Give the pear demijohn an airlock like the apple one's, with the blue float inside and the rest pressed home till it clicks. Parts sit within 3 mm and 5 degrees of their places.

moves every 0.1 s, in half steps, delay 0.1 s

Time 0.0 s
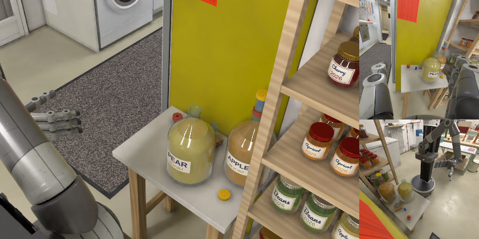C542 R421701481582507557557486419152t500408676i530590678m500590678r470590678e407614408

hold
Ri500503499r500503499
Ri500513494r500513494
Ri500520490r500520490
Ri500527483r500527483
Ri500521485r500521485
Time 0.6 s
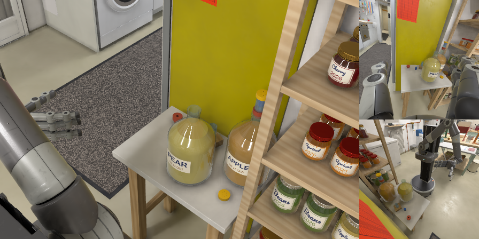C542 R421701481582507557557486419152t500408676i530606671m500590678r470606671e407614408

Ri500513489r500513489
Ri500507494r500507494
hold
Rt500501500m500499500
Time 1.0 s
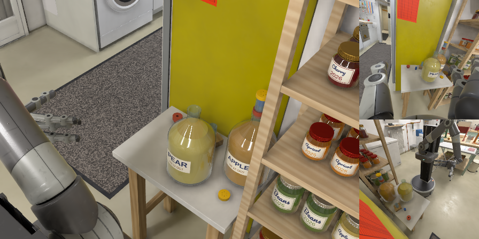C542 R421701481582507557557486419152t500407676i530624657m500590678r470624657e407614408

R508506508498498502500t500509500m500491500
R519516524496494506500t500512500m500488500
R535526543494490510500t500511499m500489499
R547534557492486514500t500509499m500490499
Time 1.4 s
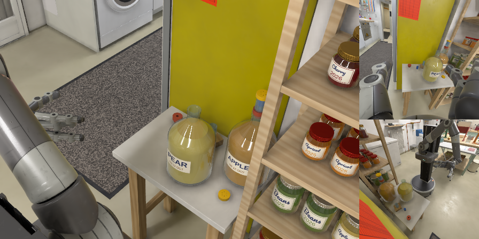C542 R424704485580510559560486421139t500417677i530625657m500579679r470625657e408613409

R554540565490484516500t500507500m500489500
R558544567488482518500t500507500m500488500
R558544569488482518500t500507500m500488500
R558544567486482516500t500507500m500488500
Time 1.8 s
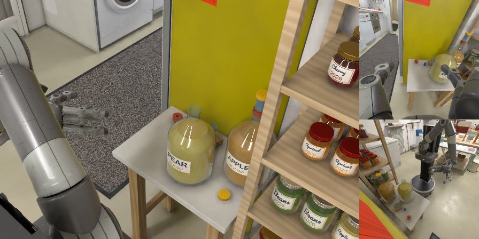C542 R436713500571524566570488430116t500426676i530625657m500565678r470625657e419611416

R558544569486482516500t500508500m500488500e567492532
R560544570486480516500t500508499m500488500
R562544568484480516500t500509500m500495500
R560544566482480516500t500509500m500495500
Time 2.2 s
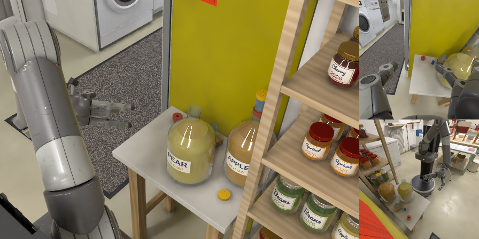C542 R449724516558538572580489441093t500435676i530625657m500551678r470625657e432611424

R562544568482480516500t500510500m500496500
R564544568484480516500t500510500
R566546566482480516500t500510500
R566546564482480514500t500501500i500499501m500493500r500499501
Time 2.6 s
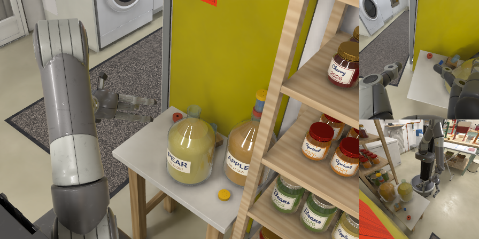C542 R462734531544553573588492453079t500445676i530625657m500547678r470625657e445612430

R568546562482480514500t500511499i500494505m500479497r500494505e579524530
R569546560480480513500t500503500i500500501m500496500r500500501e581528530
R573546558480478511500i500502499m500507501
R573548556480478511500t500499500r500503497
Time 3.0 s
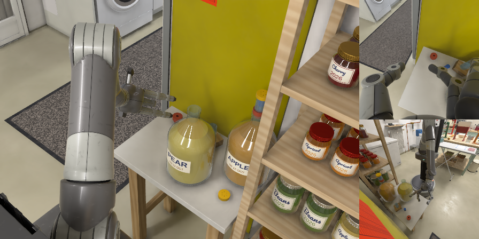C542 R477745544528567569594494467061t500452676i530622659m500536677r470622659e461618438

R577550550480480511500m500507500
R581552544478482509500
R581552536478482507500
R577552532480482507500i500502498
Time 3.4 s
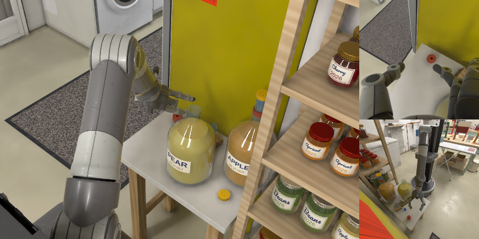C542 R496759556512581558599497484072t500451676i530623659m500546678r470624657e469633448

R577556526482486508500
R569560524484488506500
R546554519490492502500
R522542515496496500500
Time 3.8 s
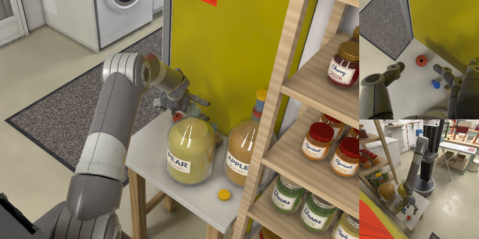C542 R509770560504587549600500492072t500451676i530623659m500546678r470625656e474647454

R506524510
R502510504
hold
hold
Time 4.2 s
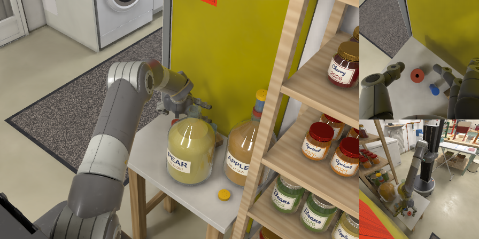C542 R511775562503588548600500494072t500451676i530623659m500546678r470625656e476655456

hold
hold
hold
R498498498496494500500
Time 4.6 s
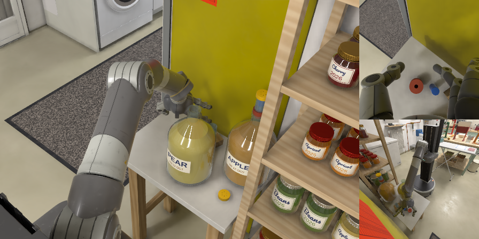C542 R511775562503588548600500493072t500451676i530623659m500546678r470625656e476655456

R496496494490488500500
R494494490484482500500
R492496486480476500500
R496498482478472497500
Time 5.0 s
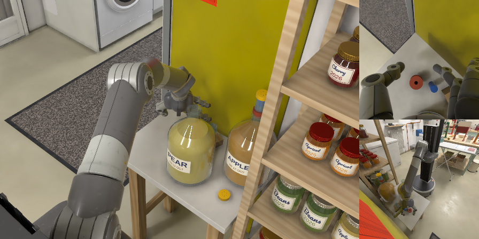C542 R510774560499591540600499504072t500451676i530623659m500546678r470625656e476656456

R499498478478472497500
R499498474478472497500
R501500472478472495500
R503502472480472496500
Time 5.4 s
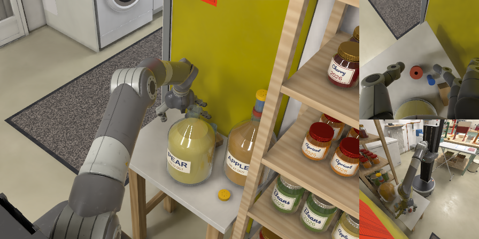C542 R509774554494597524597499526072t500451676i530623659m500546678r470625656e478661457

R501504472482474496500
R501504476486480496500
R500500486490488496500
R500500492494494498500
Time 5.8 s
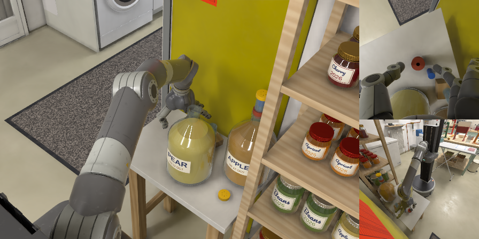C542 R509774549495599511591500543072t500451676i530623659m500546678r470625656e479664458

hold
hold
hold
R500522500t500508500i500502498m500492500
R500540502t500512500m500488500
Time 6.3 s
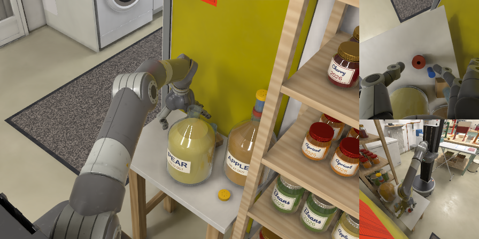C542 R509775548495599510590500544072t500451676i530623659m500546678r470625656e479665458

R500538502t500512500m500488500
R500522502t500512500m500488500
R500510500t500512500m500488500
Rt500512500m500489500
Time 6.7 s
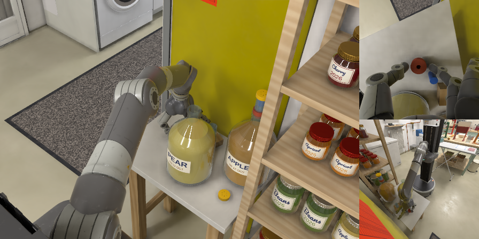C542 R509782548495599509590500544047t500463676i530622660m500533678r470625656e479671459

Rt500507498i500502498m500489497r500499502
Rt500517494i500499501m500473489r500496503
R500498500t500527488i500495504m500458479r500493506
R500482500t500529488i500492506m500457478r500492506
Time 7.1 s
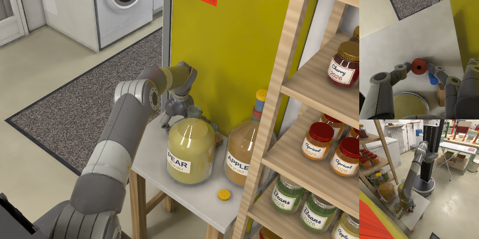C542 R509782548495599510590500544035t500469676i530621660m500527678r470623658e479671459

R500462498t500530488i500492506m500455478r500492506
R500440492500504500500i500492506r500492506
R498422484500508500500i500492505r500492505
R499408476498512500500i500494504r500492505
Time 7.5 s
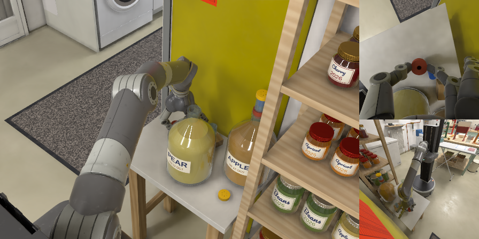C542 R509775548495599510590500543034t500471675i530612667m500527678r470614665e478664458

R499404472498514500500i500496502r500492505
R499406468498514500500i500495503m500455477r500492504
R501406466498514500500r500492504
R501406464498514500500i500496502r500493504e489422464
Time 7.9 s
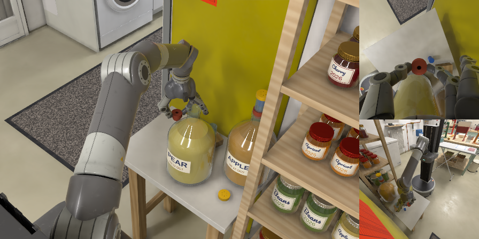C542 R509754542497599510594500533034t500471675i530605672m500527678r470604671e473644453

R503406462498514500500
R503406460498516502500i500498501r500495503
R503408458498516502500i500497501
R505410456498516500500
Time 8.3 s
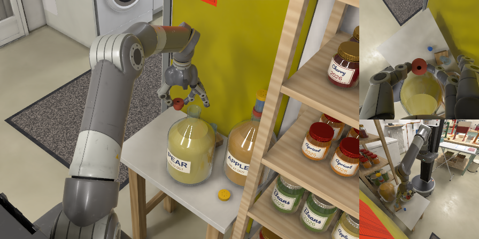C542 R510733534498599511598500522034t500471675i530601674m500527678r470597675e470627444

R507412452498518500500
R509416444498518500500i500497501
R514422438498518500500
R518430432498520500500
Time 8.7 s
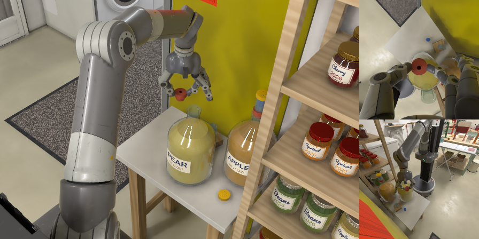C542 R511714523499599511600500509034t500471675i530597675m500527678r470594676e467613433

R522442425498520502500
R526460421498520502500
R530476423498518500500
R526492439498514500500
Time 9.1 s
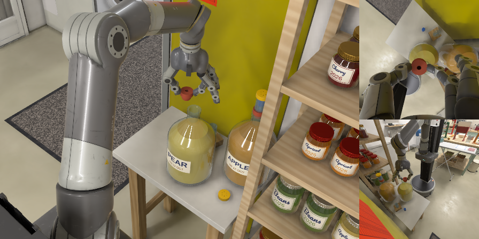C542 R516701507501599512600500494034t500471675i530595676m500527678r470594676e465601419

R521502461498512500500
R516510488
R508514508498502500500
R504510510
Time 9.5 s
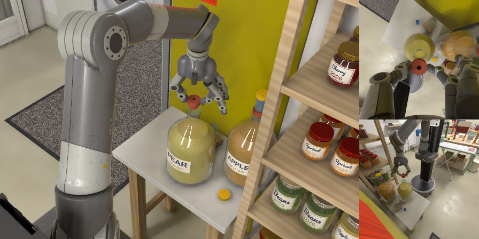C542 R521701497502599511599500485034t500471675i530595676m500527678r470594676e466598414

hold
hold
hold
hold
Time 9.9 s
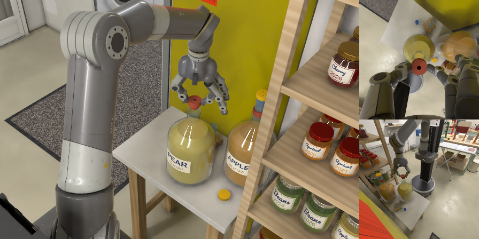C542 R521702499502599511599500485034t500471675i530595676m500527678r470594676e466599416

R502502510
R502504516498500498500
R502512514
R502516508500500498500
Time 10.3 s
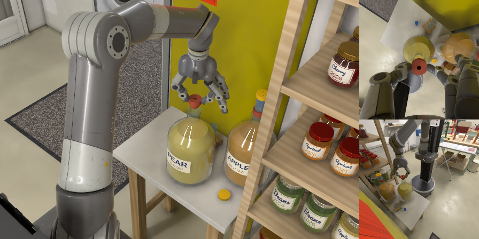C542 R521703501502600509599499485034t500471675i530595676m500527678r470594676e466601418

R502518504
R500520500
R500520500
R500516498
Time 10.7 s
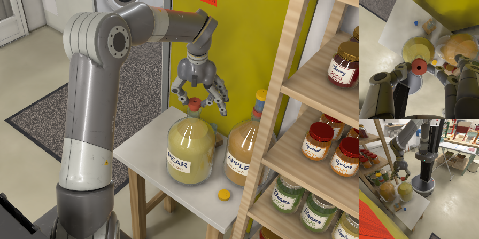C542 R521708502503599510599498485034t500471675i530595676m500527678r470594676e466602420

R500514500
R500514500
R502518500
R500520498
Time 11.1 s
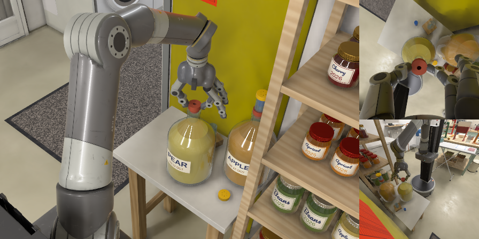C542 R521710502503599510599498485033t500471675i530595676m500527678r470594676e466603421

R500520498
R502524498
R502526500
R500530500
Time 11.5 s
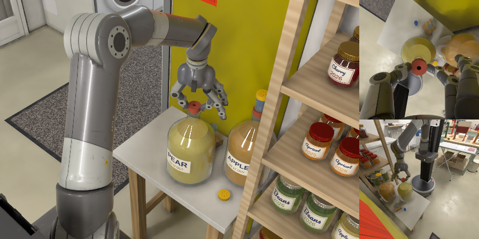C542 R521712502503599511599498485033t500470675i530595676m500527677r470594676e466603421

hold
hold
R500514500
R500504498
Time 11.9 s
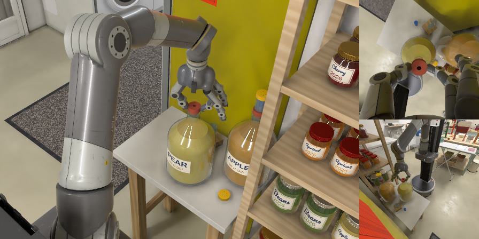C542 R521712502503599511599499485033t500471675i530595676m500527677r470594676e466603422

R500500498
R500496500
hold
hold
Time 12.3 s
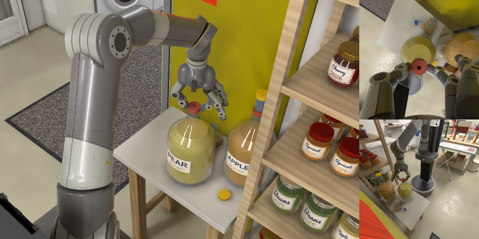C542 R521712502503599510599499485033t500471675i530595676m500527677r470594676e466603421

Rt500516495m500476492
Rt500500499m500499500
Rt500499500m500501500
Rt500498500m500502500
R500500498t500497500m500503500
Rt500492500i500508496m500508500r500509496
Rt500483500i500519490m500516500r500517491
Rt500483500i500520488m500517499r500517490
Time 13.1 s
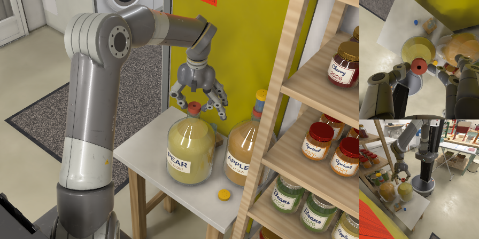C542 R521711502503599510599498485044t500465676i530597675m500533678r470596676e466603421

Ri500515489r500515490
Ri500510492m500506500r500514490
Ri500509493r500511491
Rr500507494
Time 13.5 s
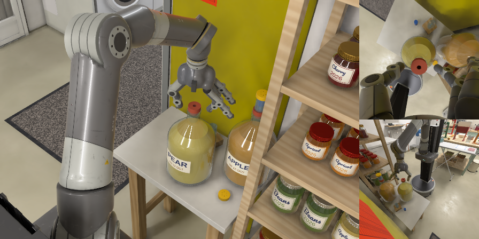C542 R521711502503599510599498485076t500450676i530618662m500549678r470617663e466603421

Ri500503498
R500502500
R500492500
R500472498i500501499
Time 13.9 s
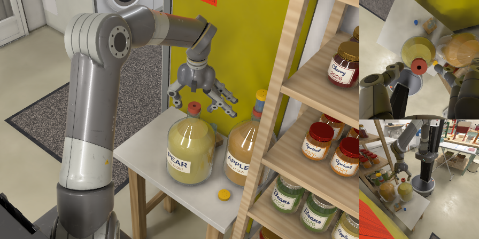C542 R521711502503599510599498485078t500449676i530623658m500550678r470624657e466603421

R500458500i500502498
R502454504
R504472514500498500500
R507500530500494500500
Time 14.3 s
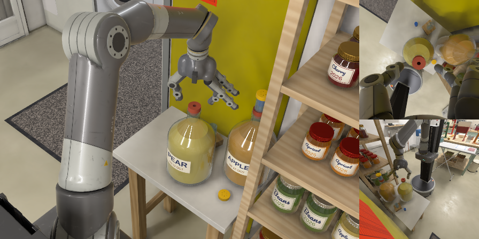C542 R522703502503599510599498485078t500449676i530623659m500550678r470624657e466601419

R513528546500492500500
R516550560500490500500
R518564566502490500500
R518572570502490500500
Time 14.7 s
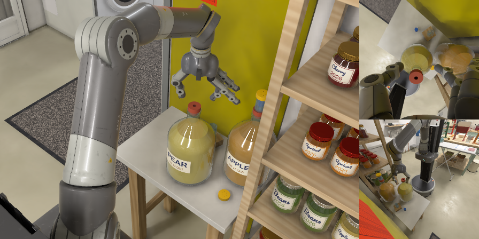C542 R524710513503599510600498492078t500449676i530623659m500550678r470624657e469608427

R520576569502490500500
R522578565504490500500
R526580561504490500500
R531582557504490498500
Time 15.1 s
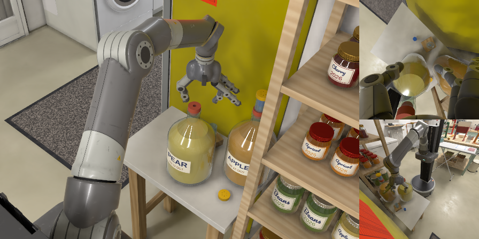C542 R529727528501599510600499499078t500449676i530623659m500550678r470624657e476624441

R539584547504494500500
R545584529
R552584511506502500500
R548582499
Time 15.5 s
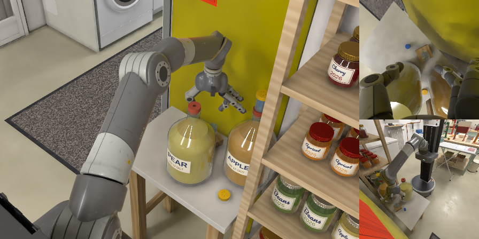C542 R538746537500599511600499503078t500449676i530623659m500550678r470624657e486643450

R536570493504502500500
R518552496
R504530500502502500500
R498514500
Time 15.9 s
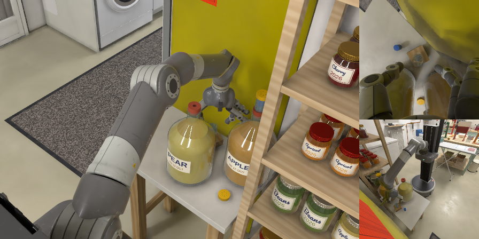C542 R544760536500599513600500502078t500449676i530623659m500550678r470624657e492654452

hold
hold
R500498500
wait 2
R500522502502500500500t500509500i500502498m500492500
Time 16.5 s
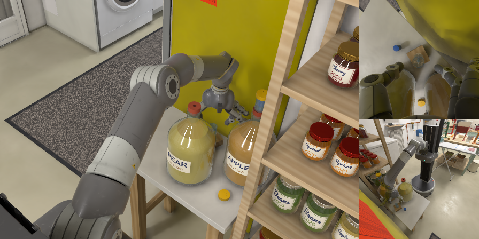C542 R544760536500599513600500502078t500449676i530623659m500550678r470624657e492654452

R500544506t500512500m500488500
R500552506t500512500m500488500
R500544506t500512500m500488500
R500530502t500512500m500488500
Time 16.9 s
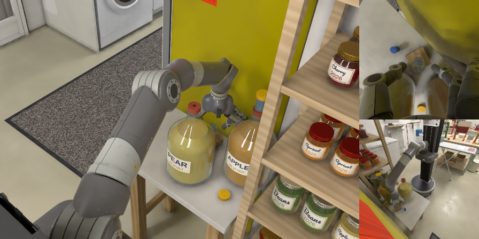C542 R544768537500599514600500502059t500458676i530622659m500540678r470624657e493660453

R500516500t500512500m500488500
R500506500t500512500m500488500
Rt500502500m500495499
Rt500511496i500500499m500482493r500496503
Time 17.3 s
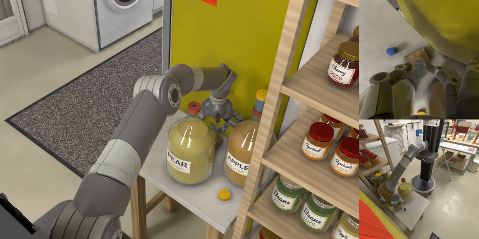C542 R544773537500599514600500502033t500471676i530622660m500527679r470624657e493663454

Rt500522491i500497503m500466484r500493506
R500496500500498500500t500529487i500494505m500457478r500492506
R500480500i500493505r500492506
R498462502t500529488i500492506m500457478r500492506
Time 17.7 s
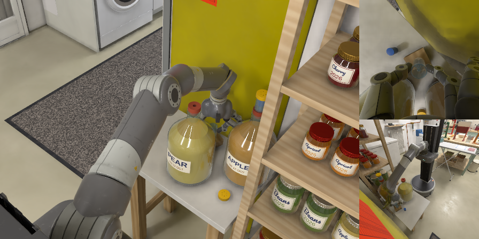C542 R544772537500599514600500502029t500473675i530618663m500525677r470618662e493663454

R488440504500502500500i500493505r500492505
R476422507i500493504r500492505
R458414513498504500500i500496502r500492505
R444418515498506500500i500496502r500492505
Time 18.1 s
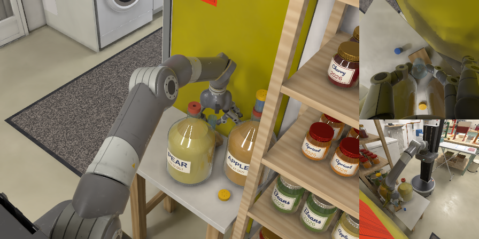C542 R541760539500599515600500502029t500473675i530608670m500525677r470608669e490654453

R436420514498508500500i500494503r500492505
R436418506498510500500i500493504r500493503
R444414495498512500500
R452410485498514500500i500495502r500497501
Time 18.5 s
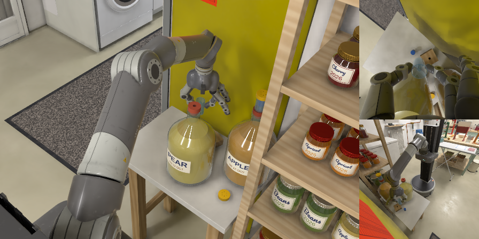C542 R528742541501599514600500495029t500473675i530601673m500525677r470599675e479642451

R461408473498514500500
R469408463498516502500
R475410455500518502500i500498501r500499501e475428451
R481412450500520502500
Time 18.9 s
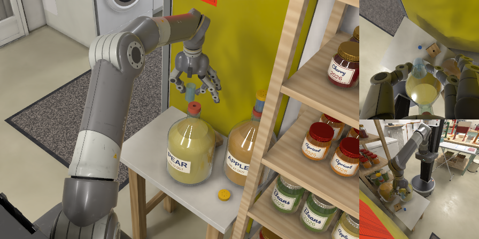C542 R519721536503599514599500483029t500473675i530596675m500525677r470596676e470626443

R485416442500520502500
R490418436498522502500
R496426428498522500500
R502434422498522500500
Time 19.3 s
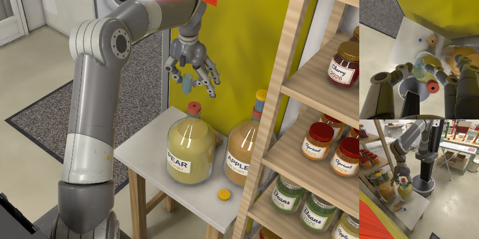C542 R515702523504599514595501468029t500473675i530595676m500525677r470595676e464611430

R508448416498524500500
R514462414498524500500
R516480428498520500500
R519494450496514500500
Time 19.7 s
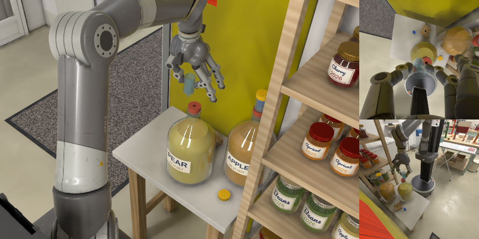C542 R516691505507599514587501451029t500473675i530595676m500525677r470595677e461599414

R520506481496510500500
R518512502
R510510506
hold
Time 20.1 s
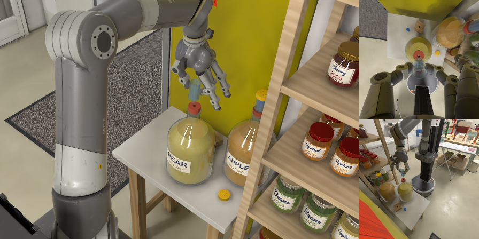C542 R520691499508599512583500445029t500473675i530595676m500525677r470595677e461597412

R500498500
hold
hold
hold
R502500506500500498500
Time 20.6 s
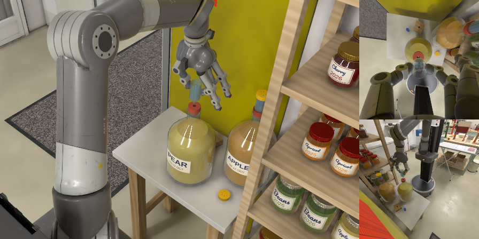C542 R521691500508599512583500445029t500473675i530595676m500525677r470595677e461598413

R504504514
R502510512
R502516506500500498500
R502516502500500498500
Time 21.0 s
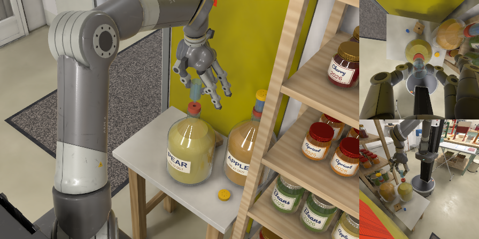C542 R521693502508599511583499445029t500473675i530595676m500525677r470595677e461599415

R500518500
R500522500
R500522500
R500520500
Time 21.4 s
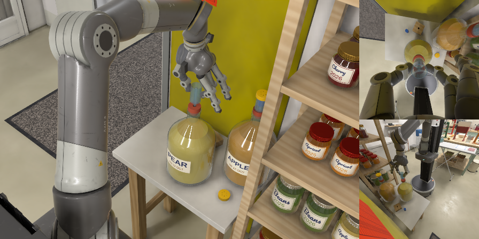C542 R521697502509599511583499445029t500473675i530595676m500525677r470595677e461600417

R500518500
R500516500
R500514498
R500514500
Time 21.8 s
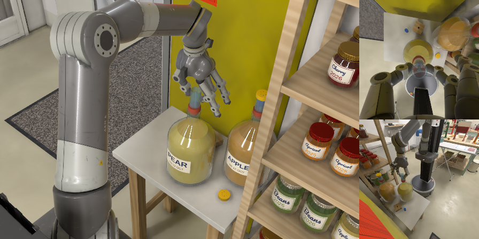C542 R521701502509599511583499445029t500473675i530595676m500525677r470595677e461601418

R500518500
R500522500
R500526500
R500526500
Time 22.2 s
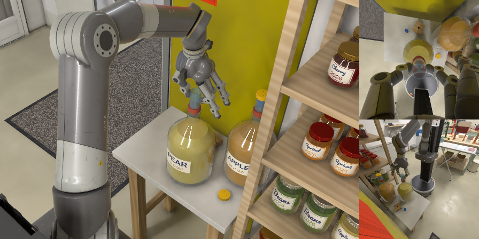C542 R521702502510599512583499445028t500474674i530595676m500525677r470595677e461601418

hold
hold
R500514500
R500504500
R502498500
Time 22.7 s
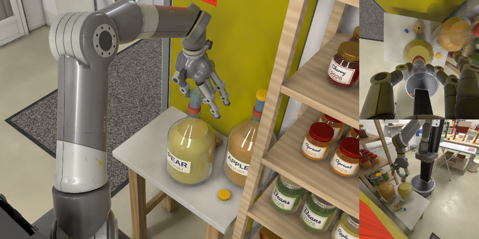C542 R521702502510599512583499445028t500474674i530595676m500525677r470595677e461601418

R502496500
R500496500
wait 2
Rt500518493m500462483r500499500
Rt500503503i500498500m500489498r500498500
R500496500t500471509i500497501m500524508r500497501
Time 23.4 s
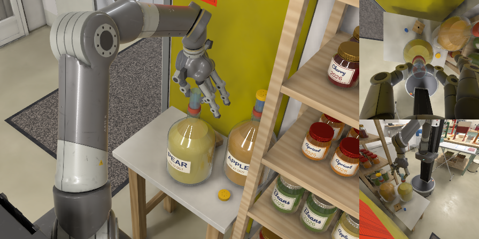C542 R521701502509599511583498445029t500473675i530595676m500525677r470595677e461601418

Rt500445504i500497501m500556503r500497501
Rt500442498i500498501m500552501
Rt500458493m500533496
Rt500481495m500520495
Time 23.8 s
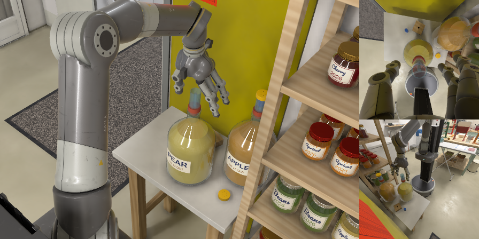C542 R521701502509599511583499445118t500428682i530592677m500570684r470591678e461601418

Rt500491496m500513496
Rt500494497
R500488500t500505498i500491500m500494498r500490500
R500466498t500510499i500487500m500489499r500487500
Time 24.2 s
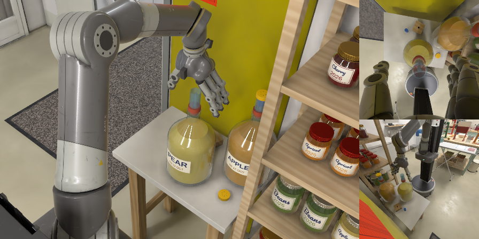C542 R521701502509599511583499445152t500409677i530591678m500589679r470591678e461601418

R502454502500502500500t500511500i500488500m500489500r500488500
R506460512500504500500t500509500i500489500m500489500r500488500
R515482532500508500500t500508500i500488500m500488500r500488500
R527506555500512498500t500507499i500488500m500489500r500488500
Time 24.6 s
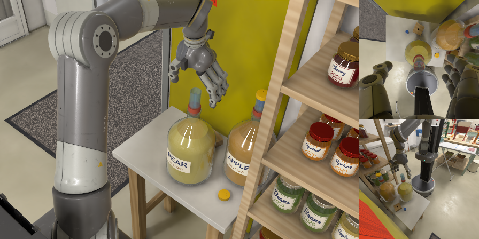C542 R522693503510599512582499443132t500420676i530575678m500575678r470575678e461600416

R532528569502514496500t500507499i500488500m500489500r500488500
R532546579502518496500t500507499i500488500m500488500r500488500
R528558581504520496500t500508500i500488500m500488500r500488500
R520566581506522494500t500509500i500488500m500488500r500488500
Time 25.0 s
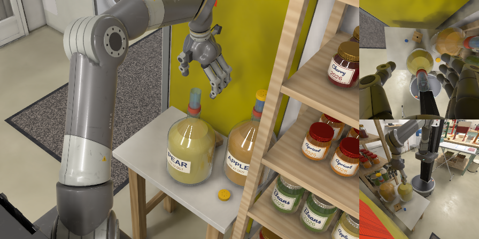C542 R528697517513599510575497434109t500429676i530560678m500561678r470559678e464610430

R510570576506524494500t500510500i500488500m500488500r500488500
R502576572506526494500t500511500i500488500m500488500r500488500
R496582570506526492500t500511500i500488500m500488500r500488500
R488586564506526492500t500511500i500488500m500488500r500488500
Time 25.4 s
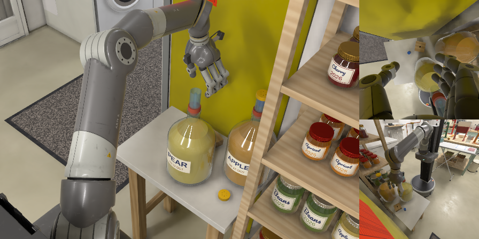C542 R531713534518598510562497422084t500439676i530545678m500546678r470545678e467628445

R481588556508528492500t500510500i500489500m500488500r500489500
R477592549508530490500t500512500i500495500m500495500r500495500
R473594539506530490500t500512500i500496500m500496500r500496500
R471598527506530490500t500512500m500498500
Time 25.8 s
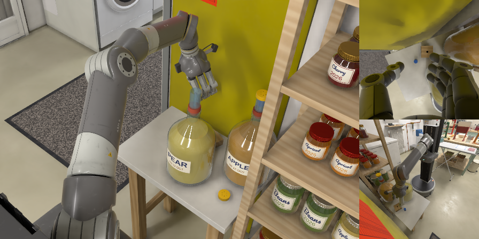C542 R528733547526596509543497410058t500451676i530533678m500533678r470532678e465647455

R474600509508528490500t500512500
R476602491508528492500t500506499i500495499m500495499r500496499
R483596480506526492500t500503500i500499500m500499500r500501500
R487592474504520494500t500505499i500498500m500498500r500498500
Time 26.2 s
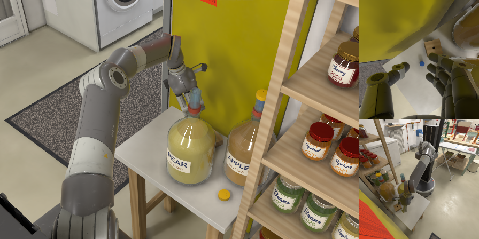C542 R522755549533594506522499402043t500464676i530530678m500530678r470530678e458662459

R491576478504514496500t500513497i500495499m500495499r500495499
R496556488t500502500i500501500m500501500r500501500
R498534496
hold
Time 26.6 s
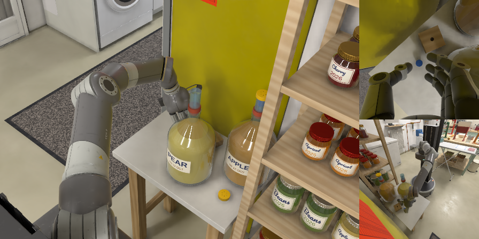C542 R520772545537593504511500401032t500472674i530527677m500527677r470527677e453671460

hold
R500500500
Rm500501500
hold
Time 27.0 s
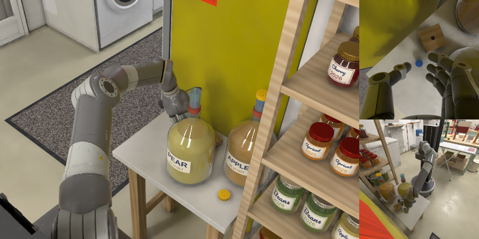C542 R520774545537593505511501401039t500468676i530530678m500530678r470530678e453672460

R500498500
hold
R502502500
R506514500498500498500
R512528498
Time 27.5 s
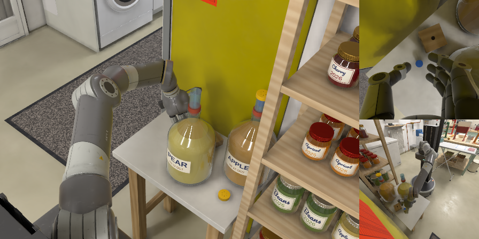C542 R520774545537593504511500401040t500468676i530530678m500530678r470530678e453672460

R510534498
R506528500i500501500
R502514500
R500504500
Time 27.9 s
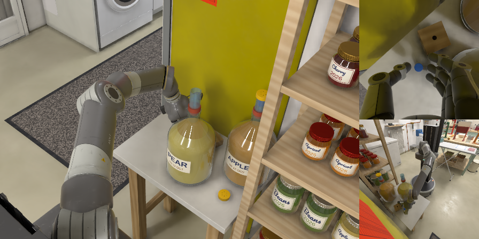C542 R522781545538593504511499401040t500468676i530530678m500530678r470530678e455677461

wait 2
Rt500504500i500496500m500496500r500497500
Rt500511500i500489500m500488500r500489500
Rt500511500i500489500r500489500
Rt500502500i500499500m500499500r500499500
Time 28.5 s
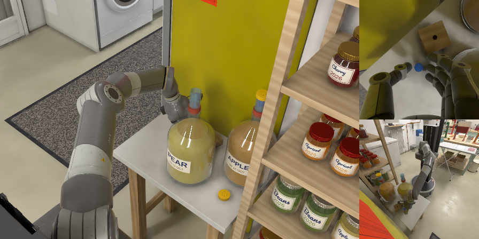C542 R522781545538593504511500401032t500471676i530527678m500526678r470527678e455678461

Rt500505498i500498499m500498499r500498499
Rt500505498i500498499r500498499
R500498500t500506498m500496499
R500490500t500504499
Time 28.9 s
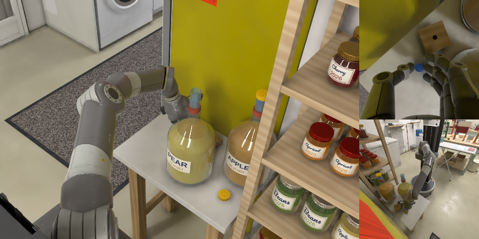C542 R522781545538593504511500401021t500478675i530521677m500522678r470521677e455678461

R500476500
R498458504500498500500i500499500
R494440508498494500500t500502500m500496499e502456496
R490422516498486500500e500446494
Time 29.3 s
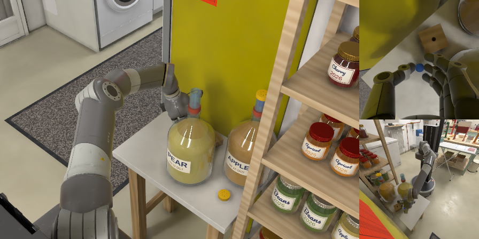C542 R522776545538593504512500401020t500479674i530520677m500522678r470520677e454674461

R485406522498480502500
R482400520496476502500
R482396516496474500500t500503499r500499500
R484394508498472500500
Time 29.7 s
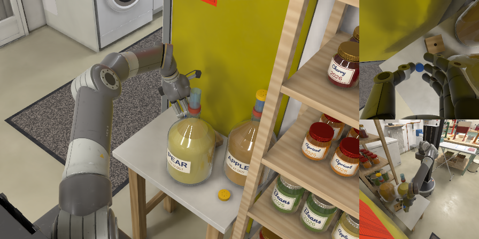C542 R518756549536593508526498403020t500479675i530519677m500522678r470520677e454661459

R486392500498470500500
R490394488498472500500m500495499
R490396482498472502500
R491396472498470502500
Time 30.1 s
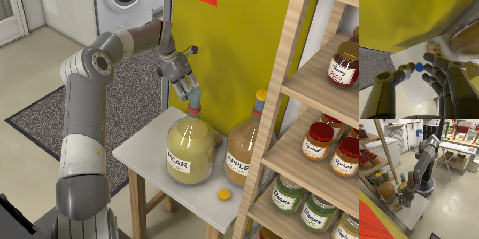C542 R515732550534593515547497412020t500479675i530519677m500522678r470519677e451644453

R495398464498468500500i500499500
R495400458498468500500
R497404452498470502500
R501408444498468502500
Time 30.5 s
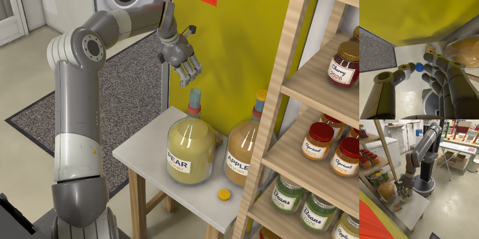C542 R514710542529593522567497426019t500479675i530518677m500522678r470519677e449624441

R504412436498466502500
R506420426498464502500
R510430418500464500500
R516444410500464502500
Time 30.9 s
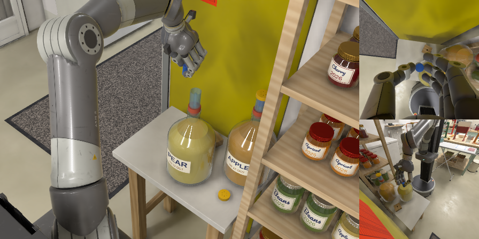C542 R514690528522593528584497446019t500479675i530518677m500522678r470519677e452606424

R518460404500464502500
R522480407500468502500
R520494414500472502500
R518502436500478502500
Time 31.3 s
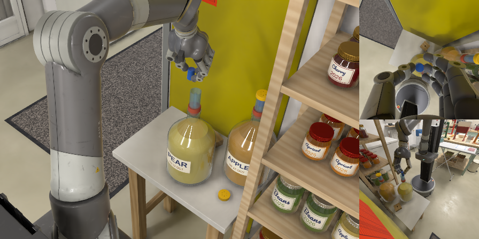C542 R517681508513593535596498471019t500479675i530518677m500522678r470519677e459592402

R515506460500484502500
R512510486500490502500
R508512506
R504510508
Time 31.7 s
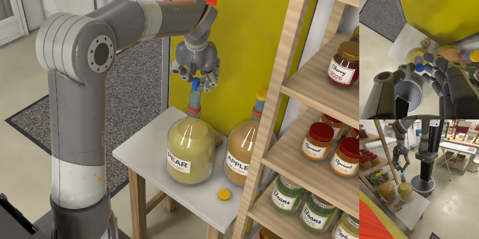C542 R521682498507593537599499484019t500479675i530518677m500522678r470519677e463589395

hold
hold
hold
R500500502
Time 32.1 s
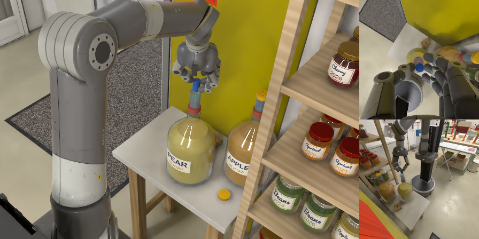C542 R521683499507593537599499484019t500479675i530518677m500522678r470519677e463590396

hold
R500498502
hold
hold
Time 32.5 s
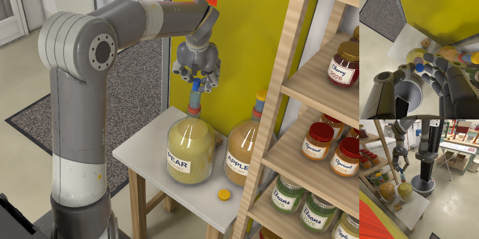C542 R521683500507593537599499484019t500479675i530518677m500522678r470519677e463590397

hold
R500508506t500502500
R500516510500498498500i500501501m500496499
R500520508t500501500
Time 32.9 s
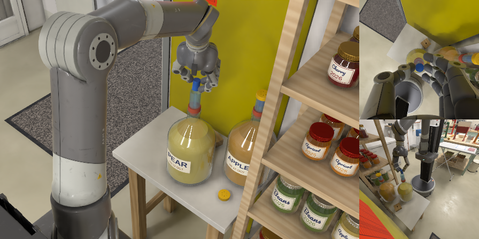C542 R521684501507593537599499484020t500479675i530518677m500522678r470519677e463590397

R500520500
R500520498r500500501
R500520500
R500518500
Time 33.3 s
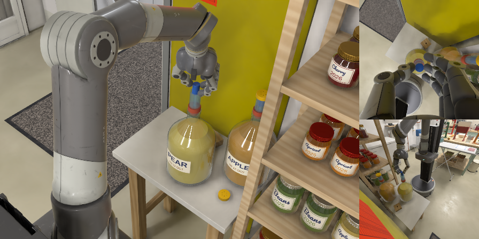C542 R521689501507593537599499485020t500478675i530519678m500521678r470519677e463591399

R500516500
R498510500
R498506500
hold
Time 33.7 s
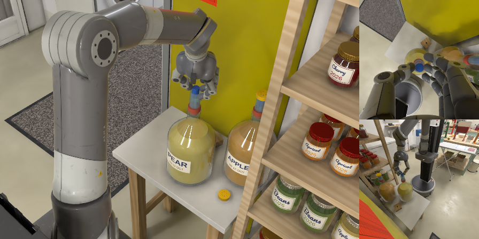C542 R521692501507593537599498485020t500478675i530519678m500521678r470519678e463592401

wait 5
R500498498
hold
hold
hold
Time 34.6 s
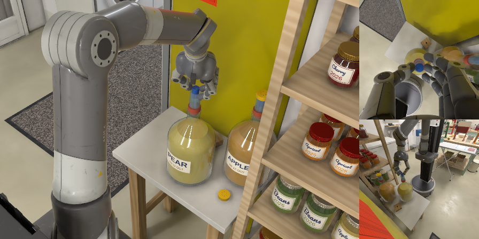C542 R521692501507593537599498485020t500478675i530519678m500521678r470519678e463592400

Rm500497500
Rt500501500m500499500
Rt500499500i500501500m500501500r500501500
Rt500498500i500503500m500502499r500503500
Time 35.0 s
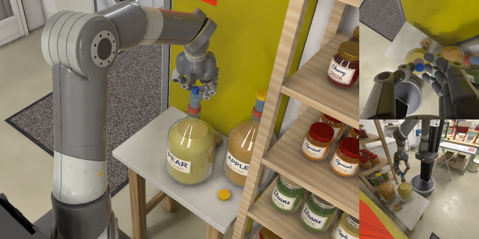C542 R521692501507593537599498485021t500478676i530519678m500522679r470519678e463592400

Rt500496500i500504500m500503499r500504500
Rt500495500i500505500m500504500r500505500
Rt500488500i500512500m500511500r500512500
Rm500509500
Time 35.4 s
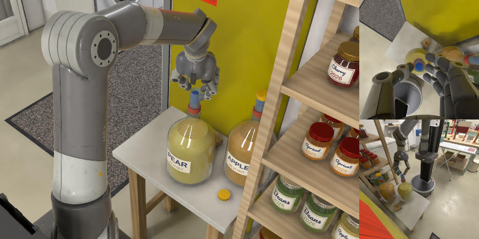C542 R521692501507593537599498485029t500474676i530524678m500526678r470524678e463592400

Rm500506500
hold
hold
hold
R504496498504502504500
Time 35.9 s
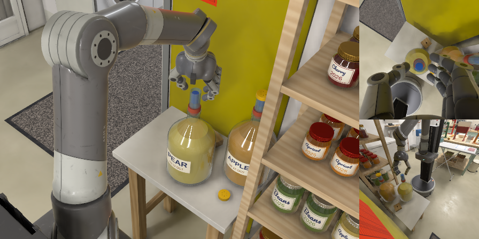C542 R521692501507593537599498485045t500465676i530533678m500533678r470533678e463592400

R506494498508506508500
R510494494512508514500
R512498492514510518500
R514502492517512520500
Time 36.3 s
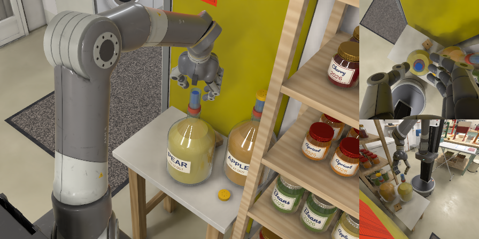C542 R522691501503591541598505481045t500465676i530533678m500533678r470533678e465591399

R514504492519514522500
R514504490519516522500
R514506492519516522500
R514510492521516521500
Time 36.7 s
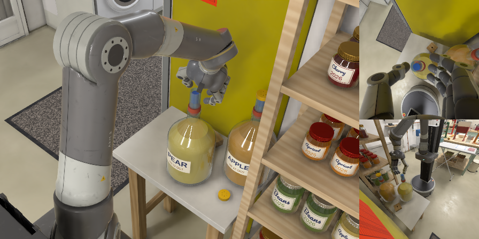C542 R525692499494584553593524473045t500465676i530533678m500533678r470533678e469590396

R512512492521516521500
R512512490520516518500
R510514492518514516500
R508516496514512512500
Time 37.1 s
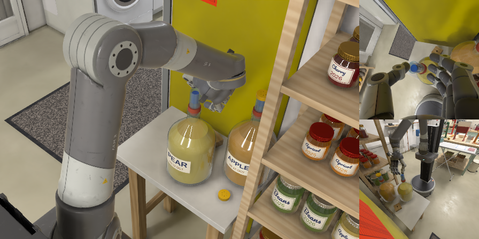C542 R527694498489574567584543467045t500465676i530533678m500533678r470533678e473590395

R506516498508508506500
R502516498
R500512498
R500510498
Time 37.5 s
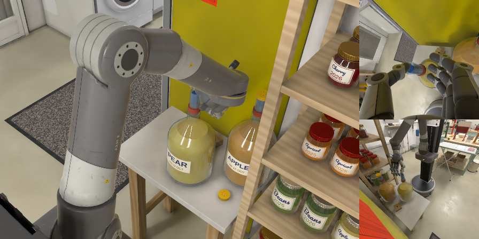C542 R529697497489568572579550465045t500465676i530533678m500533678r470533678e475591396

R500508500
hold
hold
R500500502
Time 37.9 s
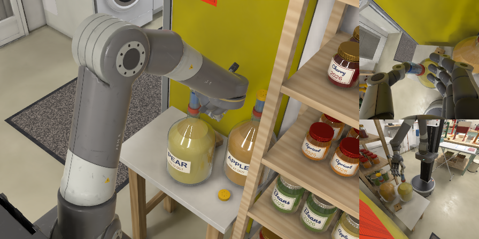C542 R529699497489568572579550465045t500465676i530533678m500533678r470533678e476592397

R502500504
hold
hold
R500498500
R500494500
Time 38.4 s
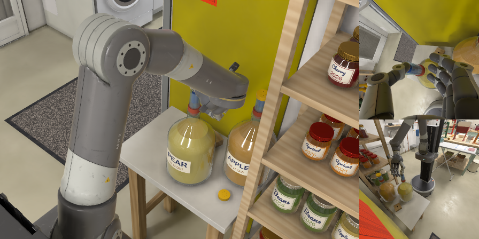C542 R529699498489568572579550465046t500465676i530533678m500533678r470533678e476592398

R500490500
R500486500
R498482500498498498500
R496482500494494496500
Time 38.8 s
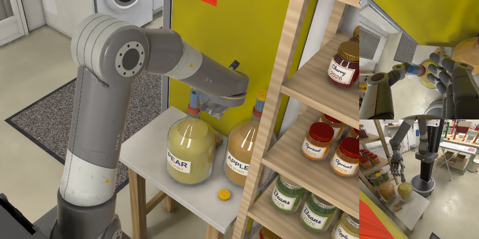C542 R529697498489568572579550465046t500465676i530533678m500533678r470533678e475591397

R494482502488490490500
R492484506484486486500
R488484508482484484500
R486486508480484482500
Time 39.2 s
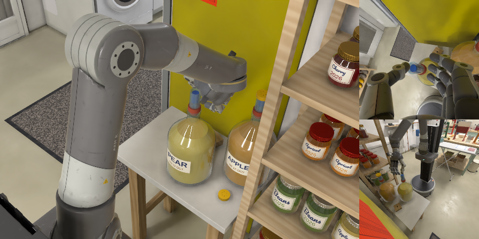C542 R528693498489574566585541467046t500465676i530534678m500533678r470533678e473590395

R486486506479484479500
R486488506479484479500
R486490508481484478500
R486492508481486478500
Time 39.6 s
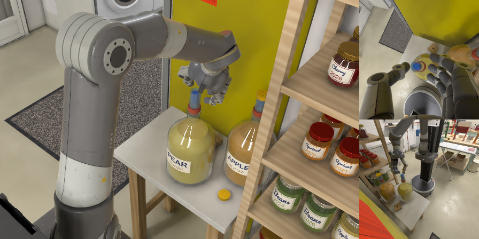C542 R525690499494585552594523474046t500465676i530533678m500533678r470533678e469590396

R486494508483488480500
R488496506485488480500
R490500504486492484500
R492502504490494490500
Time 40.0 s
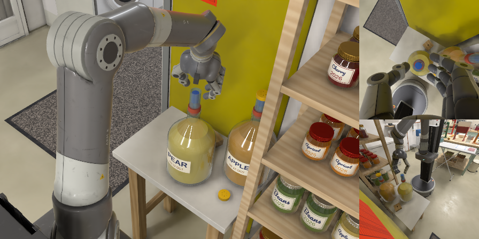C542 R522689501504591541598504482046t500465676i530534678m500533678r470533678e465591398

hold
R500500500500500498500
hold
hold
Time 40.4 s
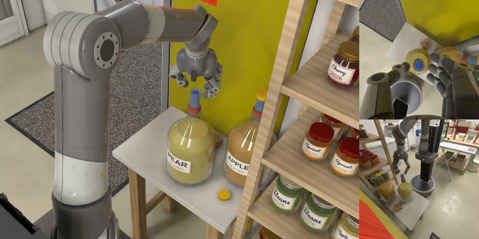C542 R521689501507593537599499484046t500465676i530533678m500533678r470533678e464591399

hold
hold
R498482492
R498464486500502502500
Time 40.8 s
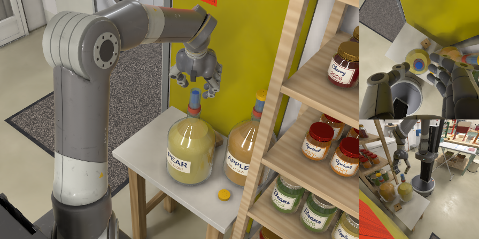C542 R521689501507593537599498484046t500465676i530533678m500533678r470533678e464591399

R498464482498506504500
R500478480498512506500
R501494476498520510500
R503504468496526512500
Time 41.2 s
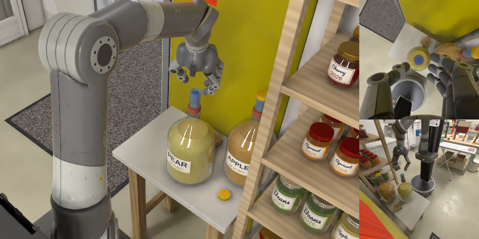C542 R521683497507593536597502477046t500465676i530533678m500533678r470533678e464589394

R505508466496530514500
R503512466498530516500
R503514466500532518500
R507514464500532518500
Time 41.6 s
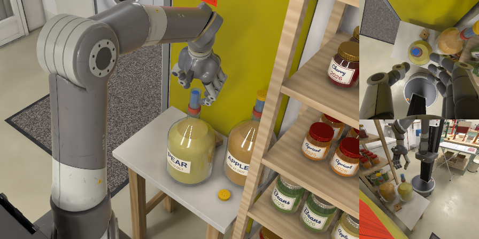C542 R521685489504594533589512455046t500465676i530533678m500533678r470533678e464588390

R505514464500530518500
R505514466502530516500
R505512470502526514500
R505510478502520510500
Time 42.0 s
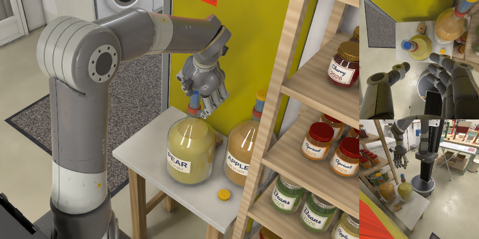C542 R522688481499594533573523436046t500465676i530533678m500533678r470533678e465587387

R502506488
R500502496500502502500
hold
hold
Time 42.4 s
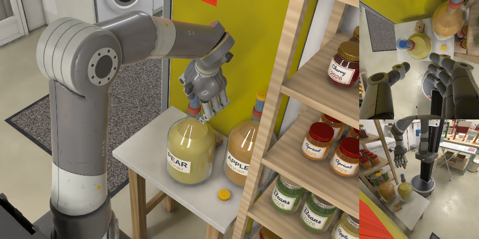C542 R523689479498594534568526431046t500465676i530533678m500533678r470533678e466587385

hold
Rt500512503i500496503m500496503r500496503
Rt500536503i500491508m500491508r500492508
Rt500560494i500486510m500486510r500486510
Rt500572479i500483507m500483507r500483507
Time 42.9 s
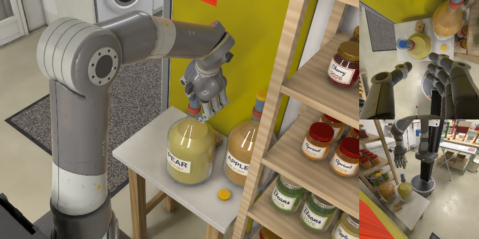C542 R523689479498594534568526431032t500476679i530531682m500531682r470531682e466587385

Ri500484502m500484502r500484503
Rt500534481i500489500m500485499
Rt500524483i500496500m500488500r500496499
Rt500512491i500496497m500478496r500494495
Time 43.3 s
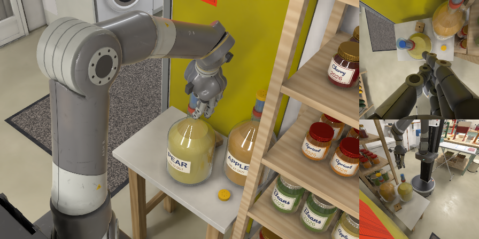C542 R523689479498594534568526432000t500523675i530514689m500538691r470515690e466587385

Rt500501495i500494482m500469481r500494483
Rt500483499i500497460m500472458r500496462
Rt500478500i500503451m500479448r500507452
Rt500475503i500510464m500481457r500512464
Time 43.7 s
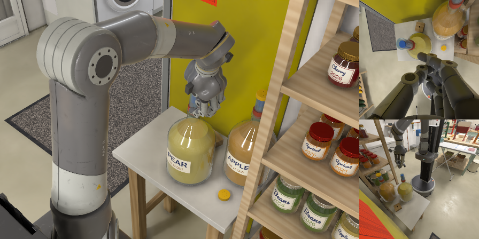C542 R523689479498594534568526432000t500523670i530503669m500536681r470502669e466587385

Rt500478508i500510484m500482466
Rt500489503i500506495m500496486r500505494
Rt500495502i500503498m500499494r500502498
R500502500500502500500t500498502
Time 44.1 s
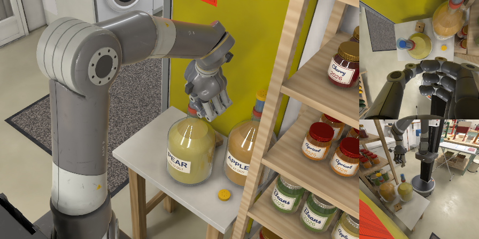C542 R523689479498594534568526432000t500500673i530513633m500518636r470513633e466587385

R504518498502508502500i500501500m500498498
R510536494502518506500t500501501
R516550492504526510500
R518560492506532510500
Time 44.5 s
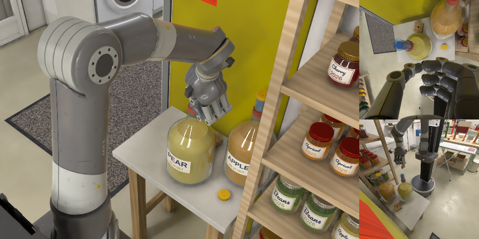C542 R524693479498594535562528427000t500498675i530514632m500516633r470514632e466587387

R518566490506536510500
R518566490506536510500t500501500m500499499
R518566492508534508500t500501501e503512538
R518566492508536506500e505512538
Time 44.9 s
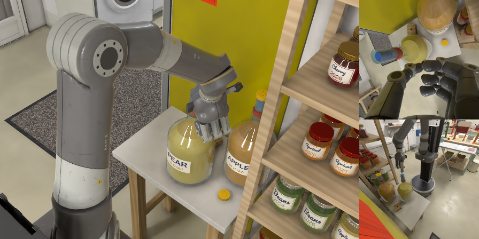C542 R528707477500592539539536415000t500499675i530514632m500516633r470514632e467589394

R516564492508536506500m500499500
R516564492508536506500t500501500
R516564492508536504500
R514564492506536502500
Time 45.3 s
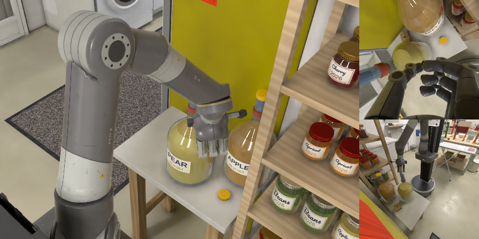C542 R532722476506590543512542410000t500500676i530514632m500515632r470514632e470592402

R514562494506536500500
R514560496506536500500
R512556496506534500500
R508550496506530500500
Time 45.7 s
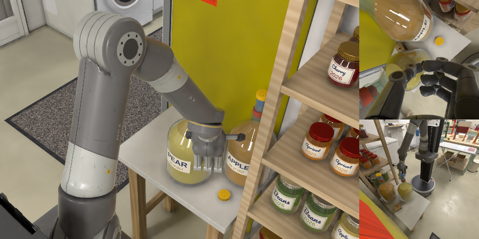C542 R535736474517588544487546412000t500500676i530514632m500514632r470514632e474597410

R508550496504530500500e483534558
R512556498504532498500e462548577
R516560500506534496500
R522562499506536496500
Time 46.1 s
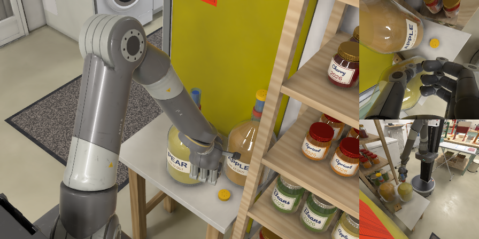C542 R538749473527587541466549420000t500500676i530514632m500514632r470514632e472605422

R526566497506538494500
R528572497506536494500
R532574497506534494500
R536578495506534494500
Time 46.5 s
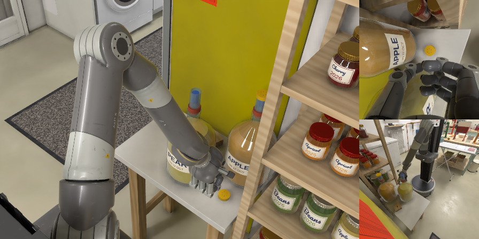C542 R544764472540584536447553434000t500500676i530514632m500514632r470514632e465621440

R530574497506528494500
R516558500504516496500
R506538502502506498500
R502518502
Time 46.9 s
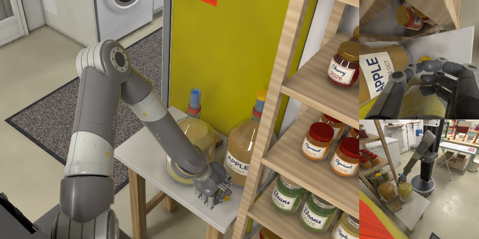C542 R550779471549582529436557448000t500500676i530514632m500514632r470514632e461640452

hold
hold
hold
R500506500
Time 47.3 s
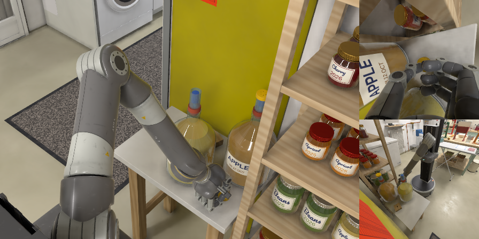C542 R551782471550582529436557449000t500500676i530514632m500514632r470514632e461643453

R500510500
R500510500
R500508500
R494508496
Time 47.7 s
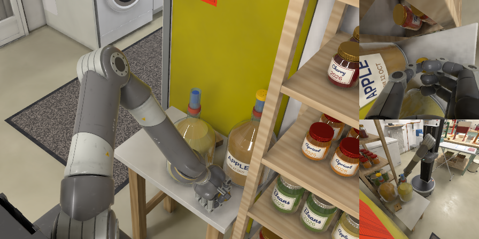C542 R551783471550581530436558449000t500500676i530514632m500514632r470514632e461645454

R488508492
R480506486
R476506483t500504498
R476506483
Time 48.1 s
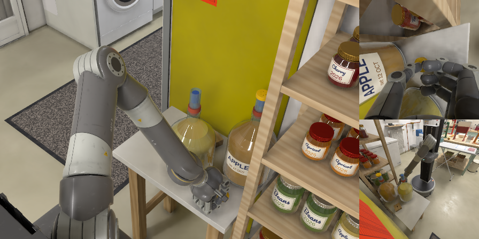C542 R548783469550581530436558449000t500496678i530514632m500514632r470514632e458645454

R480504486t500506497
R488500492
R496494498t500507497
R498484498
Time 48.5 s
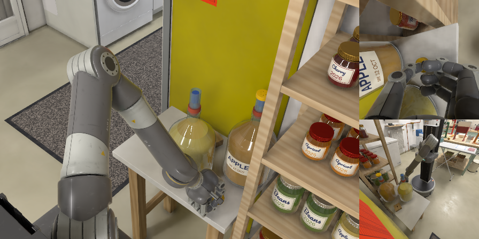C542 R545783467550581530436558449000t500500676i530514632m500514632r470514632e455645454

R500476498t500501500
R500484500t500498501
hold
hold
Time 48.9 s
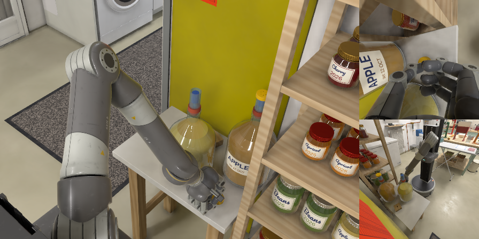C542 R545780467550582530436557449000t500502675i530514632m500514632r470514632e455641452

hold
R496496496498494504500
R492494492496488508500e538468485
R488494486494482512500e553456479
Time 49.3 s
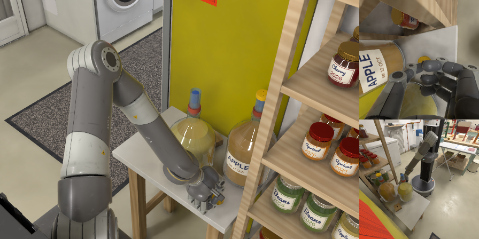C542 R544779466547583530437556446000t500501676i530514632m500514632r470514632e456640452

R484492484490476514500e565450472
R480490484488472516500e571444464
R480488484488472518500e571446458
R480488484486472516500e569448454
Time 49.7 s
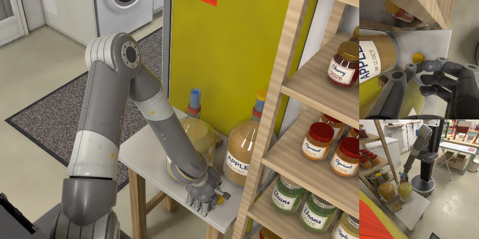C542 R540777463533589531443545431000t500501676i530514632m500514632r470514632e469630446

R482490486482472514500e569452450
R484492486482474514500e567458448
R486492486484476512500e571462444
R488494488486480508500e563470450
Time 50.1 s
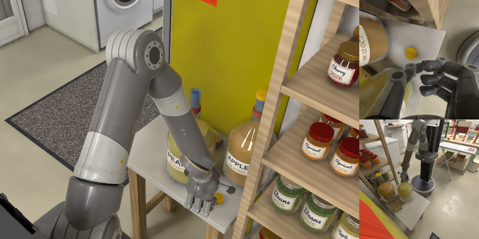C542 R535776460519595524455530416000t500501676i530514632m500514632r470514632e482620436

R494494492490486504500e547480463
R496498496494492502500e527490479
hold
hold
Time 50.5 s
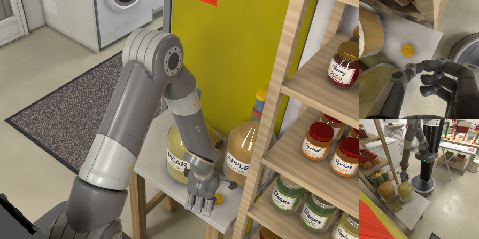C542 R534775458514597520463524410000t500501676i530514632m500514632r470514632e491615428

hold
R500500500
Rt500499500
Rt500488504i500506514m500503511r500506514
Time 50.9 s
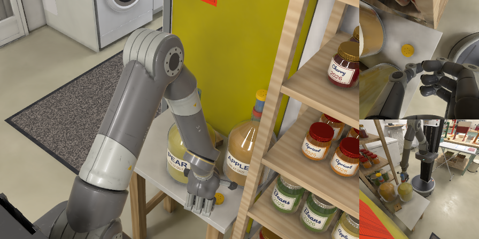C542 R534775458514597519462523410000t500501676i530514632m500514632r470514632e492615428

Rt500460510i500536538m500521535r500536538
Rt500438508i500575539m500553545r500575539
Rt500431500i500588515m500563531r500588515
Rt500441491i500567491m500552509r500567491
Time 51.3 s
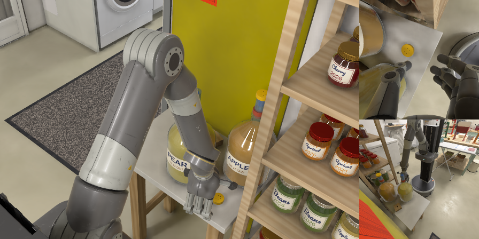C542 R534775458514597519462523410071t500457686i530568676m500551676r470568676e492616428

Rt500461490i500535484m500528499r500536484
Ri500515490
Ri500508494m500503499r500508494
Rt500501499i500507495m500497500r500506495
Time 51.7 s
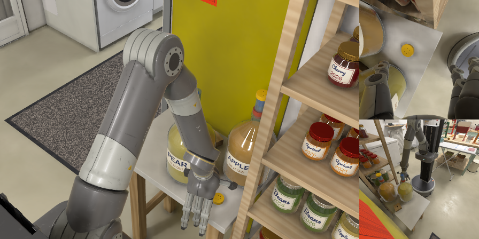C542 R534775458514597519462523410152t500409677i530619661m500591678r470620661e492616428

R502504500496498498500t500511499i500504497m500488500
R504510502492494496500m500489500
R508514506490492496500t500509499m500490499
R512516510488490498500t500508499m500490499
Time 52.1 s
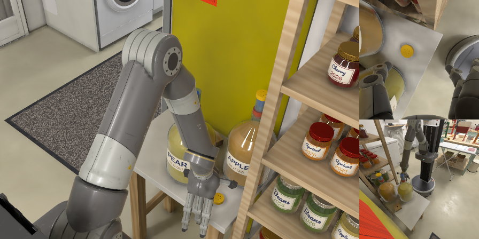C542 R535776458515597516465521408137t500419676i530624657m500579679r470624657e491617429

R518516512486486500500t500507500m500489500
R522516517486484500500t500507500m500488500
R525516521486484504500t500507500m500488500
R527516523488482506500t500507500m500488500
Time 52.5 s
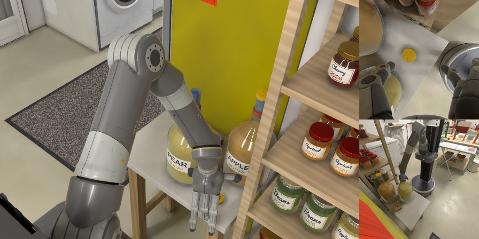C542 R539780461514599508476511404115t500427676i530624657m500565678r470625657e482625440

R525516523490482508500t500507499m500488500
R523514521492486510500t500508499m500488500
R520510518492488508500t500509500m500488496
R516506514494490506500t500509500m500488490
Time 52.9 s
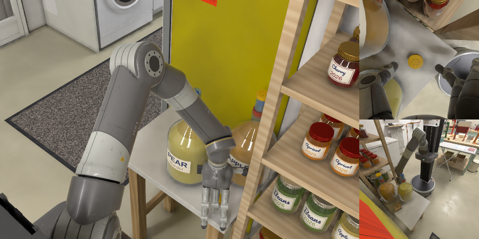C542 R544783466507600501488502401091t500436676i530624657m500550678r470625657e482635446

R510504510498492506500t500510500m500487484
R506504506498494504500t500510500m500496493
R502504504t500510500m500497493
Rt500511492
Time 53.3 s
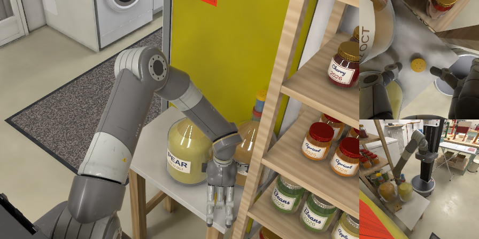C542 R546784468503600498493498400068t500446676i530624657m500537665r470625657e484639448

Rt500512488
Rt500511484
Rt500510495i500498501m500493498r500498502
Rt500498502i500500499m500500499r500501500
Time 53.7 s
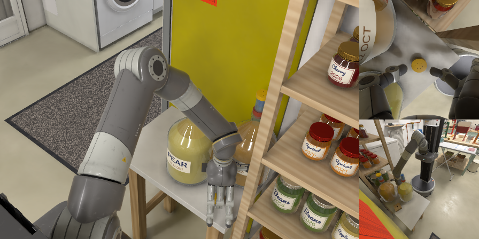C542 R546784468503600498493498400050t500462663i530624657m500535661r470625657e484639448

Rt500499498i500501499m500501500
R500512498t500500495
R502524498
R502528498t500500498
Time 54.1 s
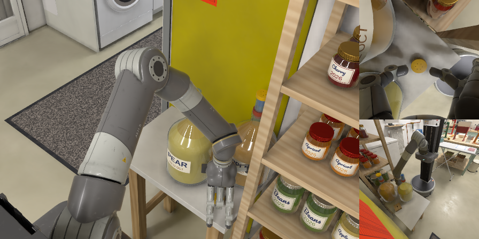C542 R546786468503600498493498400048t500463659i530625656m500534661r470624658e484640449

R500524498
R500514500
hold
hold
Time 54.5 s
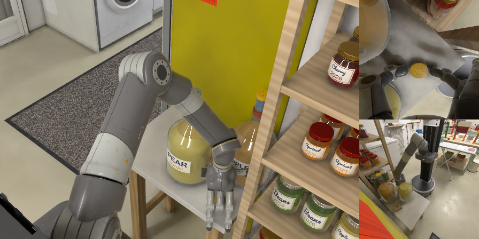C542 R546790468503600498493498400049t500463659i530625657m500534661r470623658e486643450

hold
R500502500t500505499m500495499r500501499
R500504500
R500504500m500495500
R500500500t500504500m500496500r500502498
R500492498i500499501m500498499r500502498
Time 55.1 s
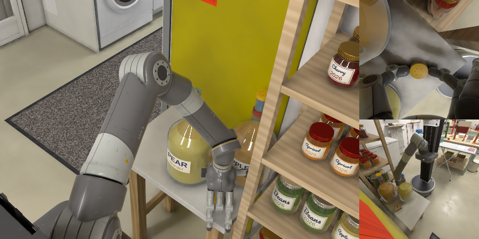C542 R546791468503600498493498400041t500466658i530625657m500530660r470622659e486644450

R498480498t500505499i500495505m500494498r500499501
R496464494t500507498i500493506m500490496r500495504
R494450486498500500500i500493506r500492506
R489436470496502498500i500492506m500490496r500491507
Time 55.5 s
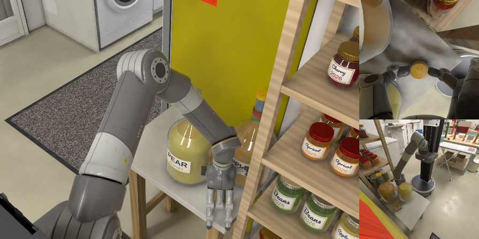C542 R546786468503600498493499400038t500468658i530621660m500530660r470620661e485640449

R481426460494502496500t500507497i500492506r500492506
R477418457494498496500i500492506r500492505
R473414461494496496500i500492505
R471408471494492496500t500506498i500492505r500495503
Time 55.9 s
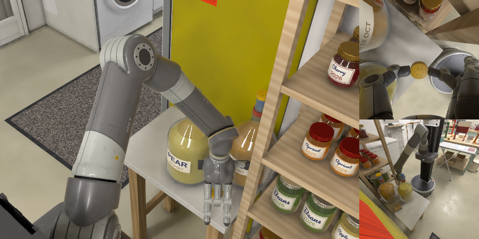C542 R542770460506600496493496400038t500469658i530612668m500530660r470609669e476627443

R468406485494488498500r500493504
R470406497496486500500i500494503
R470406507498482500500
R470404515498480500500i500496502r500497501
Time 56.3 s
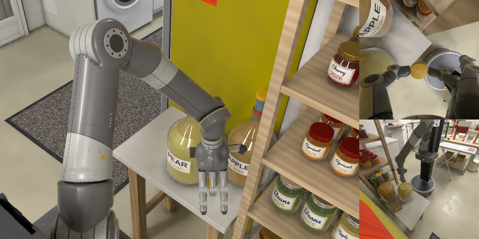C542 R535750456509599494501494400038t500469658i530603673m500530660r470601674e463613432

R469406521498480502500i500495502
R471408527498478502500r500497501
R471408531500476502500i500496502r500496501
R471408535500476502500
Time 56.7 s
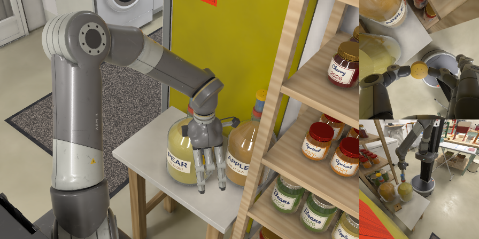C542 R529729460509599496517494402038t500469658i530597675m500530660r470598675e455602419

R473410539500476502500
R473414547500474502500
R475418553500474504500
R478424561502474504500
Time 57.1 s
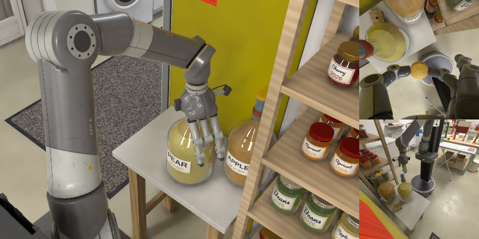C542 R522709469509600498536495407038t500469658i530595676m500530660r470594676e453595408

R480430572502472504500
R486440578500472506500
R492456582500474506500
R500472578500478504500
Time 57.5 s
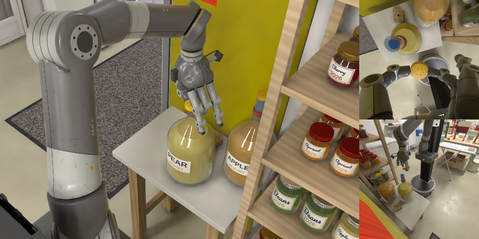C542 R518693484506600500554497416038t500469658i530595676m500530660r470594676e454596410

R506484566502482502500
R513498546502490502500
R515506528502496502500
R510506512
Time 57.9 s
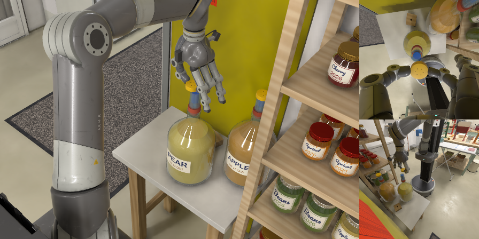C542 R519689498504600501565498424038t500469658i530595676m500530660r470594676e458602420

hold
hold
R510502512t500507497i500501499m500488495r500501500
R515508522t500511495m500482492r500502500
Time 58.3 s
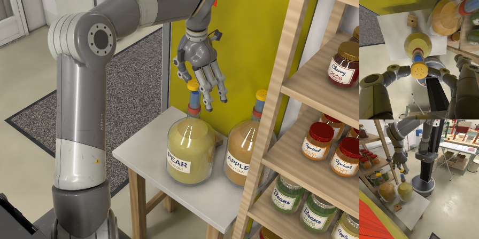C542 R520690500504600501565499424038t500469658i530595676m500530660r470594676e459603421

R513520520t500512495m500481491r500501500
R508526512i500499500m500480491r500499500
R504522504m500480492
R500518500500500498500
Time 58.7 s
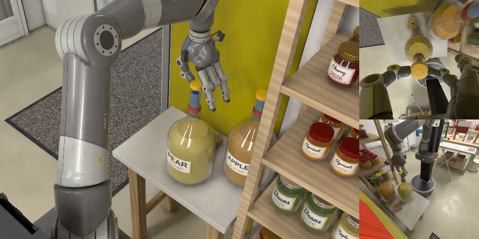C542 R523694504503600501565499424037t500469657i530595676m500529659r470595676e461607426

R498516500
R500516500
R502514500
R500516498
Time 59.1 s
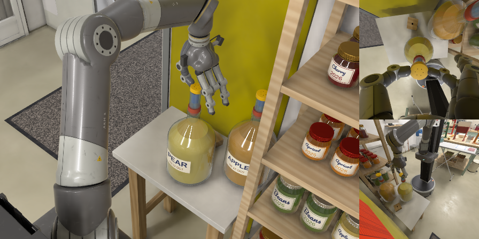C542 R523697504504600501565498424036t500469657i530594676m500529659r470595676e460608427

R500518498
R498522498m500482494r500500501
R498520500
R498520500
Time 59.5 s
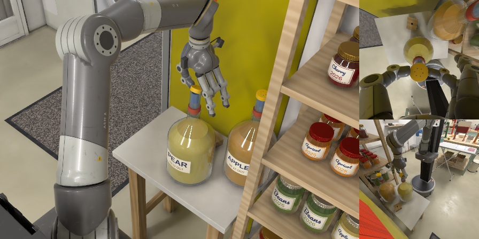C542 R523699504505600501565498424036t500469657i530594676m500528657r470595676e460608428

R498520500
hold
hold
R498512498
R500504498
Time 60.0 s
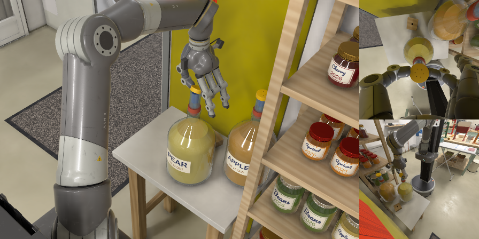C542 R523700504505600502566498424036t500470656i530594676m500529657r470595677e460608428

R500500500
R502496500
R502488500
R502482500
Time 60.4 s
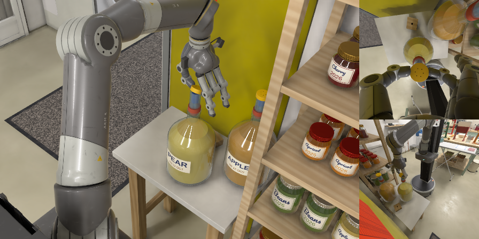C542 R523699504504600501565498424036t500470657i530594676m500529659r470595677e460608428

R500478500504494496500m500481492
R500480500506488492500
R500484498510484488500
R500490496514480486500
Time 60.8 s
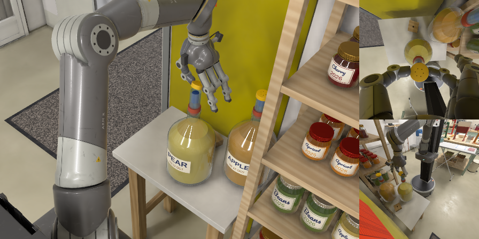C542 R523695504508600505570498428036t500470657i530594676m500529659r470595677e459606425

R498492494516478486500
R496494492516478486500
R496498492516478486500
R496500490518478488500
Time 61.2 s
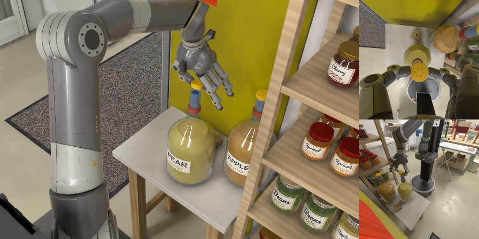C542 R523693503516597519581498441036t500470657i530594676m500529659r470595677e455599415

R496498488518478488500
R496498488518480488500
R494500488520480491500
R494500488520478491500
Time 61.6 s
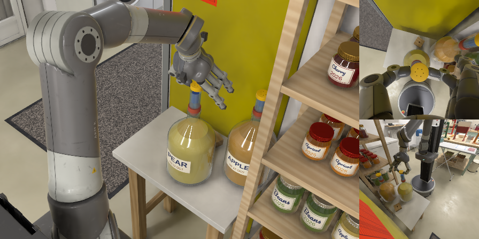C542 R522693501520591536589498455036t500470657i530594676m500529659r470595677e456593403

R494500486520478493500
R492500486518478494500
R496500490516484494500
R498498492512490496500
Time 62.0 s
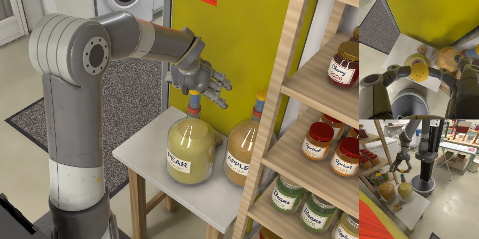C542 R521693499518584552596498471036t500470657i530594676m500529659r470595677e461588391

hold
hold
hold
hold
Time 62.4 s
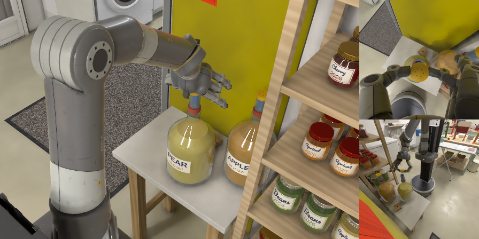C542 R521693498517582555596498474036t500470657i530594676m500529659r470595677e463587388

R500500500500498500500
hold
Rt500511497m500480491
hold
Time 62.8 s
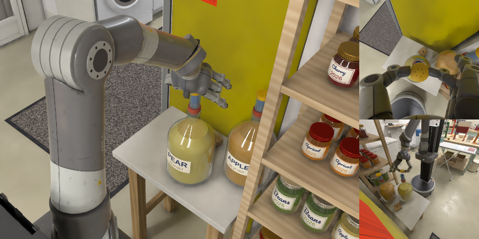C542 R521693498517582555597498474036t500470657i530594676m500529659r470595677e463587388

R502498506496500504500
R504500514490500508500
R504504520486500512500
R503506522486500514500
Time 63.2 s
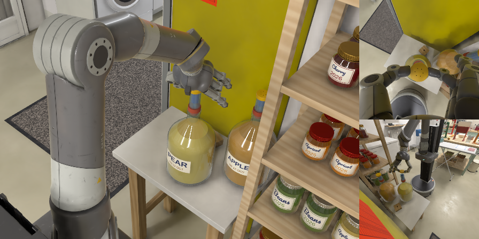C542 R521693500513585551597500474036t500469658i530594676m500528659r470595677e462588391

R504510516490500510500
R504514510494500506500
R502514504
R500514500
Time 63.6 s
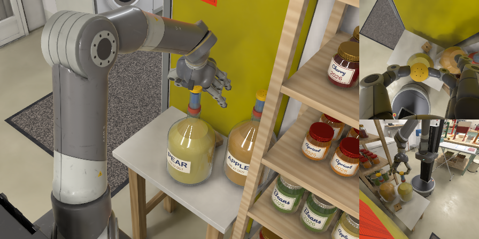C542 R522696503507589545596505474036t500469658i530594676m500528659r470595677e463592401

R500514500500500500500
R500516500
R500516500
R500512500
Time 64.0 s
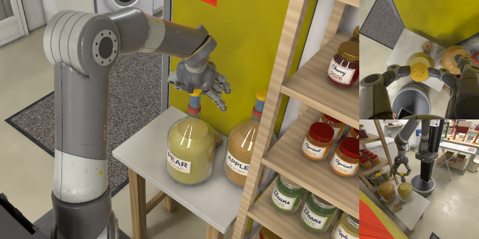C542 R522699503507589545596505474036t500469658i530594676m500528659r470595677e463592402

R500510500
R500512500
R500516502
R500518502
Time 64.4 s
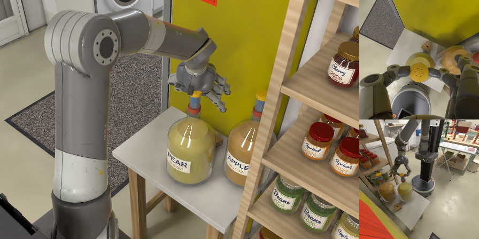C542 R522700504508589545596505474036t500469657i530594676m500528658r470595677e463593403

hold
R498516502
hold
Rt500512496m500482493
R498514502
R498508500
R498502498
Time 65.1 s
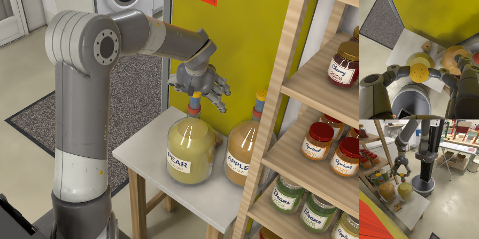C542 R522701504508589545596505474036t500469657i530594676m500528657r470595677e463593403

R498498498
R498496498
hold
hold
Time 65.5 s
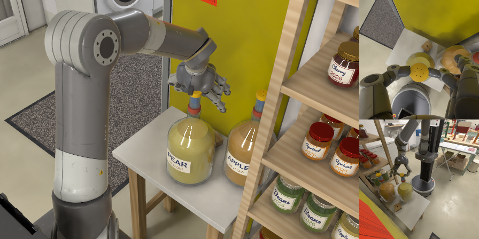C542 R522700503507589545596505474036t500469658i530594676m500529658r470595677e463593403

Rt500509497m500485495
Rt500503499m500495499
R500500500t500499500m500501500
Rt500498500m500501500
Rt500497500m500502500
Rt500496500m500503501
Rt500491508i500514493m500513516r500515492
Rt500483517i500520489m500519520r500517491
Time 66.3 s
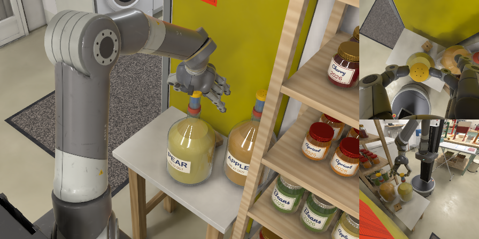C542 R521700503507589545596505474045t500465658i530595676m500533660r470595676e463593403

Rt500483516m500514514r500516490
Rt500489510i500515490r500512491
Ri500512491r500510492
Rr500511492
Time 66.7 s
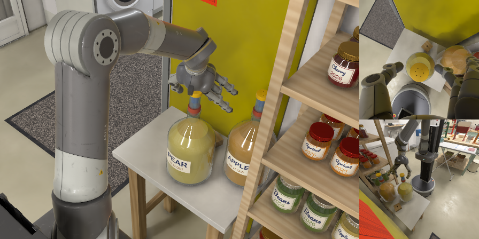C542 R522700503507589545596505474081t500446677i530618662m500550678r470615664e463593403

Ri500504497
Ri500504497r500504497
Ri500503497
Ri500501499
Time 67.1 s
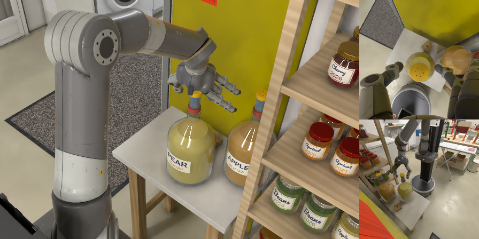C542 R522700503507589545596505474080t500447676i530625657m500550678r470624658e463593403

hold
R500484500i500502498
R498464498498500500500
R498438494492502502500
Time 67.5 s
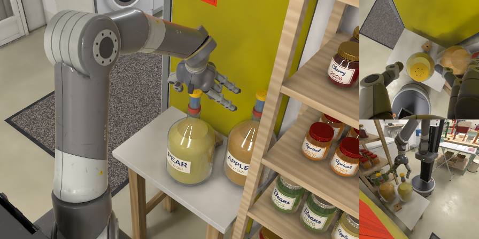C542 R521698503507589545596505474080t500447676i530623659m500550678r470624657e463592402

R494422490484506504500i500503497
R490416482476508505500
R489416476470510507500
R489420472468510507500
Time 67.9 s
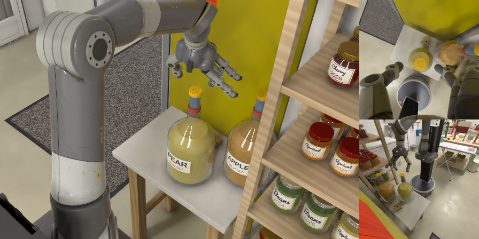C542 R520681500506594532595504469080t500447676i530622659m500550678r470624657e461591399

R487428470468510505500
R489444474474510505500
R490462482482506504500
R496482490490502502500
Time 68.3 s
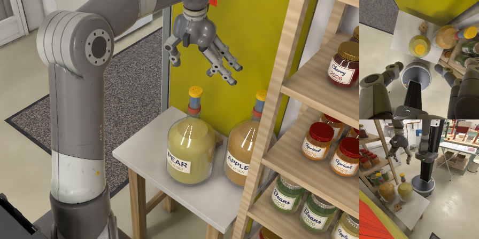C542 R517666493505599513592501461080t500447676i530622659m500550678r470625657e461592401

hold
R500500500
hold
hold
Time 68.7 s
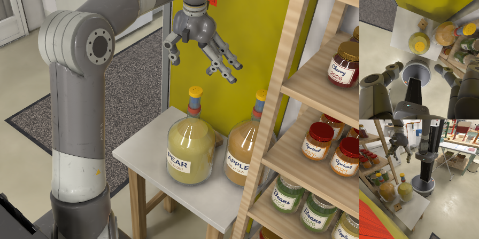C542 R517665493504599510592500460080t500447676i530622659m500550678r470625657e461592403

hold
hold
hold
hold
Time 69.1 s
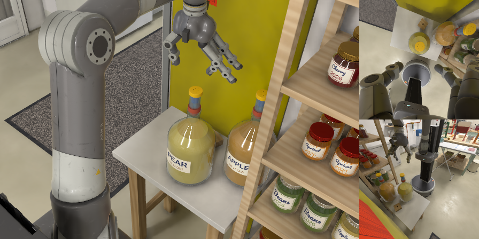C542 R517665493504599509592500460080t500447676i530622659m500550678r470625657e461592403

hold
hold
hold
hold
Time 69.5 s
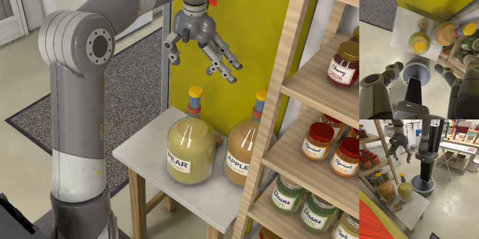C542 R517665493504599509592500460080t500447676i530622659m500550678r470625657e461592403

done
